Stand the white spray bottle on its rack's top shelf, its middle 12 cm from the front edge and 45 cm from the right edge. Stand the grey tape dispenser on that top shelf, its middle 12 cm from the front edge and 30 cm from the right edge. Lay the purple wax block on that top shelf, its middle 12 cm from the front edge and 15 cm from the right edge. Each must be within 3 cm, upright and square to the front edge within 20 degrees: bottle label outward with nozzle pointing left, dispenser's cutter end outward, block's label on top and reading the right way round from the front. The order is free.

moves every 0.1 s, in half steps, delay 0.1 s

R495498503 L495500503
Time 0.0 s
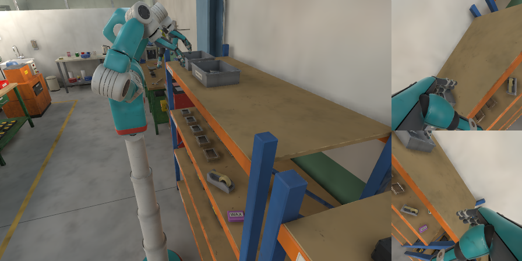C530 R475541429500600500596500529064t510492581i514569582m503570583r492570580l481569568e439542391 L480541484500600500404500471063t510508581i514431582m503430583r492430580l481431568e439518526

R495500503 L495502503
R497506502e502510499 L495506503e509512499
R497514502e503518501 L497514502e513524498
R497522502e503526501 L496522501e513534498
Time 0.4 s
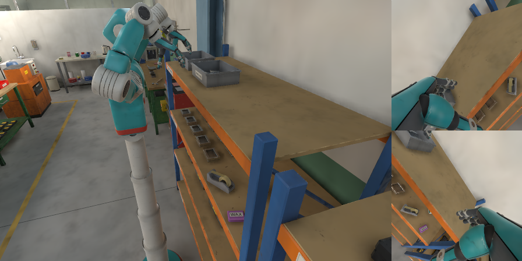C530 R475542429500600500596500529064t510492581i514569582m503570583r492570580l481569568e439543391 L480542484500600500404500471063t510508581i514431582m503430583r492430580l481431568e440518526

R497530502e500532500 L497530502e513540498
R494536502e500538500 L495536503e512546499
R494542502e502546499 L494542502e512550499
R494550502e506552498 L494550502e513554501
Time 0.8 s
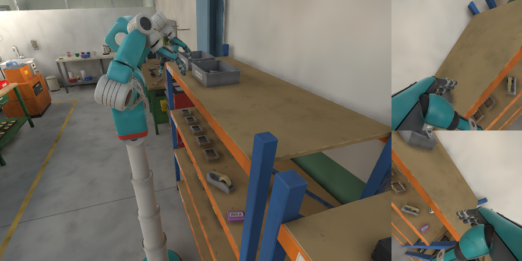C530 R475549429500600500596500529064t510492581i514569582m503570583r492570580l481569568e439549391 L480549484500600500404500471063t510508581i514431582m503430583r492430580l481431568e442526526

R495554503e508556497 L495554503e514556503
R495550503e506552498 L497550502e513554501
R497542502e502544499 L497544502e509550499
R497540502e500542500 L495540503e506546498
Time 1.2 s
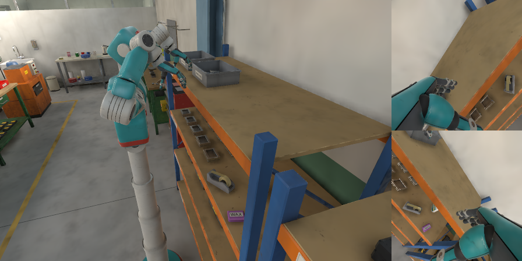C530 R475559429500600500596500529064t510492581i514569582m503570583r492570580l481569568e440560391 L480559484500600500404500471063t510508581i514431582m503430583r492430580l481431568e444538527

R495540503e503544501 L494542502e506546498
R494540502e503542501 L494540502e507546496
R496542501e502544499 L497540502e508548497
R497540502e500542500 L497540502e506546498
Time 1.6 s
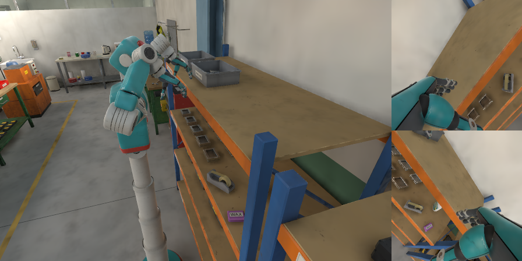C530 R475568429500600500596500529064t510492581i514569582m503570583r492570580l481569568e440569391 L480568484500600500404500471063t510508581i514431582m503430583r492430580l481431568e445547527

R497538502e501540502 L497540502e505546497
R495540503e503544501 L495542503e506548498
R495542503e503544501 L495542503e506548498
R495544503e502546499 L495544503e506548498
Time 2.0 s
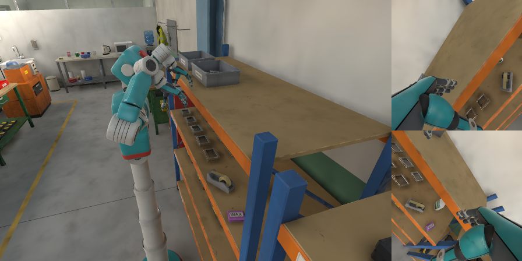C530 R475577429500600500596500529064t510492581i514569582m503570583r492570580l481569568e440578391 L480577484500600500404500471063t510508581i514431582m503430583r492430580l481431568e446557527

R497542502e502544499 L497544502e506548498
R497542502e503544501 L496542501e507546496
R497540502e503542501 L496540501e505546497
R496542501e503546501 L497542502e506548498
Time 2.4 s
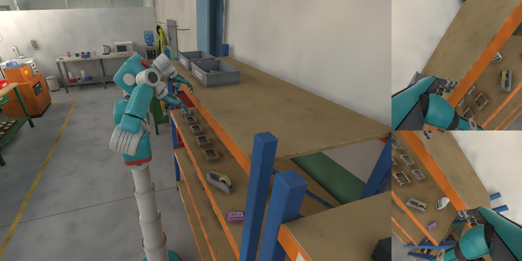C530 R475586429500600500596500529064t510492581i514569582m503570583r492570580l481569568e440587391 L480586484500600500404500471063t510508581i514431582m503430583r492430580l481431568e447567527

R496542501e500544500 L495542503e506548498
R495544503e502546499 L495544503e506548498
R495542503e503544501 L497542502e506548498
R497542502e503544501 L497542502e506548498
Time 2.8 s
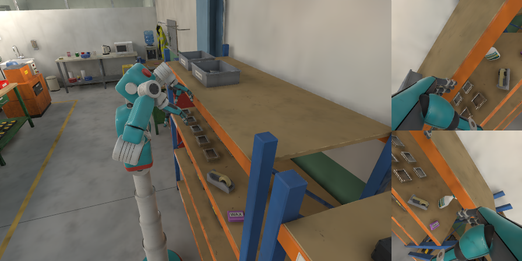C530 R475595429500600500596500529064t510492581i514569582m503570583r492570580l481569568e440596391 L480595484500600500404500471063t510508581i514431582m503430583r492430580l481431568e448576527

R497540502e501542502 L497540502e505546497
R497540502e501542502 L496542501e505548497
R497544502e503546501 L494544502e506550498
R497544502e503546501 L495544503e506550498
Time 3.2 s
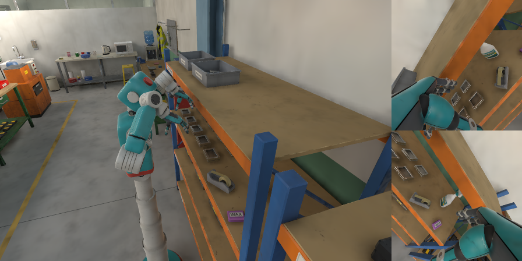C530 R475604429500600500596500529064t510492581i514569582m503570583r492570580l481569568e440605391 L480604484500600500404500471063t510508581i514431582m503430583r492430580l481431568e449586527

R495546503e504548499 L497546502e509550499
R494542502e504544499 L497542502e508548497
R496538501e503542501 L497540502e505546497
R497540502e503544501 L497542502e505548497
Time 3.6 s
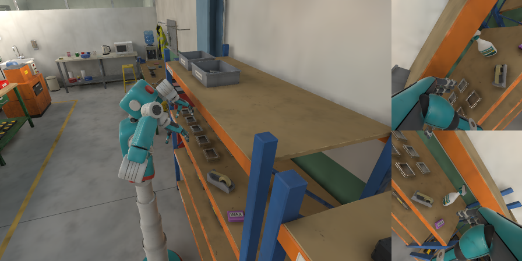C530 R475613429500600500596500529064t510492581i514569582m503570583r492570580l481569568e441615391 L480613484500600500404500471063t510508581i514431582m503430583r492430580l481431568e450596527

R497542502e503544501 L496544501e508550497
R497542502e503544501 L496542501e508548497
R497536502e501540502 L495536503e507546496
R494530502e496534505 L495530503e504544495
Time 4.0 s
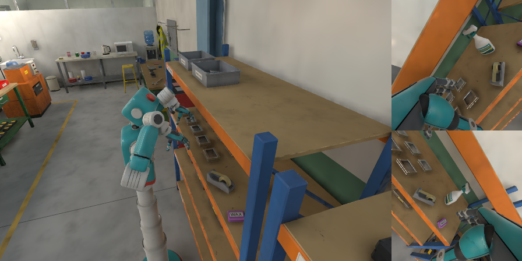C530 R475622429500600500596500529064t510492581i514569582m503570583r492570580l481569568e441623391 L480622484500600500404500471063t510508581i514431582m503430583r492430580l481431568e451606526

R494522502e497524502 L497522502e504534495
R497514502e500516500 L496514501e504520495
R497506502 Le503510498
hold
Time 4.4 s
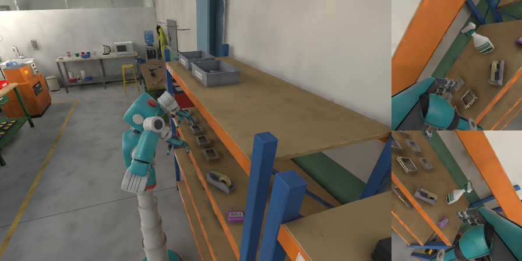C530 R475626429500600500596500529064t510492581i514569582m503570583r492570580l481569568e440629391 L480626484500600500404500471063t510508581i514431582m503430583r492430580l481431568e452613526

hold
R519506499508502497500 L511514517498500504500e503506515
R541512496518506495500 L528528531493500507500e501512531
R563520496526510492500 L541542547491502511500e497518545
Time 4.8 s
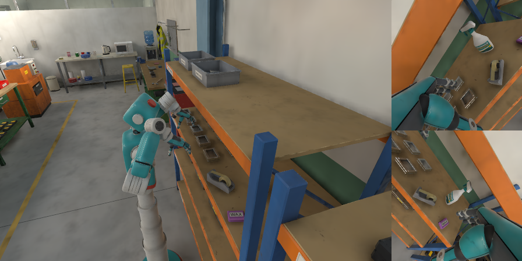C530 R478627428501600504596498528064t510492581i514569582m503570583r492570580l481569568e441630391 L482628485498600499404498471063t510508581i514431582m503430583r492430580l481431568e452614527

R576524495530512492500 L544552557489502512500e492522553
R580526494532514490500 L534560569486504512500e493534565
R579528495534516489500 L517566575486504512500e491548573
R575530497537516490500 L496566580487506506500e479556579
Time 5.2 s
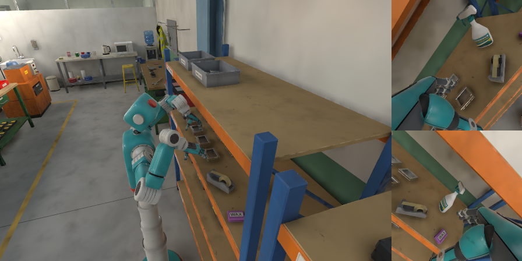C530 R494632427508596526598487517064t510492581i514569582m503570583r492570580l481569568e450640390 L490639497489599490404487474063t510508581i514431582m503430583r492430580l481431568e451619538

R575534497537516490500 L478562582488506503500e463556581
R573536497534516489500 L462554583487508502500e447558582
R568538497534516489500 L449546582486508500500e433560576
R567540499534518489500 L437538578486508497500
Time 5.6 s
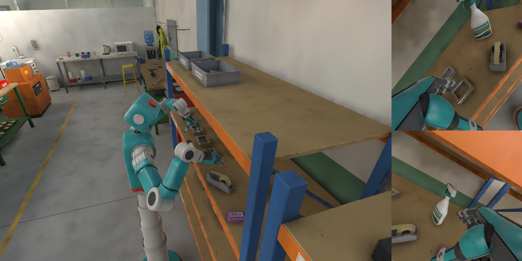C530 R511639427518586548598478502064t510492581i514569582m503570583r492570580l481569568e458654393 L485652514486597481404482480063t510508581i514431582m503430583r492430580l481431568e443630555

R565542500534518489500 L431532573489506498500
R562542502534518489500 L431524563491504497500
R560542503534518489500e517554532 L436518552492502496500
R560542507532520490500e517552537 L445514540493502497500
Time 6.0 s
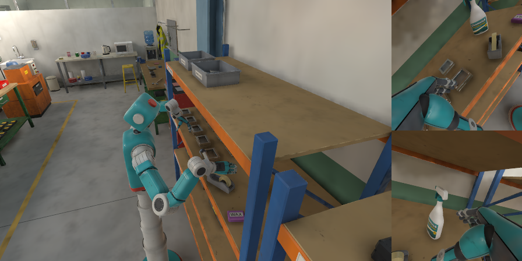C530 R525647428531570564595473483064t510492581i514569582m503570583r492570580l481569568e462666398 L472658528488596474402483486063t510508581i514431582m503430583r492430580l481431568e424640567

R560542510532520490500 L457510529
R559538513533520492500 L476506514
R559534516533522495500 L491502504
R558530519533522495500 L497500499499500498500
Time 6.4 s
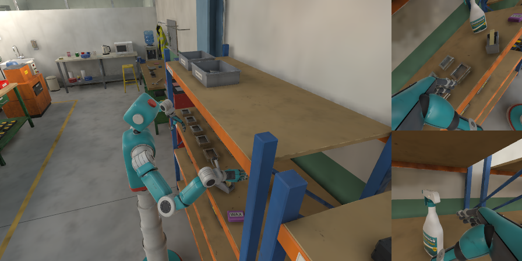C530 R539655430544551574590474464064t510492581i514569582m503570583r492570580l481569568e465676406 L465660533488595472402484487063t510508581i514431582m503430583r492430580l481431568e411644569

R557526520534522497500
R554522524533522499500 L496500501500500500500
R552516528532522500500e533512567
R547512526530522502500
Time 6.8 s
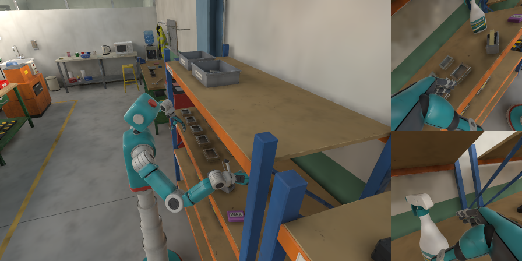C530 R552660435557533576582484445064t510492581i514569582m503570583r492570580l481569568e470681416 L465660533488595472402484487063t510508581i514431582m503430583r492430580l481431568e410644569

R541508525526520502500
R532504519521516503500
R522500514517512503500
R510500508
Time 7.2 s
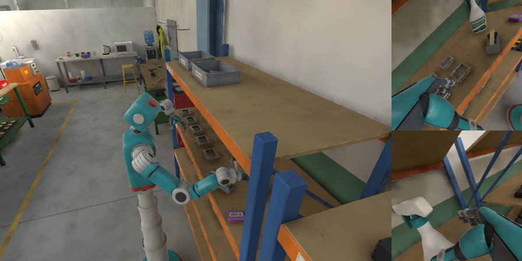C530 R561662440566521572574496433064t510492581i514569582m503570583r492570580l481569568e476681427 L465660533488595472402484487063t510508581i514431582m503430583r492430580l481431568e410644569

R501500502503502501500
hold
hold
L499498498
hold
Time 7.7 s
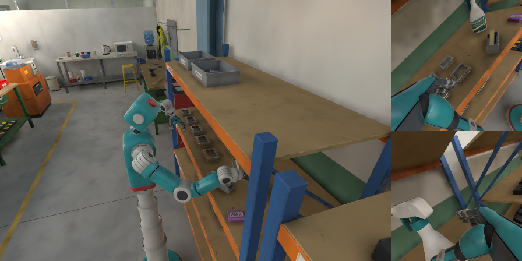C530 R562662441567519572573499432064t510492581i514569582m503570583r492570580l481569568e477681430 L465660533488595472402484487063t510508581i514431582m503430583r492430580l481431568e410644569

R494496499
R493496497
hold
hold
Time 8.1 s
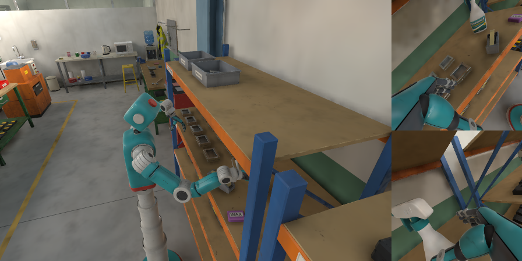C530 R561661441567519572573499432064t510492581i514569582m503570583r492570580l481569568e477681429 L465660533488595472402484487063t510508581i514431582m503430583r492430580l481431568e410644569

hold
R515504512503500501500
R532510526
R541512540503500501500
R542510544
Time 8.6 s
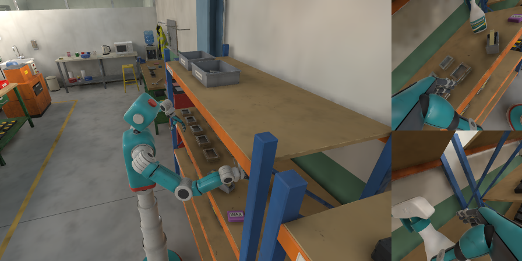C530 R565662443567519572573500432064t510492581i514569582m503570583r492570580l481569568e479678432 L465660533488595472402484487063t510508581i514431582m503430583r492430580l481431568e410644569

R533506538
R523504528
R514502517
R507500514
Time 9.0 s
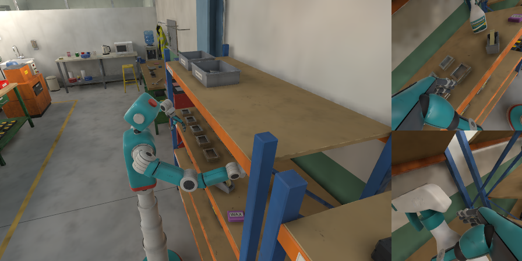C530 R573664451567518572573500432064t510492581i514569582m503570583r492570580l481569568e484671438 L465660533488595472402484487063t510508581i514431582m503430583r492430580l481431568e410644569

R504500509
R502500506
R499500506
R498500504
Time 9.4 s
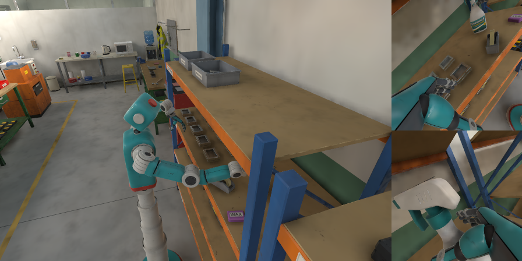C530 R575665454567518572573500432064t510492581i514569582m503570583r492570580l481569568e485667440 L465660533488595472402484487063t510508581i514431582m503430583r492430580l481431568e410644569

R496498501
hold
hold
hold
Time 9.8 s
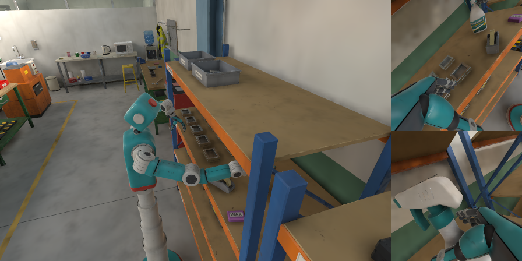C530 R576665454567518572573500432064t510492581i514569582m503570583r492570580l481569568e486666440 L465660533488595472402484487063t510508581i514431582m503430583r492430580l481431568e410644569

hold
R492498498
hold
R492498498
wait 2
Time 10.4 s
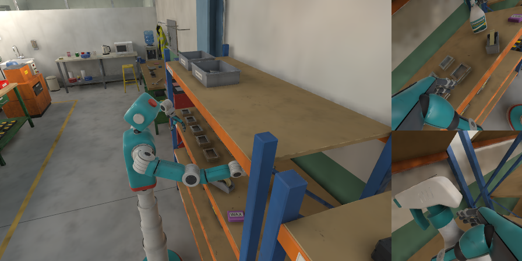C530 R576665454567518572573500432064t510492581i514569582m503570583r492570580l481569568e485667440 L465660533488595472402484487063t510508581i514431582m503430583r492430580l481431568e410644569

hold
Rt500505501i500495501m500495500r500495500l500496502
hold
Rt500506500i500494500m500495500r500495500
Rt500505500i500496500m500495500r500495500
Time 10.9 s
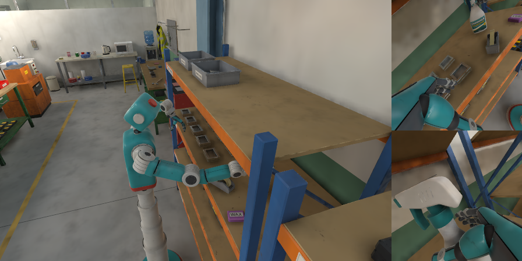C530 R576665454567518572573500432059t510497582i514565583m503566583r492566580l481565569e485667440 L465660533488595472402484487063t510508581i514431582m503430583r492430580l481431568e410644569

Rt500504500i500496500m500495500r500495500l500497501
Rt500505500i500495500m500495500r500495500l500488503
Rt500505500m500495500r500495500
Rt500505500i500496500m500495500r500495500l501491501
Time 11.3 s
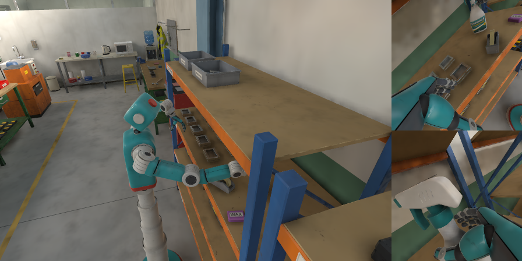C530 R576665454567518572573500432048t510502582i514559583m503560583r492560580l481558572e485667440 L465660533488595472402484487063t510508581i514431582m503430583r492430580l481431568e410644569

Rt500505500i500496500m500495500r500495500l501495500
Rt500505500i500496500m500495500r500495500l500496500
Rt500504500i500496500m500495500r500495500l500495500
Rt500504500i500495500m500495500r500495500l499500500
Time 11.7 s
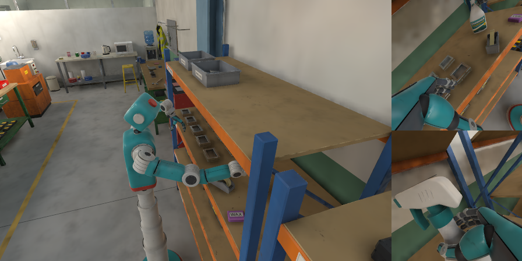C530 R576665454567518572573500432037t510508582i514554583m503554583r492554580l482551572e485667440 L465660533488595472402484487063t510508581i514431582m503430583r492430580l481431568e410644569

Rt500504500i500495500m500495500r500495500l500501500
Rt500504500i500495500m500495500r500495500
Rt500504500i500495500m500495500r500500499
Rt500499500i500494500m500499500r500501500
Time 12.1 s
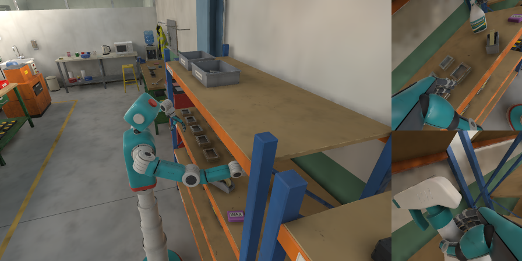C530 R576665454567518572573500432028t510511582i514549583m503549583r492550581l482552572e485667440 L465660533488595472402484487063t510508581i514431582m503430583r492430580l481431568e410644569

Ri500494500m500501500r500501500
Rt501515496i500492498m500495498r500499500
Rt503531489i500486495m500491497r500496499l500499500
Rt505540479i499480491m500488495r500494499l500498500
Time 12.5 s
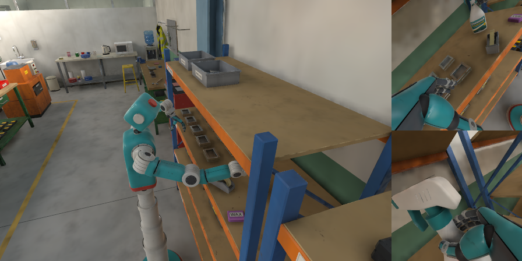C530 R576665454567518572573500432026t510512582i514547583m503548583r492551580l482552572e485667440 L465660533488595472402484487063t510508581i514431582m503430583r492430580l481431568e410644569

R494490502t505537481i499479491
R497478502t505537480i500477490m501486495l500498500
R492464503501498502500r501494499l500498500
R479450505501492502500l500498500
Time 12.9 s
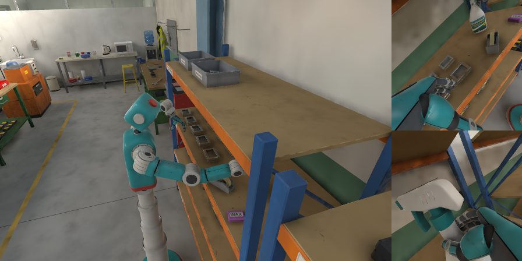C530 R576663454567519572573500432024t507514582i510547583m502548582r491550580l482550572e486666440 L465660533488595472402484487063t510508581i514431582m503430583r492430580l481431568e410644569

R457438505502484499500
R435436507502476499500e490526485
R418438507502472499500
R406442508501470497500
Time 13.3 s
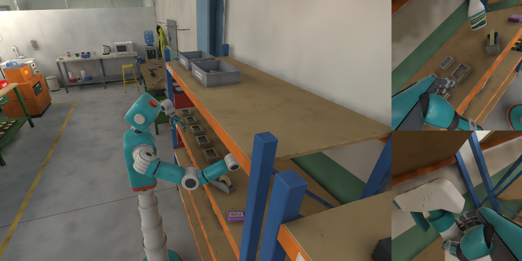C530 R567652456557518580581501442024t507513582i511546582m503548583r492549580l482549572e484670437 L465660533488595472402484487063t510508581i514431582m503430583r492430580l481431568e410644569

R402450508501468497500t509537479r499495499l499498500
R399460508499468498500
R397468509500470500500e480522477
R394478511500470500500e479524483
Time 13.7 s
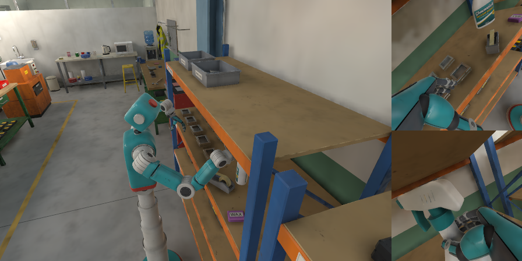C530 R547643458539518590592500461024t508513582i510547582m503547582r491549580l481548572e480676431 L465660533488595472402484487063t510508581i514431582m503430583r492430580l481431568e410644569

R394486514502470499500t508537479l499498500
R394494514500472500500
R394496514501472502500
R395498515501470502500e479522490
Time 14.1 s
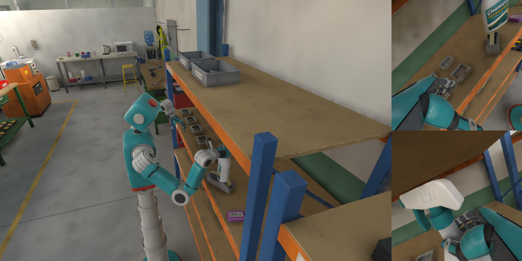C530 R525641461520519596598500479024t509513582i510547582m503547582r491548580l481547572e475681426 L465660533488595472402484487063t510508581i514431582m503430583r492430580l481431568e410644569

R396496517500470500500m500488496l500498500e482518495
R397490516498470501500e489510495
R405480513498472501500e503496493
R419466511500474500500
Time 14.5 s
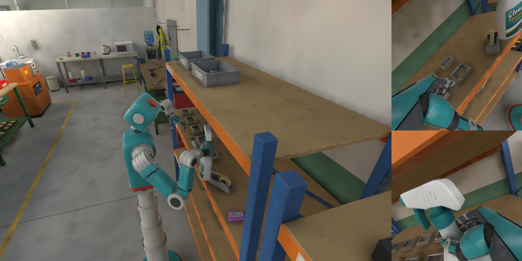C530 R504641465500520598600501500024t509513582i510547582m502547583r491548580l481546572e471685424 L465660533488595472402484487063t510508581i514431582m503430583r492430580l481431568e410644569

R435458507503478501500i503476490l500498500
R450460505503484501500
R468470502502490499500
R483484500502494499500i501477491l499498500
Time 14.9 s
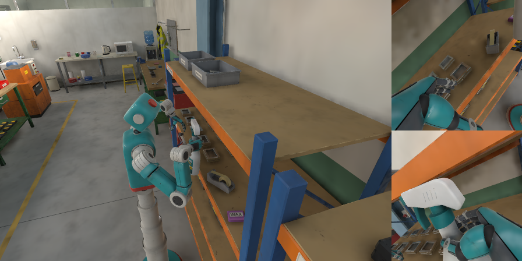C530 R491634466487520597599500513024t510513582i512547583m502547583r491548580l481546572e475680422 L465660533488595472402484487063t510508581i514431582m503430583r492430580l481431568e410644569

R493492497
hold
hold
hold
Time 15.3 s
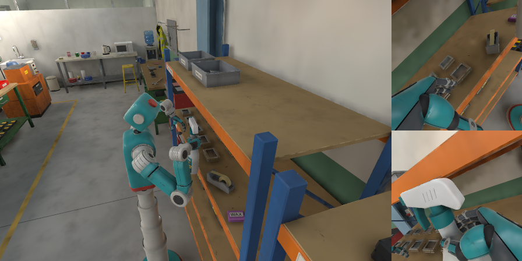C530 R490633466485519597599500515024t510513582i513547583m502547583r491548580l481546572e476679422 L465660533488595472402484487063t510508581i514431582m503430583r492430580l481431568e410644569

R497490499t505537479i500478491l500497500e498490494 L497494499e504496499
R497480499e494478480 L497482499e506488501
R496468498e490464475 L497470499e507476500
R496458498e490454475 L496460498e507470500
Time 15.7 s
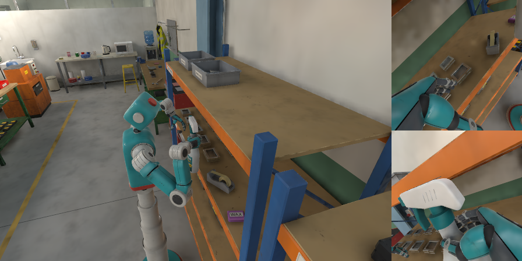C530 R490630467485519597599500515024t509513582i513547583m502547583r491548580l481546573e475677420 L465658533488595472402484487063t510508581i514431582m503430583r492430580l481431568e410643569

R496448498e494444477 L496450498e512464499
R497446499e495442479 L497448499e513464501
R499450498e494448484 L497454499e510462501
R497454499e493452490 L497458499e506462501
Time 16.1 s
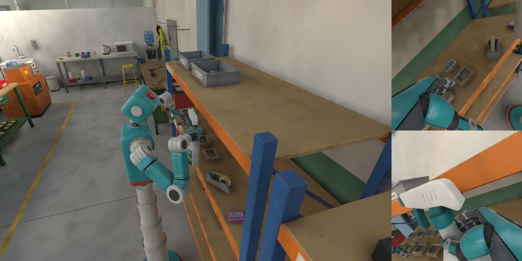C530 R490620466485519597599500515024t509513582i513547583m502547583r491548580l481546573e473666415 L465648533488595472402484487063t510508581i514431582m503430583r492430580l481431568e412636569

R496452498e496450491 L497454499e507460500
R496454498e496452491 L496456501e507462500
R496458498e494456492 L496460501e504464499
R497456499e496454493 L497458499e507464500
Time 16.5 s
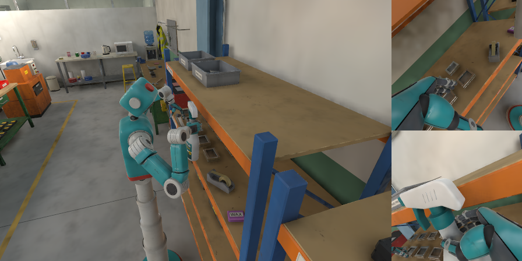C530 R490611466485519597599500515024t509513582i513547583m502547583r491548580l481546573e472656412 L465639533488595472402484487063t510508581i514431582m503430583r492430580l481431568e412627569

R497454499e497452492 L497456499e507462500
R497456499e497454492 L497458499e507462500
R496456498e497454492 L497458499e507464500
R496458498e496456493 L496460498e507466500
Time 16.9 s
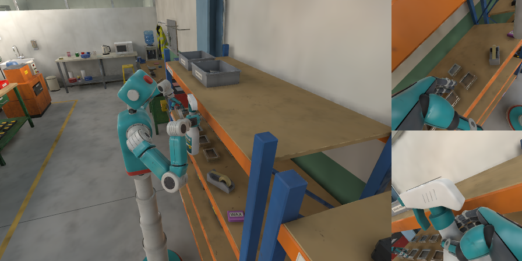C530 R490603467485519597599500515024t509513582i513547583m502547583r491548580l481546573e471647411 L465630533488595472402484487063t510508581i514431582m503430583r492430580l481431568e413619569

R496456498e496454493 L494460499e507464500
R496454501r500497500l501496499e497452492 L496458501e507462500
R496456501e497452492 L497458499e507464500
R497460499e496456493 L497460499e507466500
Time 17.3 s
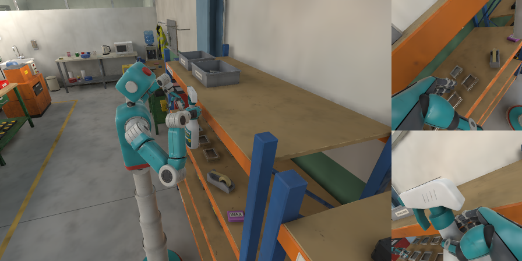C530 R490594467485519597599500515024t509513582i513547583m502547583r491548580l481546572e470637409 L465622533488595472402484487063t510508581i514431582m503430583r492430580l481431568e413612569

R496458498r501496499l500498500e494454492 L497460499e507466500
R496460498e493456493 L497464499e504466499
R496470498e488466493 L496472501e500470500
R496482498e491480494 L496484501
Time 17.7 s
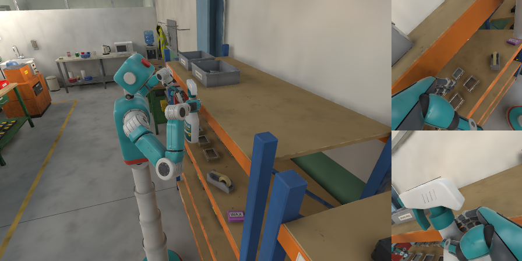C530 R490586466485519597599500515024t509513582i513547583m502547583r492548580l481546572e468628407 L465614533488595472402484487063t510508581i514431582m503430583r492430580l481431568e414604569

R494492499e497490495
hold
R497496499
hold
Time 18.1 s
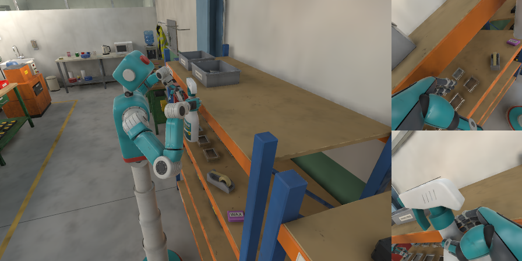C530 R490586466485519597599500515024t509513582i513547583m502547583r492548580l481546572e466626406 L465613533488595472402484487063t510508581i514431582m503430583r492430580l481431568e413602569

hold
R497472499
R497444499501498497500
R498420497502498492500
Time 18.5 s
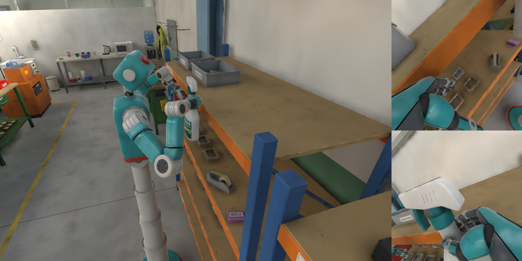C530 R490582467485519597599500515024t509513582i513547583m502547583r492548580l481546572e467624406 L465613533488595472402484487063t510508581i514431582m503430583r492430580l481431568e413602569

R498404494502500492500
R498394494501500494500
R502390496502500496500
R512392504502502496500
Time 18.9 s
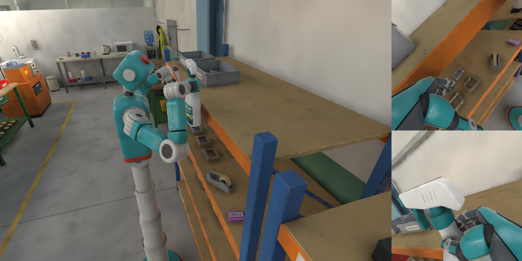C530 R491563466485519597599495516024t509513582i513547583m502547583r492548580l481546572e474608406 L465613533488595472402484487063t510508581i514431582m503430583r492430580l481431568e413602569

R526396514
R552420530501504497500
R574446542
R587468550502504499500
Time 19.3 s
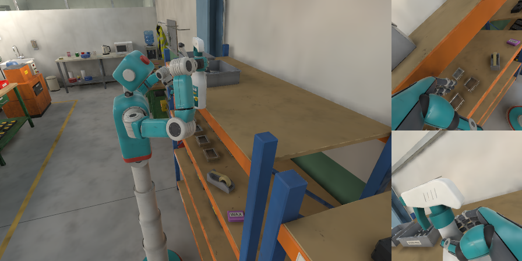C530 R500545470487520597599494514024t510513582i513547583m502547583r492548580l481546572e480591416 L465613533488595472402484487063t510508581i514431582m503430583r492430580l481431568e413602569

R591482552502506499500
R589498553501508497500
R582506551501508497500
R565512543502506499500
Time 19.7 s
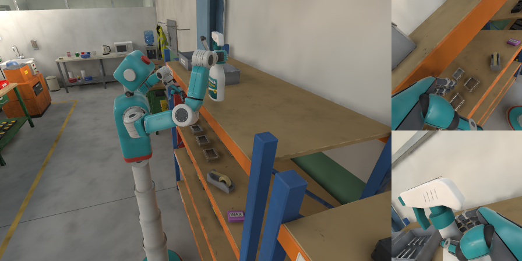C530 R520543481491520598599494511024t510513582i513547583m502547583r492548580l481546572e483585429 L465613533488595472402484487063t510508581i514431582m503430583r492430580l481431568e413602569

R550514534503506498500
R533518524
R519522514502504499500
R507524503
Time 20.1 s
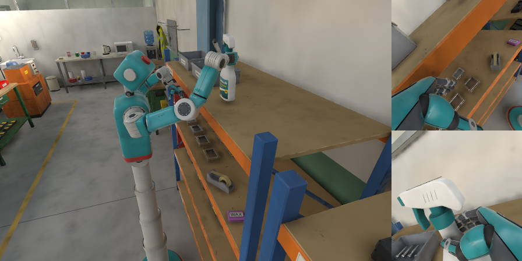C530 R531547488494519598599493507024t509513582i513547583m502547583r492548580l481546572e484584437 L465613533488595472402484487063t510508581i514431582m503430583r492430580l481431568e413602569

R498520497
R493518497t503525484i500482492m501488496r500496499l501497499
R496516501t503515491i499484493m500494499l501497499
R497510499t498488508i500501502m500502504r500497501l500495500
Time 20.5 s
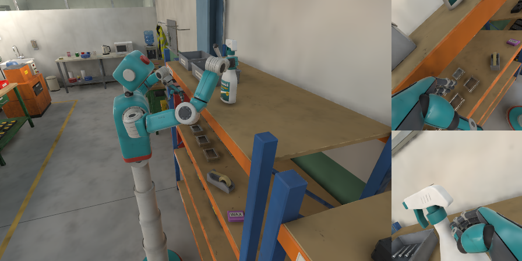C530 R531551488495519598600493506000t512536574i513539581m503534578r492543579l482543572e485588436 L465613533488595472402484487063t510508581i514431582m503430583r492430580l481431568e413602569

Rt498490508i500498501m499502504
Rt498492506i500497500m500501503r500499502l500496501
Rt499498503i500495500m500497501r500498501l500495500
Rt500502500i500496500r500497501l500495500
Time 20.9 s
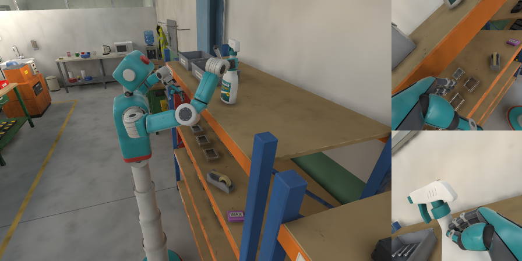C530 R531552488495519598600493506000t510528582i514537582m503535582r492539579l482538572e486589436 L465613533488595472402484487063t510508581i514431582m503430583r492430580l481431568e413602569

Rt500502500i500496500r499497501
Rt502515494i499493497m500496498r499495501
Rt502520491i499491495m500495497
R495498496t501509497i500497498m500498499
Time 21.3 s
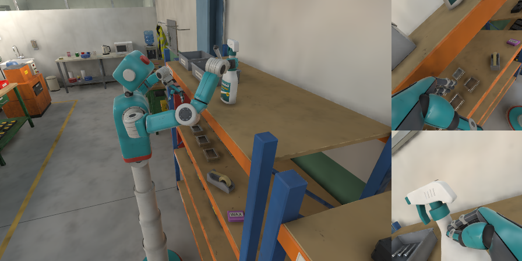C530 R531552488495519598600493506000t510530582i514534583m503532583r492533580l482534572e485589436 L465613533488595472402484487063t510508581i514431582m503430583r492430580l481431568e413602569

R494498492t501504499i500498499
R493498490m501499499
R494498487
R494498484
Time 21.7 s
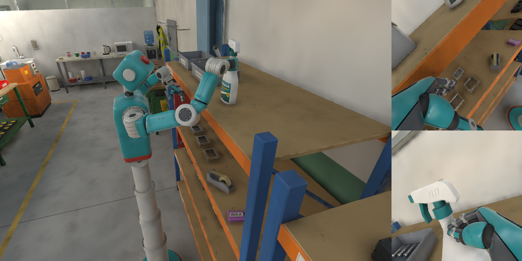C530 R531551487495519598600493506000t509531582i514535583m503533583r491532580l482534572e485589435 L465613533488595472402484487063t510508581i514431582m503430583r492430580l481431568e413602569

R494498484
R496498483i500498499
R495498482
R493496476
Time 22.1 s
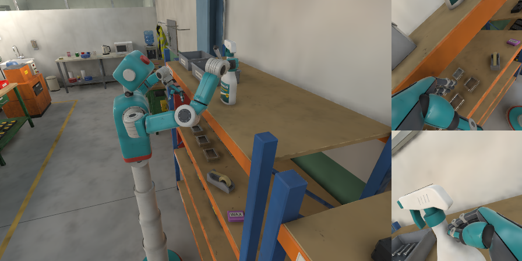C530 R531551484495519598600493506000t510531582i514536583m503533582r491532580l482534572e485589433 L465613533488595472402484487063t510508581i514431582m503430583r492430580l481431568e413602569

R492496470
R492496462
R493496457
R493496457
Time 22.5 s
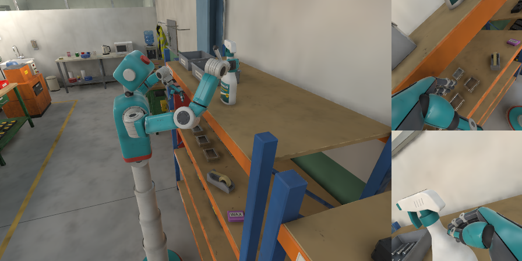C530 R530551478495519598600493506000t510531582i515536583m503533582r491532580l482534572e485589430 L465613533488595472402484487063t510508581i514431582m503430583r492430580l481431568e413602569

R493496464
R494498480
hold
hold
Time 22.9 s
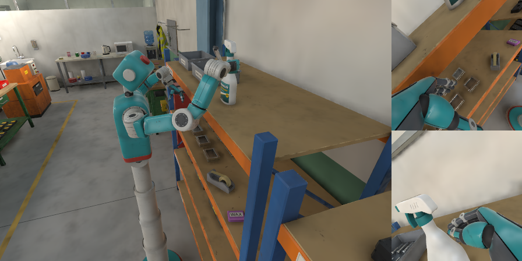C530 R530550472495519598600493506000t510531582i515536583m503533582r491532580l482534572e484589427 L465613533488595472402484487063t510508581i514431582m503430583r492430580l481431568e413602569

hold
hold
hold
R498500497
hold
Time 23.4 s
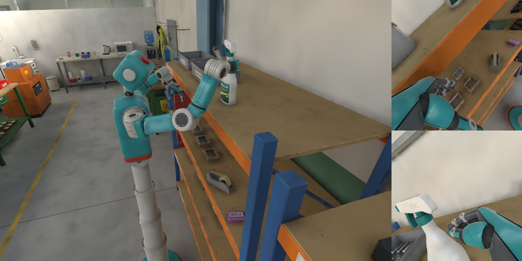C530 R530550472495519598600493506000t510531582i515536583m503533582r491532580l482534572e484589426 L465613533488595472402484487063t510508581i514431582m503430583r492430580l481431568e413602569

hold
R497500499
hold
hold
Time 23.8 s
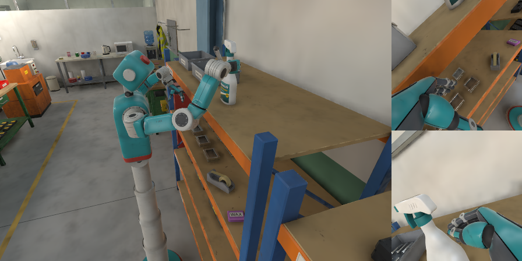C530 R530550472495519598600493506000t510531582i515536583m503533582r491532580l482534572e484589427 L465613533488595472402484487063t510508581i514431582m503430583r492430580l481431568e413602569

Rt500502499i500499500
Rt500491502i500512502m499506502r500503501
Rt499472501i501530499m499526502r499516503l497508501
Rt499454494i501542492m499544495r498537499l494523500
Rt499455489i499540486m500545489r500549490l496540491
Rt501469488m501533486r501540486l499540483
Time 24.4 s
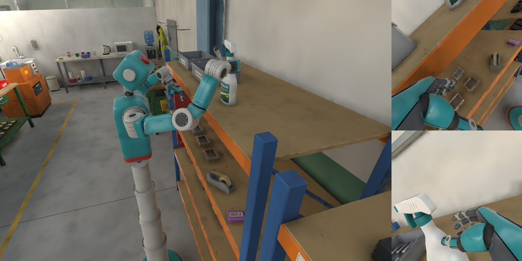C530 R530550472495519598600493506040t509509584i515562583m502555585r490547583l479541573e484589427 L465613533488595472402484487063t510508581i514431582m503430583r492430580l481431568e413602569

Rt501484490m501516490r502523488l503525485
Ri499504497l501512489
Rr501504497l502505494
R494500492502502503500t500503503i500489508m500489508r500495504l503496504
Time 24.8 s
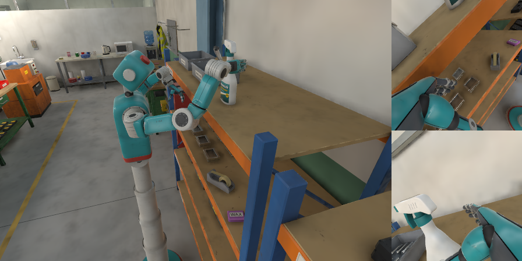C530 R530550472495519598600493506064t510477571i514587571m503587571r491586570l479579559e484589427 L465613533488595472402484487063t510508581i514431582m503430583r492430580l481431568e413602569

R493504476507504507500t500508507r500489507l503496504
R494510458514506514500t500508507i500498501m500499500r500493505l501497503
R491512443521508520500t500515507i500494502m500499499r500494504l500498502
R489516433523508523500t500499499i500498501m500497502l500498501
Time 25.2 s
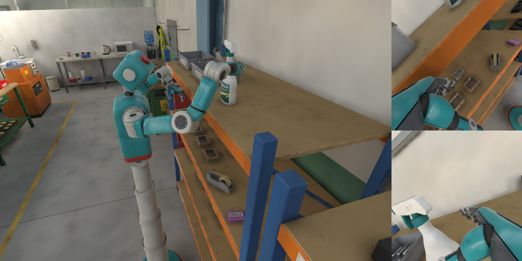C530 R530551468497514599600498504064t510482576i514578577m503579578r492579575l482576562e483591423 L465613533488595472402484487063t510508581i514431582m503430583r492430580l481431568e413602569

R485518428524510525500t500500499m500496503
R485518428525510527500i500499501m500497503
R485518431525512527500t500506502i500496501m500499500
R484520434523512528500t501521506i500488504m500494502
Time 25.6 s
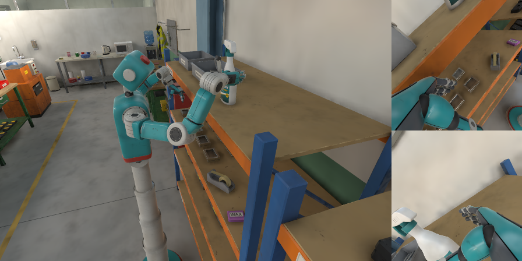C530 R528554454503496600599516498064t510485577i514576578m503577578r492577577l482574563e480598414 L465613533488595472402484487063t510508581i514431582m503430583r492430580l481431568e413602569

R484522434522512526500t500499500i500501500m500499501
R484522436522512526500t500505502i500498501m500498501
R485522438521512527500t500489497i500507498m500502500l500500501
R483520439522512529500
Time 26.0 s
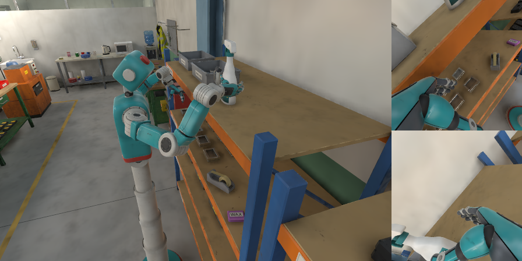C530 R526558440514481597593535493064t510492581i514572580m503575580r492577577l482574563e473602404 L465613533488595472402484487063t510508581i514431582m503430583r492430580l481431568e413602569

R483520442522514529500t500493497e467510472
R483520446519514528500i500501499
R484518448519514528500
R485518450520514530500
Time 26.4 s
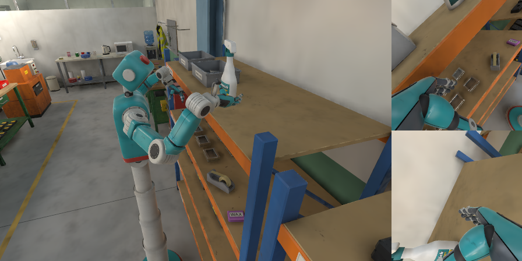C530 R524562427528471592583555492064t510486578i514576579m503576580r492577577l482574564e465604398 L465613533488595472402484487063t510508581i514431582m503430583r492430580l481431568e413602569

R488516453519514528500
R489516459517514529500
R489514462517514529500
R490516463517516529500
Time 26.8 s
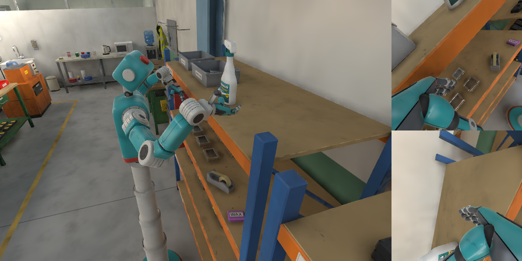C530 R523566417543467584569572493064t510486578i514576578m503576580r492577577l482574564e458603393 L465613533488595472402484487063t510508581i514431582m503430583r492430580l481431568e413602569

R491518465517516529500
R491520465517514529500
R489522466517514529500
R489524469517516529500
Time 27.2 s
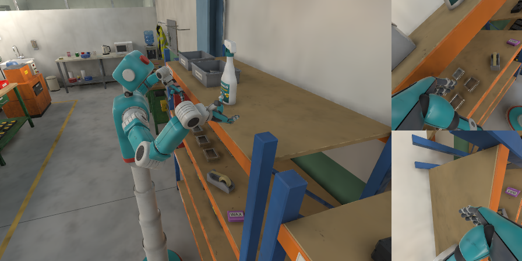C530 R522569409559468574551586497064t510486578i514576578m503576580r492577577l482574564e456604392 L465613533488595472402484487063t510508581i514431582m503430583r492430580l481431568e413602569

R487524470519516528500
R487526473519516528500
R487528473519516528500
R486528476518516527500
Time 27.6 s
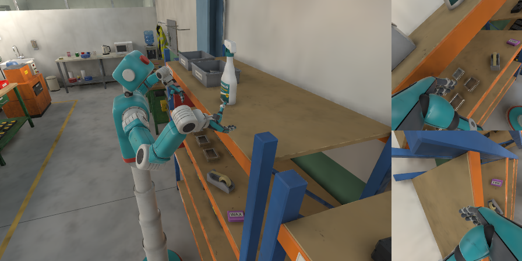C530 R521575402573472562532595505064t510486578i514576578m503576580r492577577l482574564e457606392 L465613533488595472402484487063t510508581i514431582m503430583r492430580l481431568e413602569

R485526478517514525500
R489524483515512522500
R489518488511510517500
R492512491508506512500
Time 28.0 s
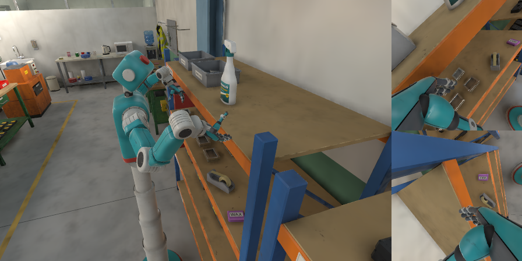C530 R519581396583480551515598514064t510486578i514576578m503576580r492577577l482574564e457608393 L465613533488595472402484487063t510508581i514431582m503430583r492430580l481431568e413602569

R493506497503504505500
hold
hold
hold
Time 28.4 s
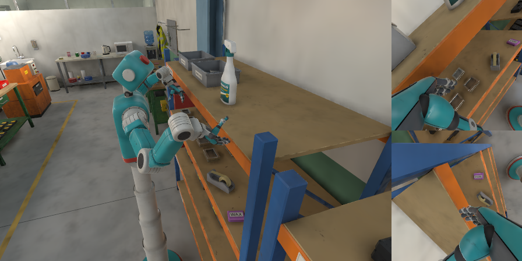C530 R519583395586482547511598517064t510486578i514576578m503576580r492577577l482574564e457609393 L465613533488595472402484487063t510508581i514431582m503430583r492430580l481431568e413602569

hold
hold
R495496503
hold
R495498503
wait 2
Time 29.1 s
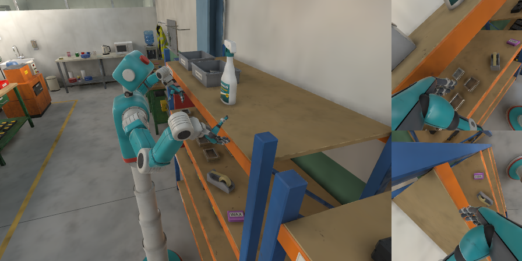C530 R519583395586482547511598517064t510486578i514576578m503576580r492577577l482574564e457609393 L465613533488595472402484487063t510508581i514431582m503430583r492430580l481431568e413602569

hold
R497506502e500504500 L496506501e504510499
R497518502e499516498 L497520502e507526500
R497534502e498532497 L497534502e509544499
R494546502e499544498 L497546502e507554500
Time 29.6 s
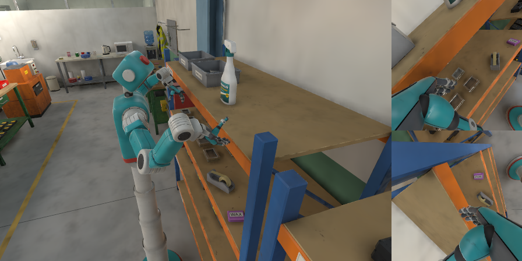C530 R519584395586482548511598517064t510486578i514576578m503576580r492577577l482574564e456611393 L465615533488595472402484487063t510508581i514431582m503430583r492430580l481431568e414604569

R494552502e501552502 L496552501e502552499
R496548501e501546502 L496550501e500546500
R497540502e500538500 L496540501e503542501
R497532502e499532498 L497534502e507540500
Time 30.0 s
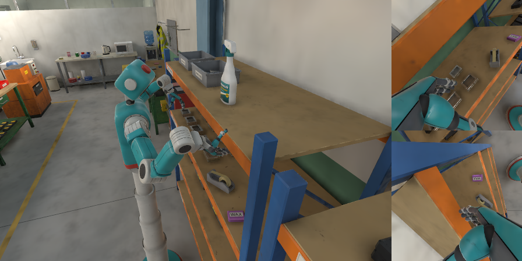C530 R519595395586482547511598517064t510486578i514576578m503576580r492577577l482574564e456621393 L465625533488595472402484487063t510508581i514431582m503430583r492430580l481431568e414614569

R494536502e502536499 L497538502e507544500
R496542501e500542500 L497542502e504546499
R497540502e500540500 L496540501e504544499
R497536502e500536500 L496536501e507542500
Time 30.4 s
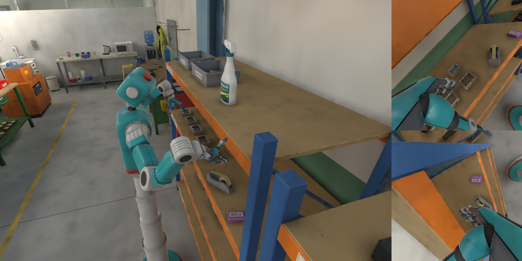C530 R519603395586482547511598517064t510486578i514576578m503576580r492577577l482574564e456629393 L465633533488595472402484487063t510508581i514431582m503430583r492430580l481431568e414623569

R494536502e500536500 L496536501e507542500
R496532501e500532500 L497534502e507540500
R496522501e498522497 L497524502e512538499
Le516526499
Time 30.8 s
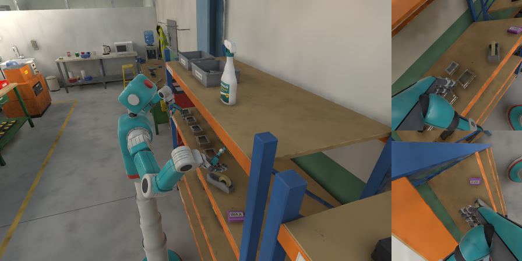C530 R519611395586482548511598517064t510486578i514576578m503576580r492577577l482574564e456637393 L465641533488595472402484487063t510508581i514431582m503430583r492430580l481431568e415632569

hold
hold
L496500501
hold
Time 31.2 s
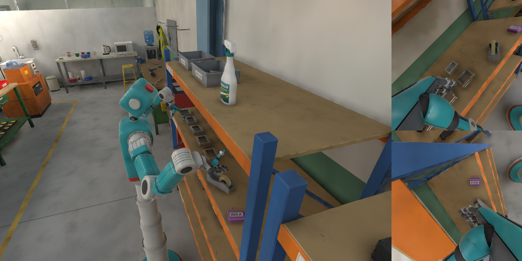C530 R519612395586482547511598517064t510486578i514576578m503576580r492577577l482574564e456638392 L465642533488595472402484487063t510508581i514431582m503430583r492430580l481431568e417635569

R497500502
R499510503503502505500
R504522502509506510500
R508536502514510517500
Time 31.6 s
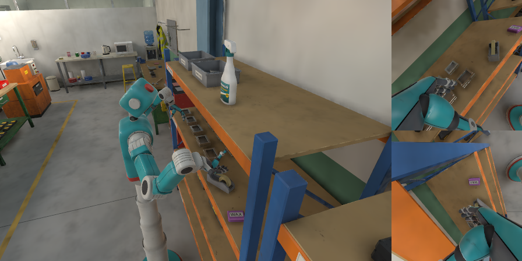C530 R519613395587483546509598518064t510486578i514576578m503576580r492577577l482574564e456638392 L465642533488595472402484487063t510508581i514431582m503430583r492430580l481431568e416635569

R510546501519512521500
R509554503521514524500
R509556503522516526500
R511558505522516526500
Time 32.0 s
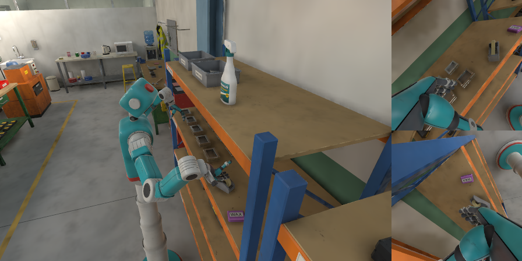C530 R522624395593492536496595532064t510486578i514576578m503576580r492577577l482574564e456642393 L465642533488595472402484487063t510508581i514431582m503430583r492430580l481431568e416635569

R510558508524518525500
R509560510524518525500
R509560510522516526500
R509560510522516526500
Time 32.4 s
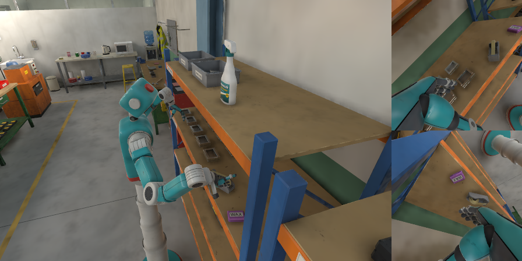C530 R525636396597504524484586549064t510486578i514576578m503576580r492577577l482574564e456648395 L465642533488595472402484487063t510508581i514431582m503430583r492430580l481431568e416635569

R509558513522518526500
R507558514522518526500
R506558516522518526500
R504558517522518526500e506522516
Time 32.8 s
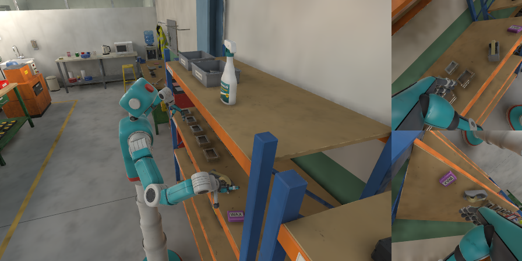C530 R528649398597520514476573564064t510486578i514576578m503576580r492577577l482574564e456652397 L465642533488595472402484487063t510508581i514431582m503430583r492430580l481431568e416635569

R504556517521518524500e507522517
R503556519521518524500e508520516
R502556521522518526500
R500556522522520526500
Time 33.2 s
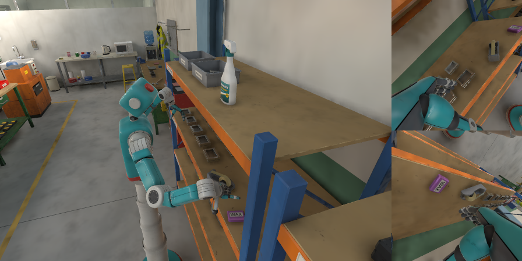C530 R529662402593536505474557578064t510486578i514576578m503576580r492577577l482574564e457657400 L465642533488595472402484487063t510508581i514431582m503430583r492430580l481431568e416635569

R500554522521520524500
R498554523521520524500
R498552523521520524500
R497552524521520524500
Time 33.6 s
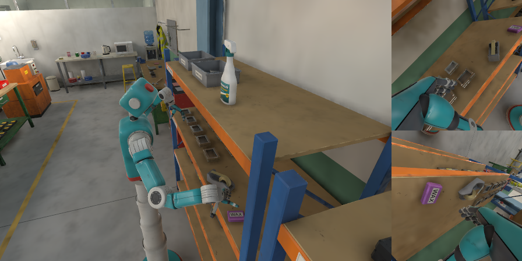C530 R530674406585552499477539589064t510486578i514576578m503576580r492577577l482574564e458661403 L465642533488595472402484487063t510508581i514431582m503430583r492430580l481431568e416635569

R495550525520520525500
R495550525521520527500
R496548527521520524500
R495546525520518523500
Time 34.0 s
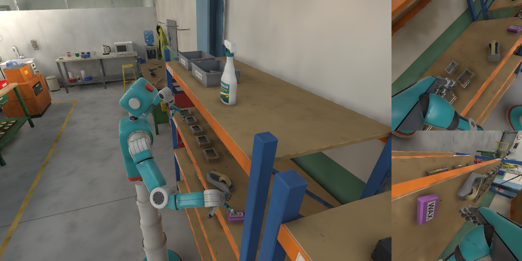C530 R529685411574567496485521597064t510486578i514576578m503576580r492577577l482574564e458664406 L465642533488595472402484487063t510508581i514431582m503430583r492430580l481431568e416635569

R492540524517516522500
R493532519514514517500
R494524516512512514500
R495514511
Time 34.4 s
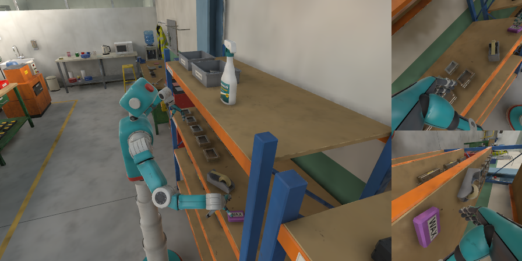C530 R529694415563577497494508599064t510486578i514576578m503576580r492577577l482574564e459667409 L465642533488595472402484487063t510508581i514431582m503430583r492430580l481431568e416635569

R496504505502504503500
R496500501
R496500501500500500500
R497498499
hold
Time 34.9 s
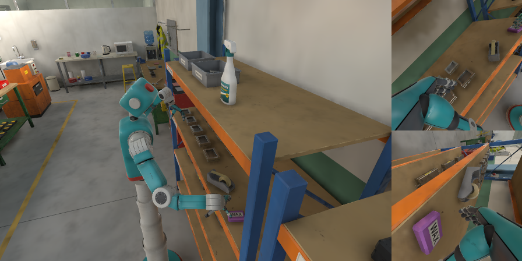C530 R528695416561579497497506600064t510486578i514576578m503576580r492577577l482574564e459668410 L465642533488595472402484487063t510508581i514431582m503430583r492430580l481431568e416635569

R500504500
R509522499501502502500
R517538496501504504500
R518542498
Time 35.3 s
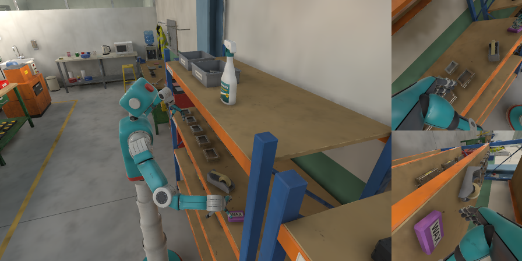C530 R529697416561579497497506600064t510486578i514576578m503576580r492577577l482574564e461667411 L465642533488595472402484487063t510508581i514431582m503430583r492430580l481431568e416635569

R516538499
R510528501
R506518501
R501510502
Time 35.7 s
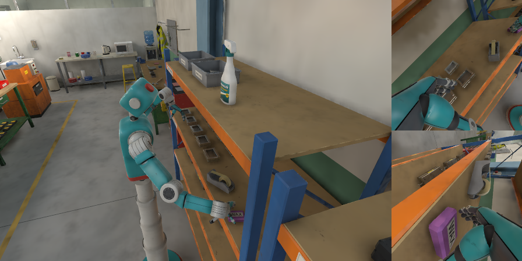C530 R533706416559580497498506600064t510486578i514576578m503576580r492577577l482574564e467665415 L465642533488595472402484487063t510508581i514431582m503430583r492430580l481431568e416635569

R500506500
R498504501
R498502501
R497500502
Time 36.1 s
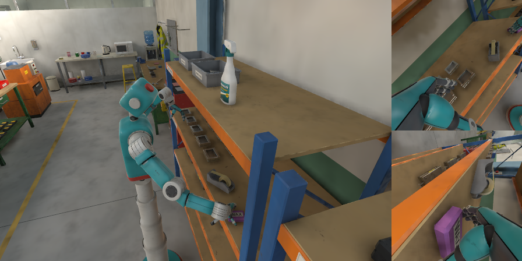C530 R534708416559580497498506600064t510486578i514576578m503576580r492577577l482574564e469663416 L465642533488595472402484487063t510508581i514431582m503430583r492430580l481431568e416635569

hold
hold
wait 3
R497496499501500497500
hold
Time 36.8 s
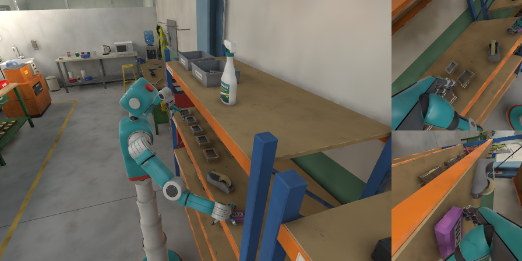C530 R534708416559580497498506600064t510486578i514576578m503576580r492577577l482574564e469663416 L465642533488595472402484487063t510508581i514431582m503430583r492430580l481431568e416635569

R494498499
hold
R496498501
Rt500502501i500498501m500497501r500497502l500498501
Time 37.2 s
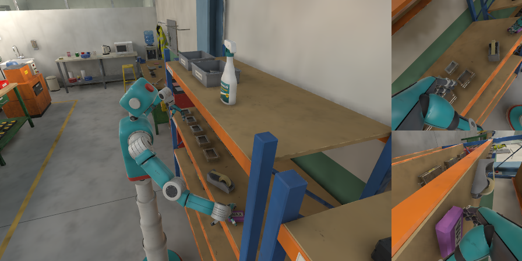C530 R534708416560580497498506600064t510486578i514576578m503576580r492577577l482574564e469663416 L465642533488595472402484487063t510508581i514431582m503430583r492430580l481431568e416635569

Rt500505503i500495503m500495503r500494503l500492505
hold
Ri500495503m500495502r500494502l500496503
Rt500506502i500495502m500494501r500495501
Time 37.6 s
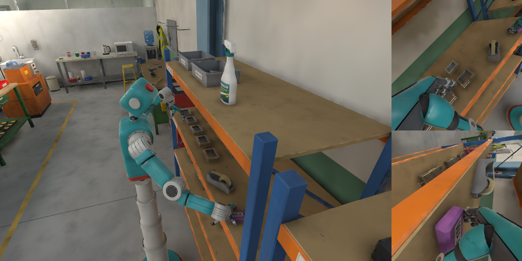C530 R535708416560580497498506600064t510490580i514572581m503571582r492572579l482567568e469663416 L465642533488595472402484487063t510508581i514431582m503430583r492430580l481431568e416635569

Rt500506501i500495501l500499500
Rt500505501i501500500m500495500r500494500l500498501
Ri500502500m500495500r500495500
Rt500507500m500495500r500495500l500501500
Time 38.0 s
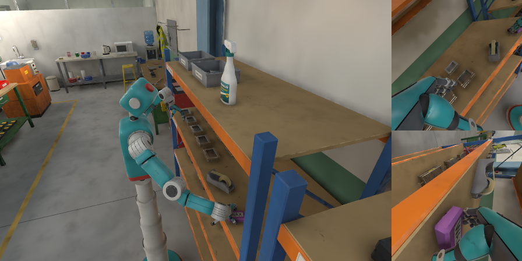C530 R535708416560580497498506600061t510496582i514569582m503565583r492565580l482566569e469663416 L465642533488595472402484487063t510508581i514431582m503430583r492430580l481431568e416635569

Ri500501499m500495500r500495500
Rm500495500r500495500l500499500
Rt500506500m500495500r500495500l500497502
Rt500507500m499500500r500495500l500499501
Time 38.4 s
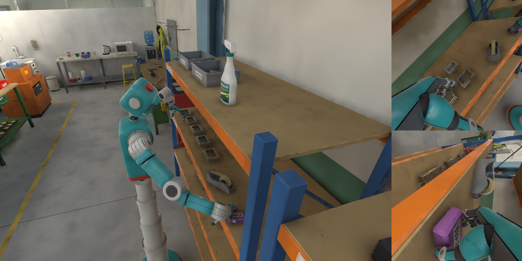C530 R534708416560580497498506600053t510502582i514569582m503560583r492560580l482566569e469663416 L465642533488595472402484487063t510508581i514431582m503430583r492430580l481431568e416635569

Rt500511500i500496501m500498500r500499500l500495502
Rt501523497i499489502m500495499
Rt502534492i499484503m500490499r500498500
Rt502534491m500490499r500495500
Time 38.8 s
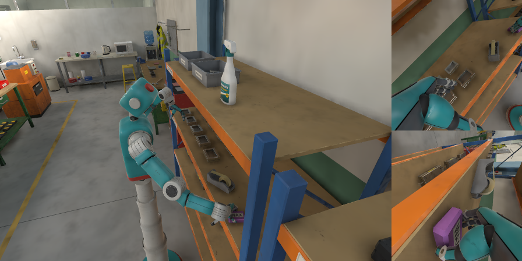C530 R534708416560580497498506600049t510504582i513565583m503559583r492559580l482559572e469663416 L465642533488595472402484487063t510508581i514431582m503430583r492430580l481431568e416635569

R497490502499502503500t502535490m500489499r500494500l500501500
R498478504
R498458497499504503500
R499438484499506503500r501494500
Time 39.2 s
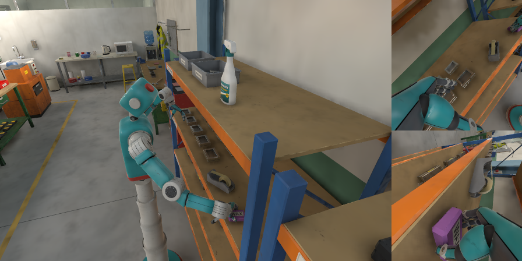C530 R535705416559581496499506600047t511505582i513563584m502559583r491559580l482559572e469664415 L465642533488595472402484487063t510508581i514431582m503430583r492430580l481431568e416635569

R499418469499510503500e499484481
R499404462501514502500
R495396460501516502500
R492392460500516500500
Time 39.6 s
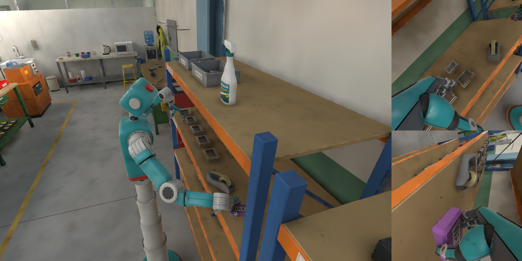C530 R535688409557582491507506600047t511505582i513563584m502559583r492559580l482560572e467661411 L465642533488595472402484487063t510508581i514431582m503430583r492430580l481431568e416635569

R487392458500518500500
R480394460499518503500
R475396463499520503500
R471396464499520503500e502458482
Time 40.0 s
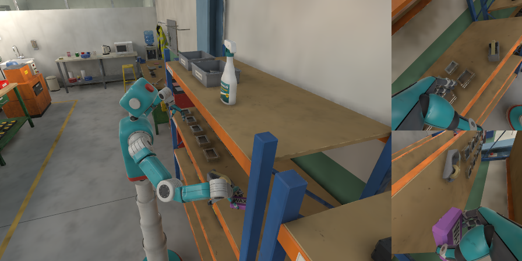C530 R533666400554583484520506598047t511505582i513563584m502559583r492559580l482560572e467653404 L465642533488595472402484487063t510508581i514431582m503430583r492430580l481431568e416635569

R465396466499522503500
R460398466499524503500t501535489i501489501r500494500
R454402468498524501500
R449404467498526501500e477444472
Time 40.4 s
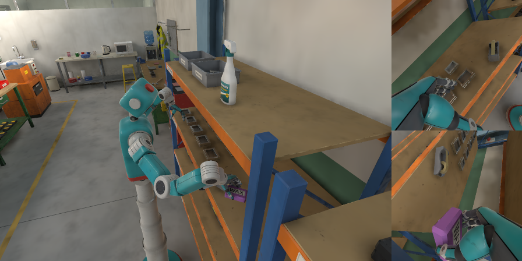C530 R526645392549584475536507593047t511505582i514563584m502559583r492559580l482560572e466644400 L465642533488595472402484487063t510508581i514431582m503430583r492430580l481431568e416635569

R447412468498528501500e467440469
R447424468498528501500
R453440474498526501500
R462454480497520499500
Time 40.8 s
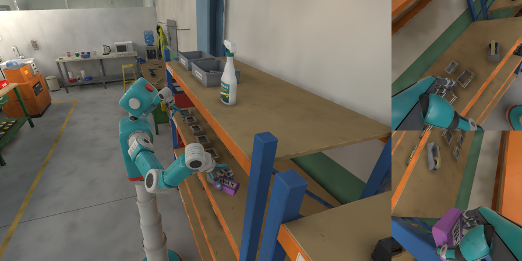C530 R516627385542584465553509584047t510504582i514563584m502559583r492558580l482560572e460632394 L465642533488595472402484487063t510508581i514431582m503430583r492430580l481431568e416635569

R475474488499512498500
R486490497
R494498502500502500500i500490501
hold
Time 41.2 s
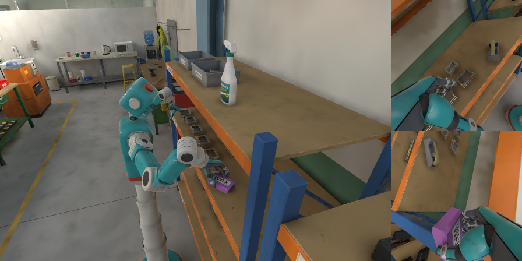C530 R512623383539583461559509580047t510504582i514563584m502559583r492558580l482560572e458629393 L465642533488595472402484487063t510508581i514431582m503430583r492430580l481431568e416635569

hold
R495496503
R495488503e497488499 L497490502e504494499
R497476502e492472496 L497478502e504480499
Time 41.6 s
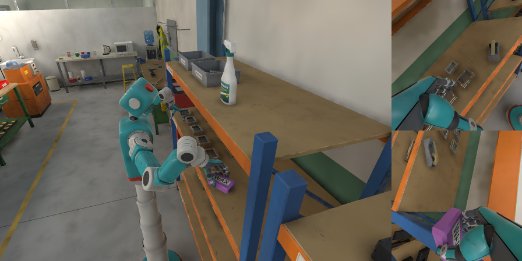C530 R512622383539584461560509580047t510504582i514563584m502559583r492558580l482560572e458629393 L465642533488595472402484487063t510508581i514431582m503430583r492430580l481431568e416635569

R496464501e492458496 L496464501e503466498
R496452501e500452500 L496452501e504456499
R497442502e514450507 L497442502e511452498
R497440502e518450509 L497442502e511452498
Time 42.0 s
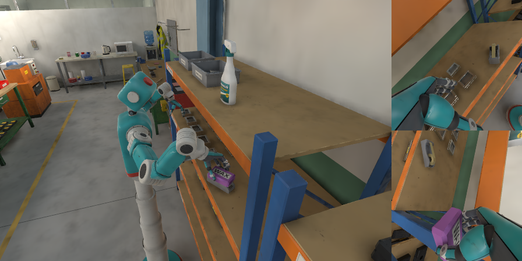C530 R512614382539583461560509580047t510504582i514563584m502559583r492558580l482560572e456621392 L465633533488595472402484487063t510508581i514431582m503430583r492430580l481431568e417628568

R498444504e512452507 L497446502e509454499
R495452503e501454502 L497452502e504456499
R495456503e501458502 L496456501e504460499
R494458502t501535489i500491501m501489498e504460502 L494458502e504462499
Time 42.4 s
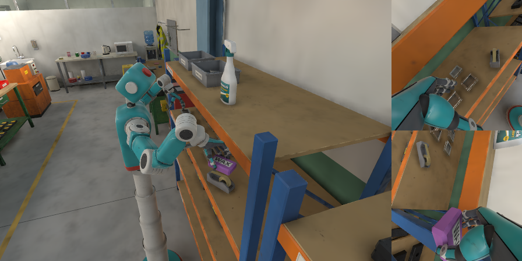C530 R512603383539583461560509580047t510504582i514563584m502559583r492558580l482560572e458611393 L465622533488595472402484487063t510508581i514431582m503430583r492430580l481431568e418618568

R494460502e503462501 L495462503e502464499
R495460503e500460500 L497462502e502462499
R497458502e500458500 L497458502e502458499
R497456502e500454500 L497456502e502456499
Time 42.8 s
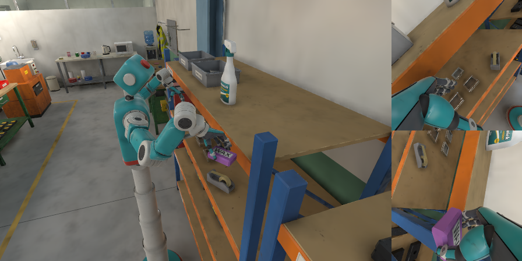C530 R512595383539584461560509580047t510504582i514563584m503559583r492559580l482560572e458603393 L465614533488595472402484487063t510508581i514431582m503430583r492430580l481431568e418610568

R497460502e489454495 L497462502e497458499
R495470503e482458491 L496472501e496466501
R494484502e487476495 L494486502
Re499494498
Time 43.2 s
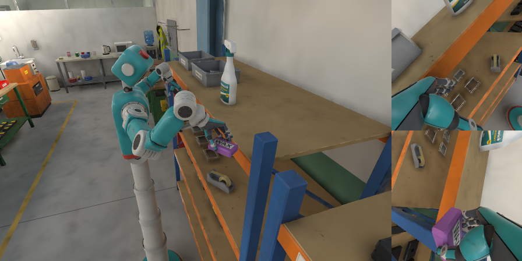C530 R512588383539583461560509580047t510504582i514563584m503559583r492559580l482560572e456593392 L465607533488595472402484487063t510508581i514431582m503430583r492430580l481431568e417601568

Ri499492501m500490499
hold
hold
hold
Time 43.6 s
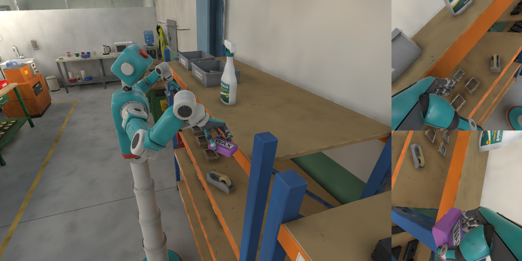C530 R512588383539583461560509580047t510504582i513564584m503559583r492559580l482560572e455592392 L465607533488595472402484487063t510508581i514431582m503430583r492430580l481431568e417601568

R514502514499506498500
R537504530501512497500
R558502547502520496500
R571498558502524496500
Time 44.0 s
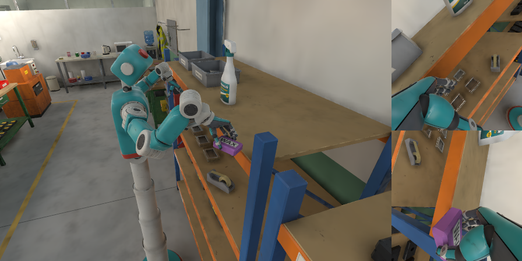C530 R517588386537583459564508576047t510504582i513564584m503559583r492559580l482560572e459593393 L465607533488595472402484487063t510508581i514431582m503430583r492430580l481431568e416600568

R578496566499528496500t503535489m500489499r500494500
R577494571499530496500
R575494575499532496500
R569494577498532497500
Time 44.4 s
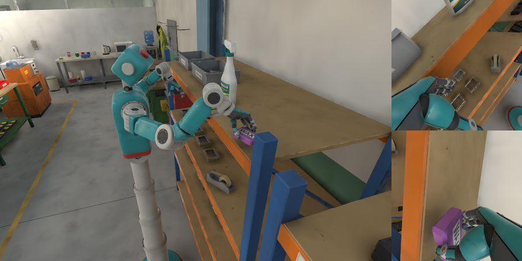C530 R534588399530583453579506561047t511505582i513564584m503559583r491559580l482560572e472594404 L466607533488595472402484487063t510508581i514431582m503430583r492430580l481431568e416600568

R560498575496532498500
R552502571496532498500
R540506560495528496500
R527510547495522496500
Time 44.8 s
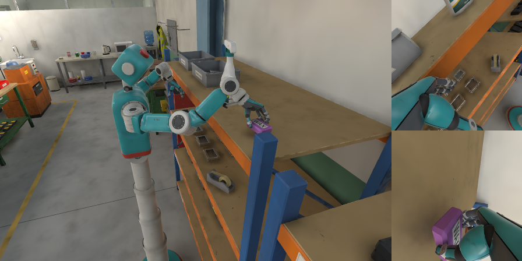C530 R548588414519581445591507541047t511505582i513564584m503559583r491559580l482560572e482589419 L465607533488595472402484487063t510508581i514431582m503430583r492430580l481431568e416600568

R515516533498514497500t500535490i501492502
R507522522499510498500
R501522509
R496520501
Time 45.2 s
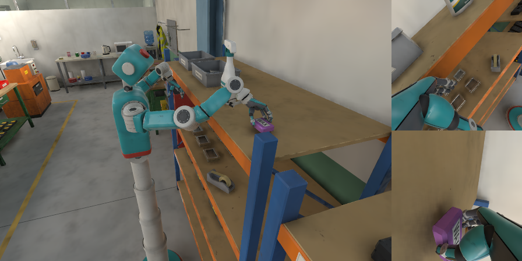C530 R552592421515580441595506531046t511505582i514564584m503560583r491559580l482560572e485588426 L465607533488595472402484487063t510508581i514431582m503430583r492430580l481431568e416600568

R493518497
R493514497e497504492
Re498496497
hold
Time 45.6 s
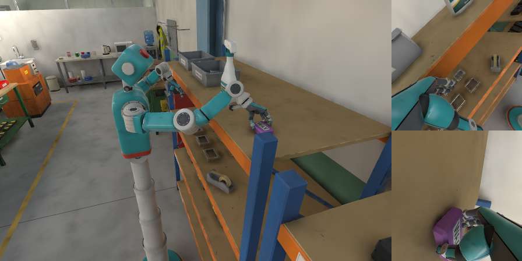C530 R552595421515580441595506531047t510505582i514564584m503560583r491559580l482560572e485591425 L465607533488595472402484487063t510508581i514431582m503430583r492430580l481431568e416600568

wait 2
Rt500526494i500494501m500490499r500495500
R494500499t500509500i500498501m500497500r500498500
R494496502502498499500t500499500i500501500m500501500r500501500l500501500
R493492504t500497500i500503499m500503500r500503500l500503499
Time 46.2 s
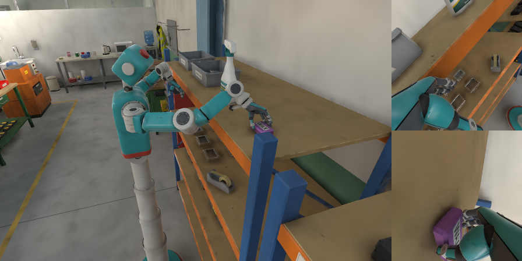C530 R552595421515580441595506531049t510504582i514565583m503560583r491560580l482560572e484590425 L465607533488595472402484487063t510508581i514431582m503430583r492430580l481431568e416601568

R493486507501496497500t500496499i500505498m500506500r500505500l500505498
R492482506499496496500t500482496i500519489m500517496r500515497l499513493
R481474489501492494500t500475490i500522486m500523490r500524490l498518487
R466470467502488496500t499478490i500517490m500514493r501516493
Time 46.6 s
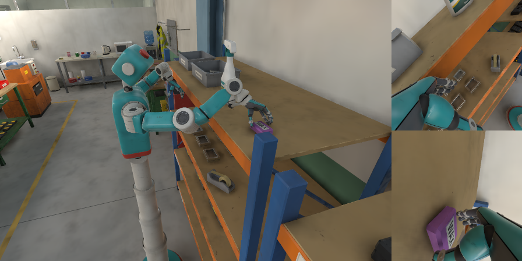C530 R551592422518580442594504534064t510493581i514574580m503571582r491570579l482568568e484590425 L465607533488595472402484487063t510508581i514431582m503430583r492430580l481431568e416601568

R447474439502484496500t500489493i500509492m500509494r501508495
R434482419503482498500t499498497i500501498r500503498
R425490413504482499500t500501500i500497501m500502498
R420496417504482499500l500502498
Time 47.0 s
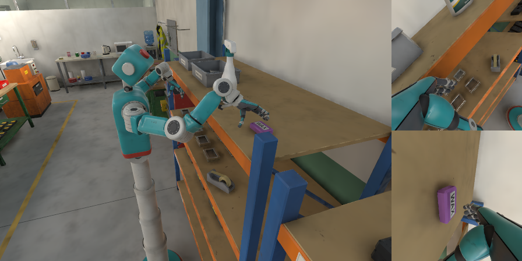C530 R541587409526580447589501545064t509477573i514586571m503584574r492583572l481579559e479592412 L465607533488595472402484487063t510508581i514431582m503430583r492430580l481431568e416601568

R415504424504482502500
R414512430505482504500
R415518439504482507500
R417522448506482508500
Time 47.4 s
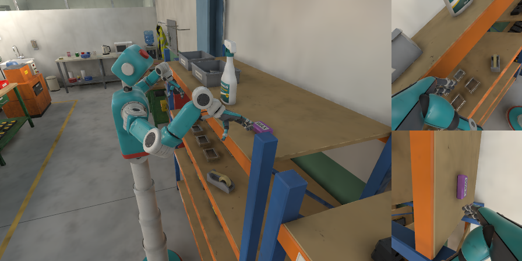C530 R524589393532582453582500557064t510478573i514583573m503584574r491584572l480581557e464595396 L465607533488595472402484487063t510508581i514431582m503430583r492430580l481431568e416601568

R424534462508480512500
R433552473512480511500
R448576484514482507500
R466594496516484506500
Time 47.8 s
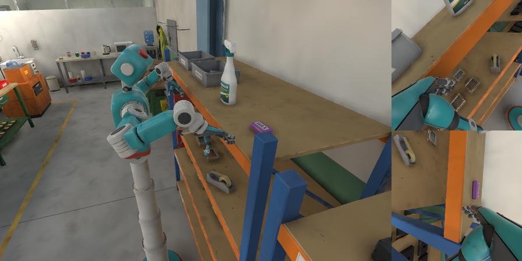C530 R510598385532587463574502568064t509478573i514583573m503584574r491584572l480581557e441586388 L465607533488595472402484487063t510508581i514431582m503430583r492430580l481431568e417601568

R482604510515486504500
R495606518513486501500
R505604528512488497500
R513600537512490497500
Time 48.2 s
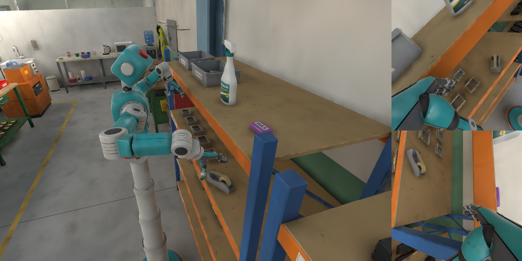C530 R508620388534591475566496575064t509478573i514583573m503584574r491584572l480581557e433588387 L465607533488595472402484487063t510508581i514431582m503430583r492430580l481431568e417601568

R518594548511492495500
R521590553508492494500
R522588558507494493500
R522584562506496494500
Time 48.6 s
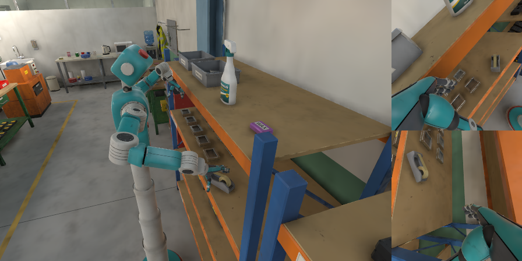C530 R513640398539591484561488578064t509478573i514583573m503584574r491584572l480581557e438592387 L465607533488595472402484487063t510508581i514431582m503430583r492430580l481431568e417601568

R520580569506498494500
R516574571504498492500
R511554555
R506532537
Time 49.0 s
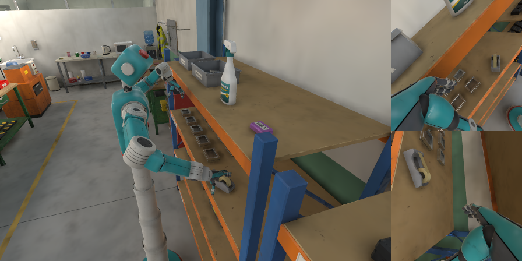C530 R517656412543589487559483579064t509478573i514583573m503584574r491584572l480581557e449598389 L465607533488595472402484487063t510508581i514431582m503430583r492430580l481431568e417601568

R502520528
R501520526501500497500
R502522525e519516511
R501522523e518518512
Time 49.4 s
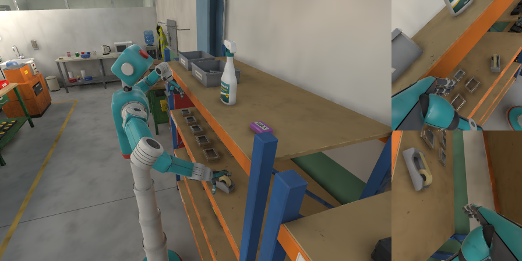C530 R519661418544589487559482579064t509478573i514583573m503584574r491584572l480581557e454600391 L465607533488595472402484487063t510508581i514431582m503430583r492430580l481431568e417601568

R504530538501500497500e521530517
R507546565499502496500e527552525
R505558583498504497500e533566535
R502558593496504498500
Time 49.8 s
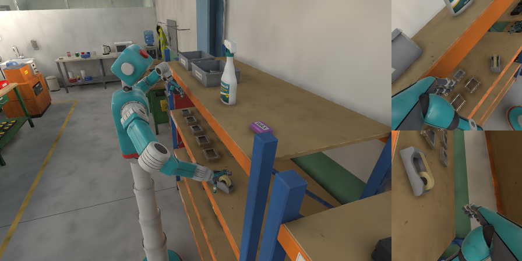C530 R521669428546588487560481578064t509478573i514583573m503584574r491584572l480581557e459607395 L465607533488595472402484487063t510508581i514431582m503430583r492430580l481431568e417600568

R501552598493504497500
R500546601493504497500
R497542603493504497500
R493538604492506498500
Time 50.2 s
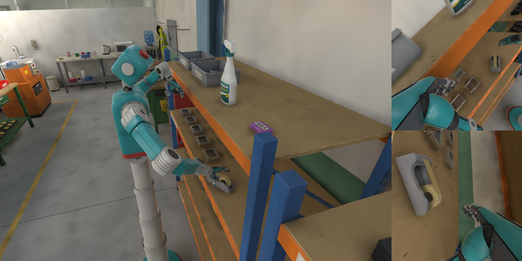C530 R522680448547587482562483577064t509478573i514583573m503584574r491584572l480581557e466620405 L465607533488595472402484487063t510508581i514431582m503430583r492430580l481431568e417601568

R488532600492506498500
R487524591492506498500
R486518577492506498500
R485512561494504499500
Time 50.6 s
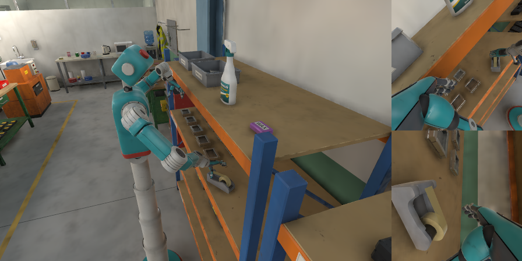C530 R520687468546585474565487575064t509478573i514583573m503584574r491584572l480581557e471630421 L465607533488595472402484487063t510508581i514431582m503430583r492430580l481431568e417601568

R488508539497504499500
Re506500523
R497500499500500500500
hold
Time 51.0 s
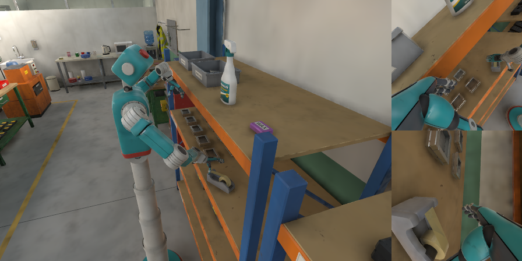C530 R518688476546584471567489574064t509478573i514583573m503584574r491584572l480581557e471633429 L465607534488595472402484487063t510508581i514431582m503430583r492430580l481431568e416601568

hold
hold
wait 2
R499498496
hold
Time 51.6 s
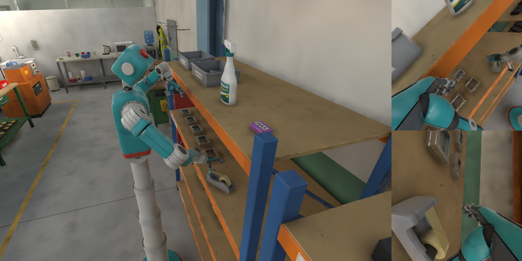C530 R518688475546584471566489574064t509478573i514583573m503584574r491584572l480581557e472632429 L465607533488595472402484487063t510508581i514431582m503430583r492430580l481431568e416601568

R499500496
hold
hold
R504516492498500501500
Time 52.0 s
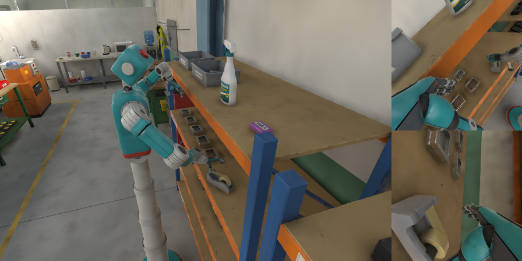C530 R519689475546584471566489574064t509478573i514583573m503584574r491584572l480581557e472632429 L465607533488595472402484487063t510508581i514431582m503430583r492430580l481431568e416601568

R512534489496502501500
R515544487
R517546486497502499500
R514540486
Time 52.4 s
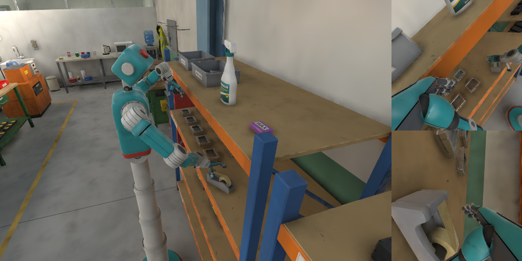C530 R522696473545584469567491573064t509478573i514583573m503584574r491584572l480581557e471635433 L465607533488595472402484487063t510508581i514431582m503430583r492430580l481431568e416601568

R509528489
R503520491502500499500
R502514492
R499510491
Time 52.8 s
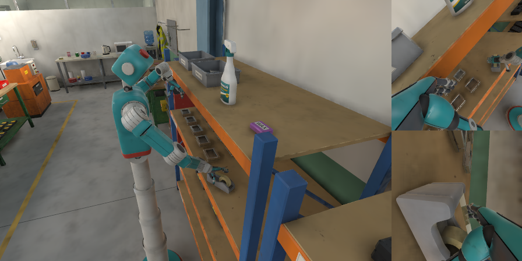C530 R524702471546583469567491573064t509478573i514583573m503584574r491584572l480581557e469637440 L465607533488595472402484487063t510508581i514431582m503430583r492430580l481431568e416601568

R497506492
R496504493
R497504495
R498500497498500501500
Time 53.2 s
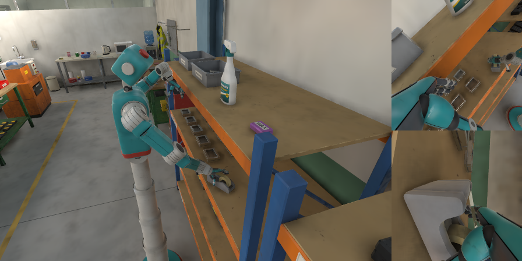C530 R524704471546583469567490573064t509478573i514583573m503584574r491584572l480581557e468638443 L465607533488595472402484487063t510508581i514431582m503430583r492430580l481431568e416601568

R496498498
hold
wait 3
R497496495
hold
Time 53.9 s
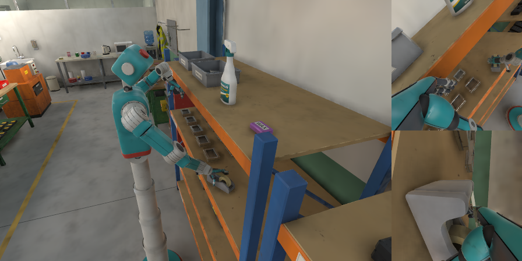C530 R524704471545583468568491573064t509478573i514583573m503584574r491584572l480581557e468638444 L465607533488595472402484487063t510508581i514431582m503430583r492430580l481431568e416601568

hold
hold
Rt500505503i500496503m500495503r500494504l501496504
hold
Rm500495503r500494504l501496504
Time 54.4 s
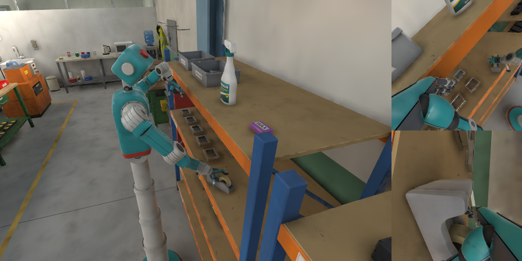C530 R524704470545583468568491573064t509479573i514583573m503583574r491584572l481580558e468638443 L465607533488595472402484487063t510508581i514431582m503430583r492430580l481431568e416601568

Ri500497503m500496503r500494503l500496504
Ri500497503m500496503r500494503l500496504
Rt500500501i500496503m500496503r500494503l500496503
Rt500496498i500493504m500496503r500496503l500495504
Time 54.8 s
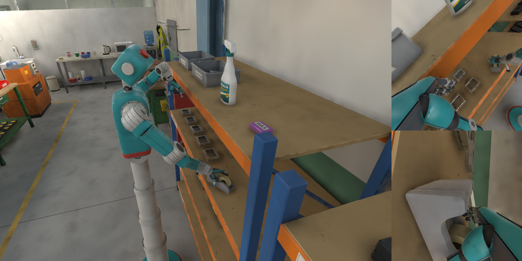C530 R524704470545583468568491573064t510484576i514579577m503577578r491575577l481575563e468638443 L465607533488595472402484487063t510508581i514431582m503430583r492430580l481431568e416601568

Ri500492504m500495503r500496502l500493505
Ri500493503m500495502r500495501l500495503
Ri500494503m500495502r500494500l500496503
Ri501500500m500495501r500495500
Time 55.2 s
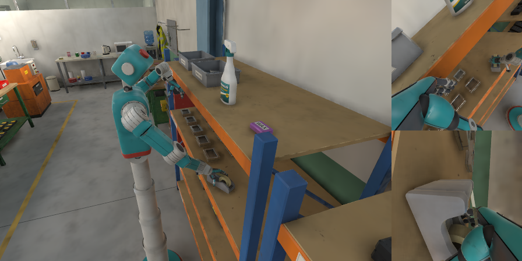C530 R524704470545583468567491573064t510480574i513571581m503571582r491569580l482567568e468638443 L465607533488595472402484487063t510508581i514431582m503430583r492430580l481431568e416601568

Ri500501500m500496501r500495500
Rt500500499m500495500r500494500l500496502
Rm500495500r500498500l500495502
Rm500495500r500499500
Rt500499499m500495500l500496501
Rt500502501i500495502m500499500r500498501l500501500
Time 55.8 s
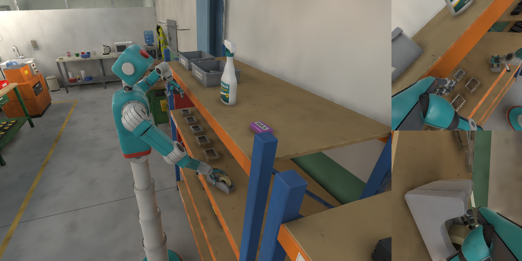C530 R524704471545583468567491573064t510479573i513572581m503564583r491565580l482560571e468638443 L465607534488595472402484487063t510508581i514431582m503430583r492430580l481431568e416601568

Rt501512506i500488503m500495500r500496501l500502499
Rt501525510i500480504m500491500r500495501
Rt502533509i500475503m500488499r501494500
Rt502530506m500488499r501493500
Rt502531500i500470496m500477495r501491500l500495501
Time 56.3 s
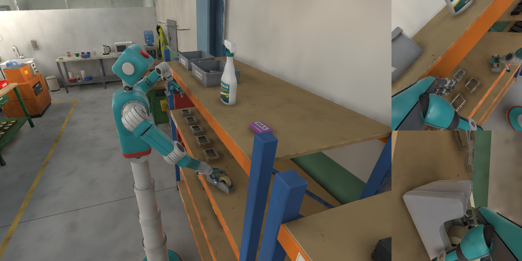C530 R524704471545583468567491573060t509493581i513565583m503562583r492563581l482561571e468638443 L465607534488595472402484487063t510508581i514431582m503430583r492430580l481431568e416600568

R494494494t502534496i500470495r500491500l500492501
R493488497502502499500r500491500l500493500
R495476496503500501500t501535497i499478496r500491499l499497499
R499464491503496501500
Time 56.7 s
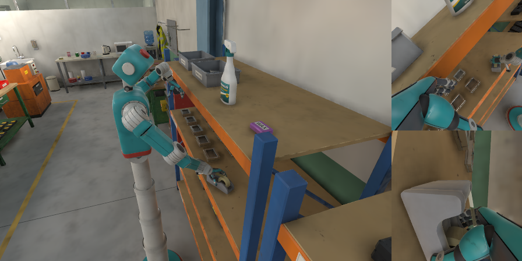C530 R524704471545583469568491573053t512495581i514558583m502558583r492559581l482554573e468638441 L465607533488595472402484487063t510508581i514431582m503430583r492430580l481431568e417601568

R502460482501490502500t497535496r500492499l500499499
R505462472503486501500t495535496r500492499
R504466473502488499500
Rt494534496
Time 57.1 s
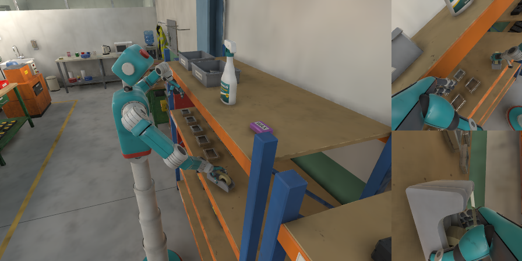C530 R525697468546584473563490577053t514496581i512558583m502558583r491558580l482552572e470634431 L465607533488595472402484487063t510508581i514431582m503430583r492430580l481431568e416600568

hold
hold
hold
R502484484501492502500t494534496i501478496m502481495r501491500
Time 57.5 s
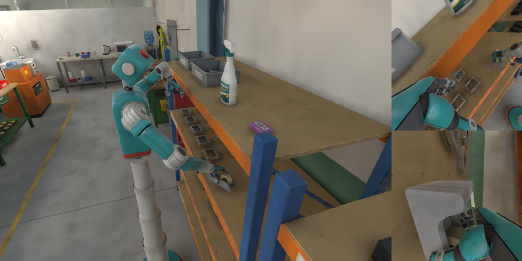C530 R525695466548584474561490578053t513496581i512558583m502558583r491558580l482552572e471633428 L465607533488595472402484487063t510508581i514431582m503430583r492430580l481431568e416600568

R505470465503482501500
R504456445503472501500
R500444432504468502500
R495432424504464502500i500478497r501492499
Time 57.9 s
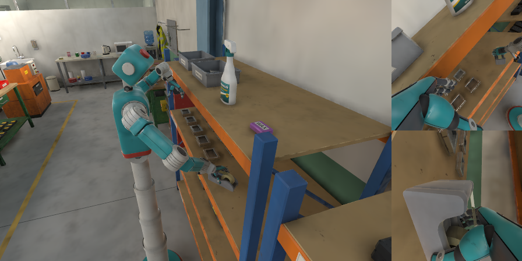C530 R527690460550585481552489585053t511496581i514558583m504558583r492559581l482552572e471628421 L465607534488595472402484487063t510508581i514431582m503430583r492430580l481431568e416600568

R490424420503462501500
R482420423501462502500
R476416425502464503500
R469414429502468503500
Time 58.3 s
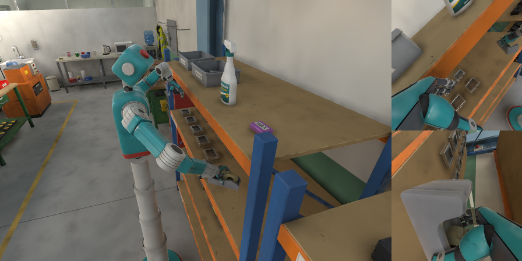C530 R525676445552585496528488595053t510496581i515558583m504559583r493560581l482552572e469614405 L465607533488595472402484487063t510508581i514431582m503430583r492430580l481431568e416600568

R463416431502470503500t498533497r500490500e457450454
R456416435502470503500
R453414438501472502500
R450412444501474502500
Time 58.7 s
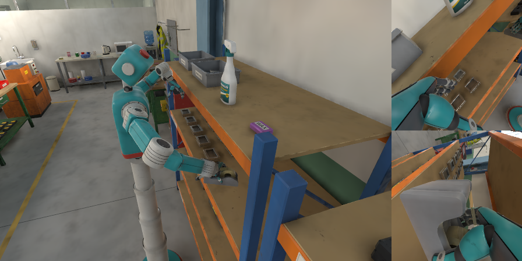C530 R519659431550586509506486599053t510496581i515558583m504558583r493560581l482552572e460602394 L465607533488595472402484487063t510508581i514431582m503430583r492430580l481431568e416601568

R447412446499476503500
R446412452499478503500t499533497m499480496r500491500
R447410456501480502500
R445406462500482500500
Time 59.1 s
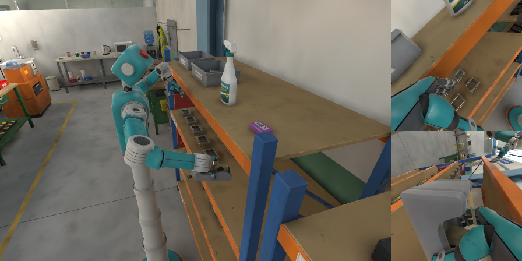C530 R508641419546587518488486598053t510496581i515558583m504559583r493559581l482552572e447596389 L465607533488595472402484487063t510508581i514431582m503430583r492430580l481431568e416601568

R448404465500484500500
R451400470502486499500
R459396479502486496500t499534497r500493500
R472390490501488494500e500500500
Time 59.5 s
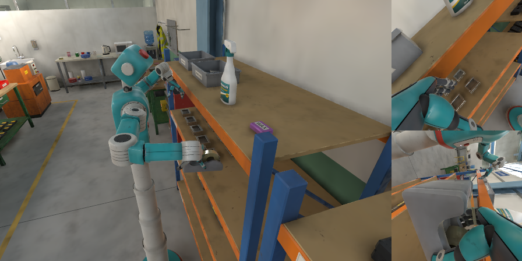C530 R498622412544587524477485596053t511496581i515558583m503558584r492559581l482552572e437593387 L465607533488595472402484487063t510508581i514431582m503430583r492430580l481431568e416601568

R484388498502488492500
R497386509503490491500
R508390519503492491500
R531404532504496492500
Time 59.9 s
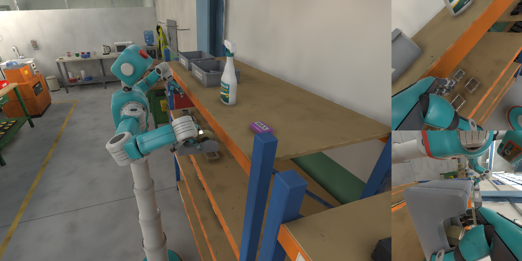C530 R495600411546584529468486594053t512496581i515558583m503558584r492559581l482552572e440592387 L465607533488595472402484487063t510508581i514431582m503430583r492430580l481431568e417601568

R553424544504498492500
R571448556
R578466563
R580478569500502500500e580474562
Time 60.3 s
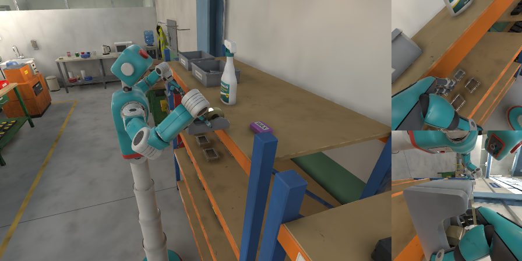C530 R506584419549581532465485592053t512496582i515558583m503558584r492559581l482552572e459591394 L465607533488595472402484487063t510508581i514431582m503430583r492430580l481431568e417601568

R580486572500504500500
R576494574498506501500
R573500576497508502500
R567506578496510501500
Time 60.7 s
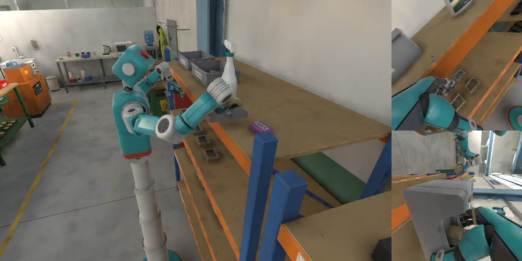C530 R524582433549582531467485593053t512496582i515558583m503558584r492559581l482552572e474586407 L465607533488595472402484487063t510508581i514431582m503430583r492430580l481431568e416601568

R560510578496510498500
R546512568496508498500
R532514555497508499500
R518518538
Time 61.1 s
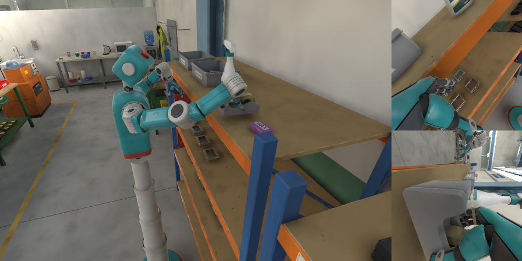C530 R538584449550583526473487595053t512496582i515558583m503558584r492559581l482552572e482581423 L465607533488595472402484487063t510508581i514431582m503430583r492430580l481431568e416601568

R508522523499504498500
R498522508t497534497i498478497m500481496
R491518501
R488514496500500500500
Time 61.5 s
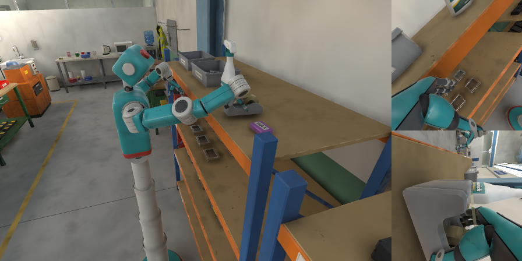C530 R542588455550583524476488596053t512496582i515558583m503558584r492559581l482552572e484582427 L465607533488595472402484487063t510508581i514431582m503430583r492430580l481431568e416601568

R489510498
R490504499
hold
hold
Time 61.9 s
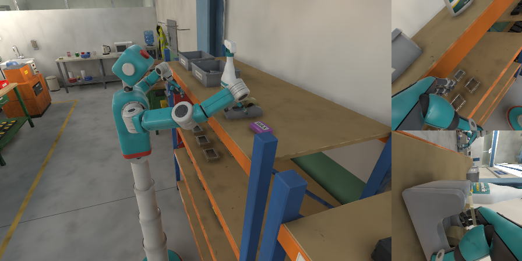C530 R542591454550583524476487596053t512496581i513558583m503558584r492559581l482552572e484584425 L465607533488595472402484487063t510508581i514431582m503430583r492430580l481431568e416601568

hold
R491500501t497526499i500483498m500486497r500495500
Rt499509501i500494500m500495499r500498500
R488496501t500499500i500501500m500501500r500501500l500501500
R488490501t500497500i500503500m500503500r500503500l500504500
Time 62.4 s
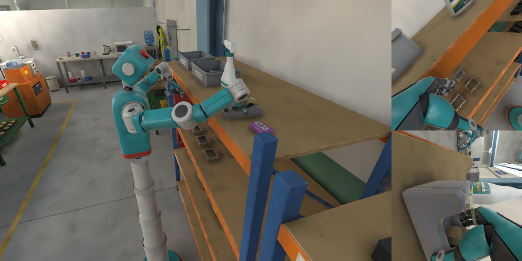C530 R542591454551583523476488596054t511495581i514559583m503559584r492559581l482552572e484585425 L465607533488595472402484487063t510508581i514431582m503430583r492430580l481431568e416601568

R484484501500498500500t500495499i500504500m500505500r500505500l500506500
R480478499t499489495i500516495m500520493r500517495l500517495
R473464496t500482488i500522490m500522491r500519493l498523488
R467448493502500499500t498486490m500516492r500518491l499519488
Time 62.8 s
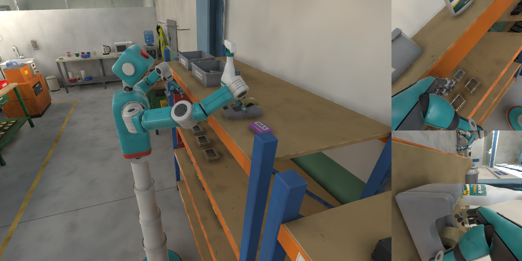C530 R540588454550583524475488596064t512489580i514565582m503566583r492566581l482560571e483583425 L465607533488595472402484487063t510508581i514431582m503430583r492430580l481431568e416601568

R463438484503500498500t497494495m500508494
R462436475504502495500t498497497i500503498
R465444473504502495500
R472456476502502496500l499502498
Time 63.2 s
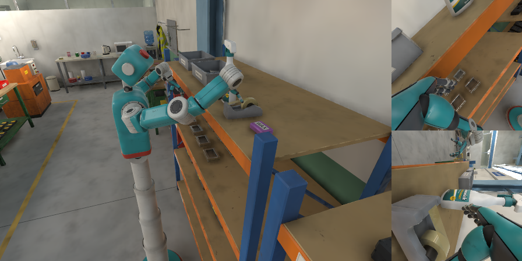C530 R534576451552582525475487596064t509478572i514584573m503583574r492584572l482577561e481578422 L465607533488595472402484487063t510508581i514431582m503430583r492430580l481431568e416601568

R481476486l499502498
Rl499502498
R496500501l499502497
hold
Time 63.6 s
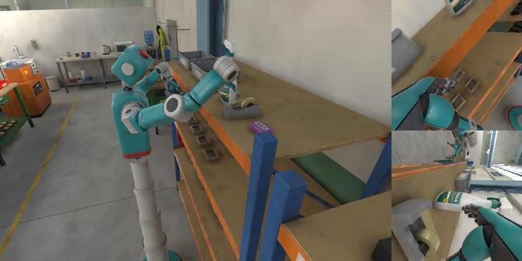C530 R531570448553581525476486596064t510478572i514584573m503584574r492584572l481578560e479575421 L465607533488595472402484487063t510508581i514431582m503430583r492430580l481431568e417601568

R496500501502500499500l500502497
hold
hold
Rl499502498
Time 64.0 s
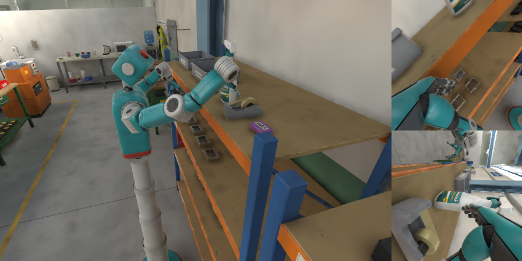C530 R531570448554580526476486596064t510478572i514584573m503584574r492584572l481578560e479576421 L465607533488595472402484487063t510508581i514431582m503430583r492430580l481431568e417601568

hold
hold
Rl500501499
hold
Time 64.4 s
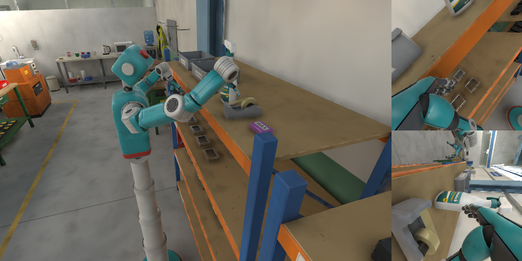C530 R531570448554580526476485596064t510478572i514584573m503584574r492584572l480580558e479576421 L465607533488595472402484487063t510508581i514431582m503430583r492430580l481431568e417601568

hold
hold
hold
hold
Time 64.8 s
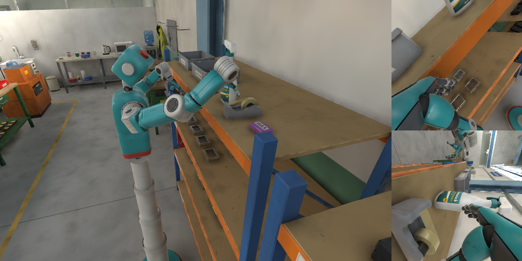C530 R531570448554580526476486596064t510478572i514584573m503584574r492584572l480581557e479576421 L465607533488595472402484487063t510508581i514431582m503430583r492430580l481431568e417601568

hold
hold
hold
hold
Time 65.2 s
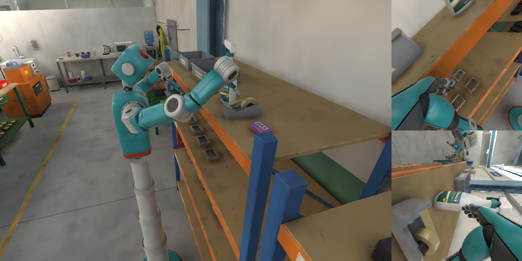C530 R531570448554580526476486596064t510478572i514584573m503584574r492584572l480581557e479576421 L465607533488595472402484487063t510508581i514431582m503430583r492430580l481431568e417601568

done
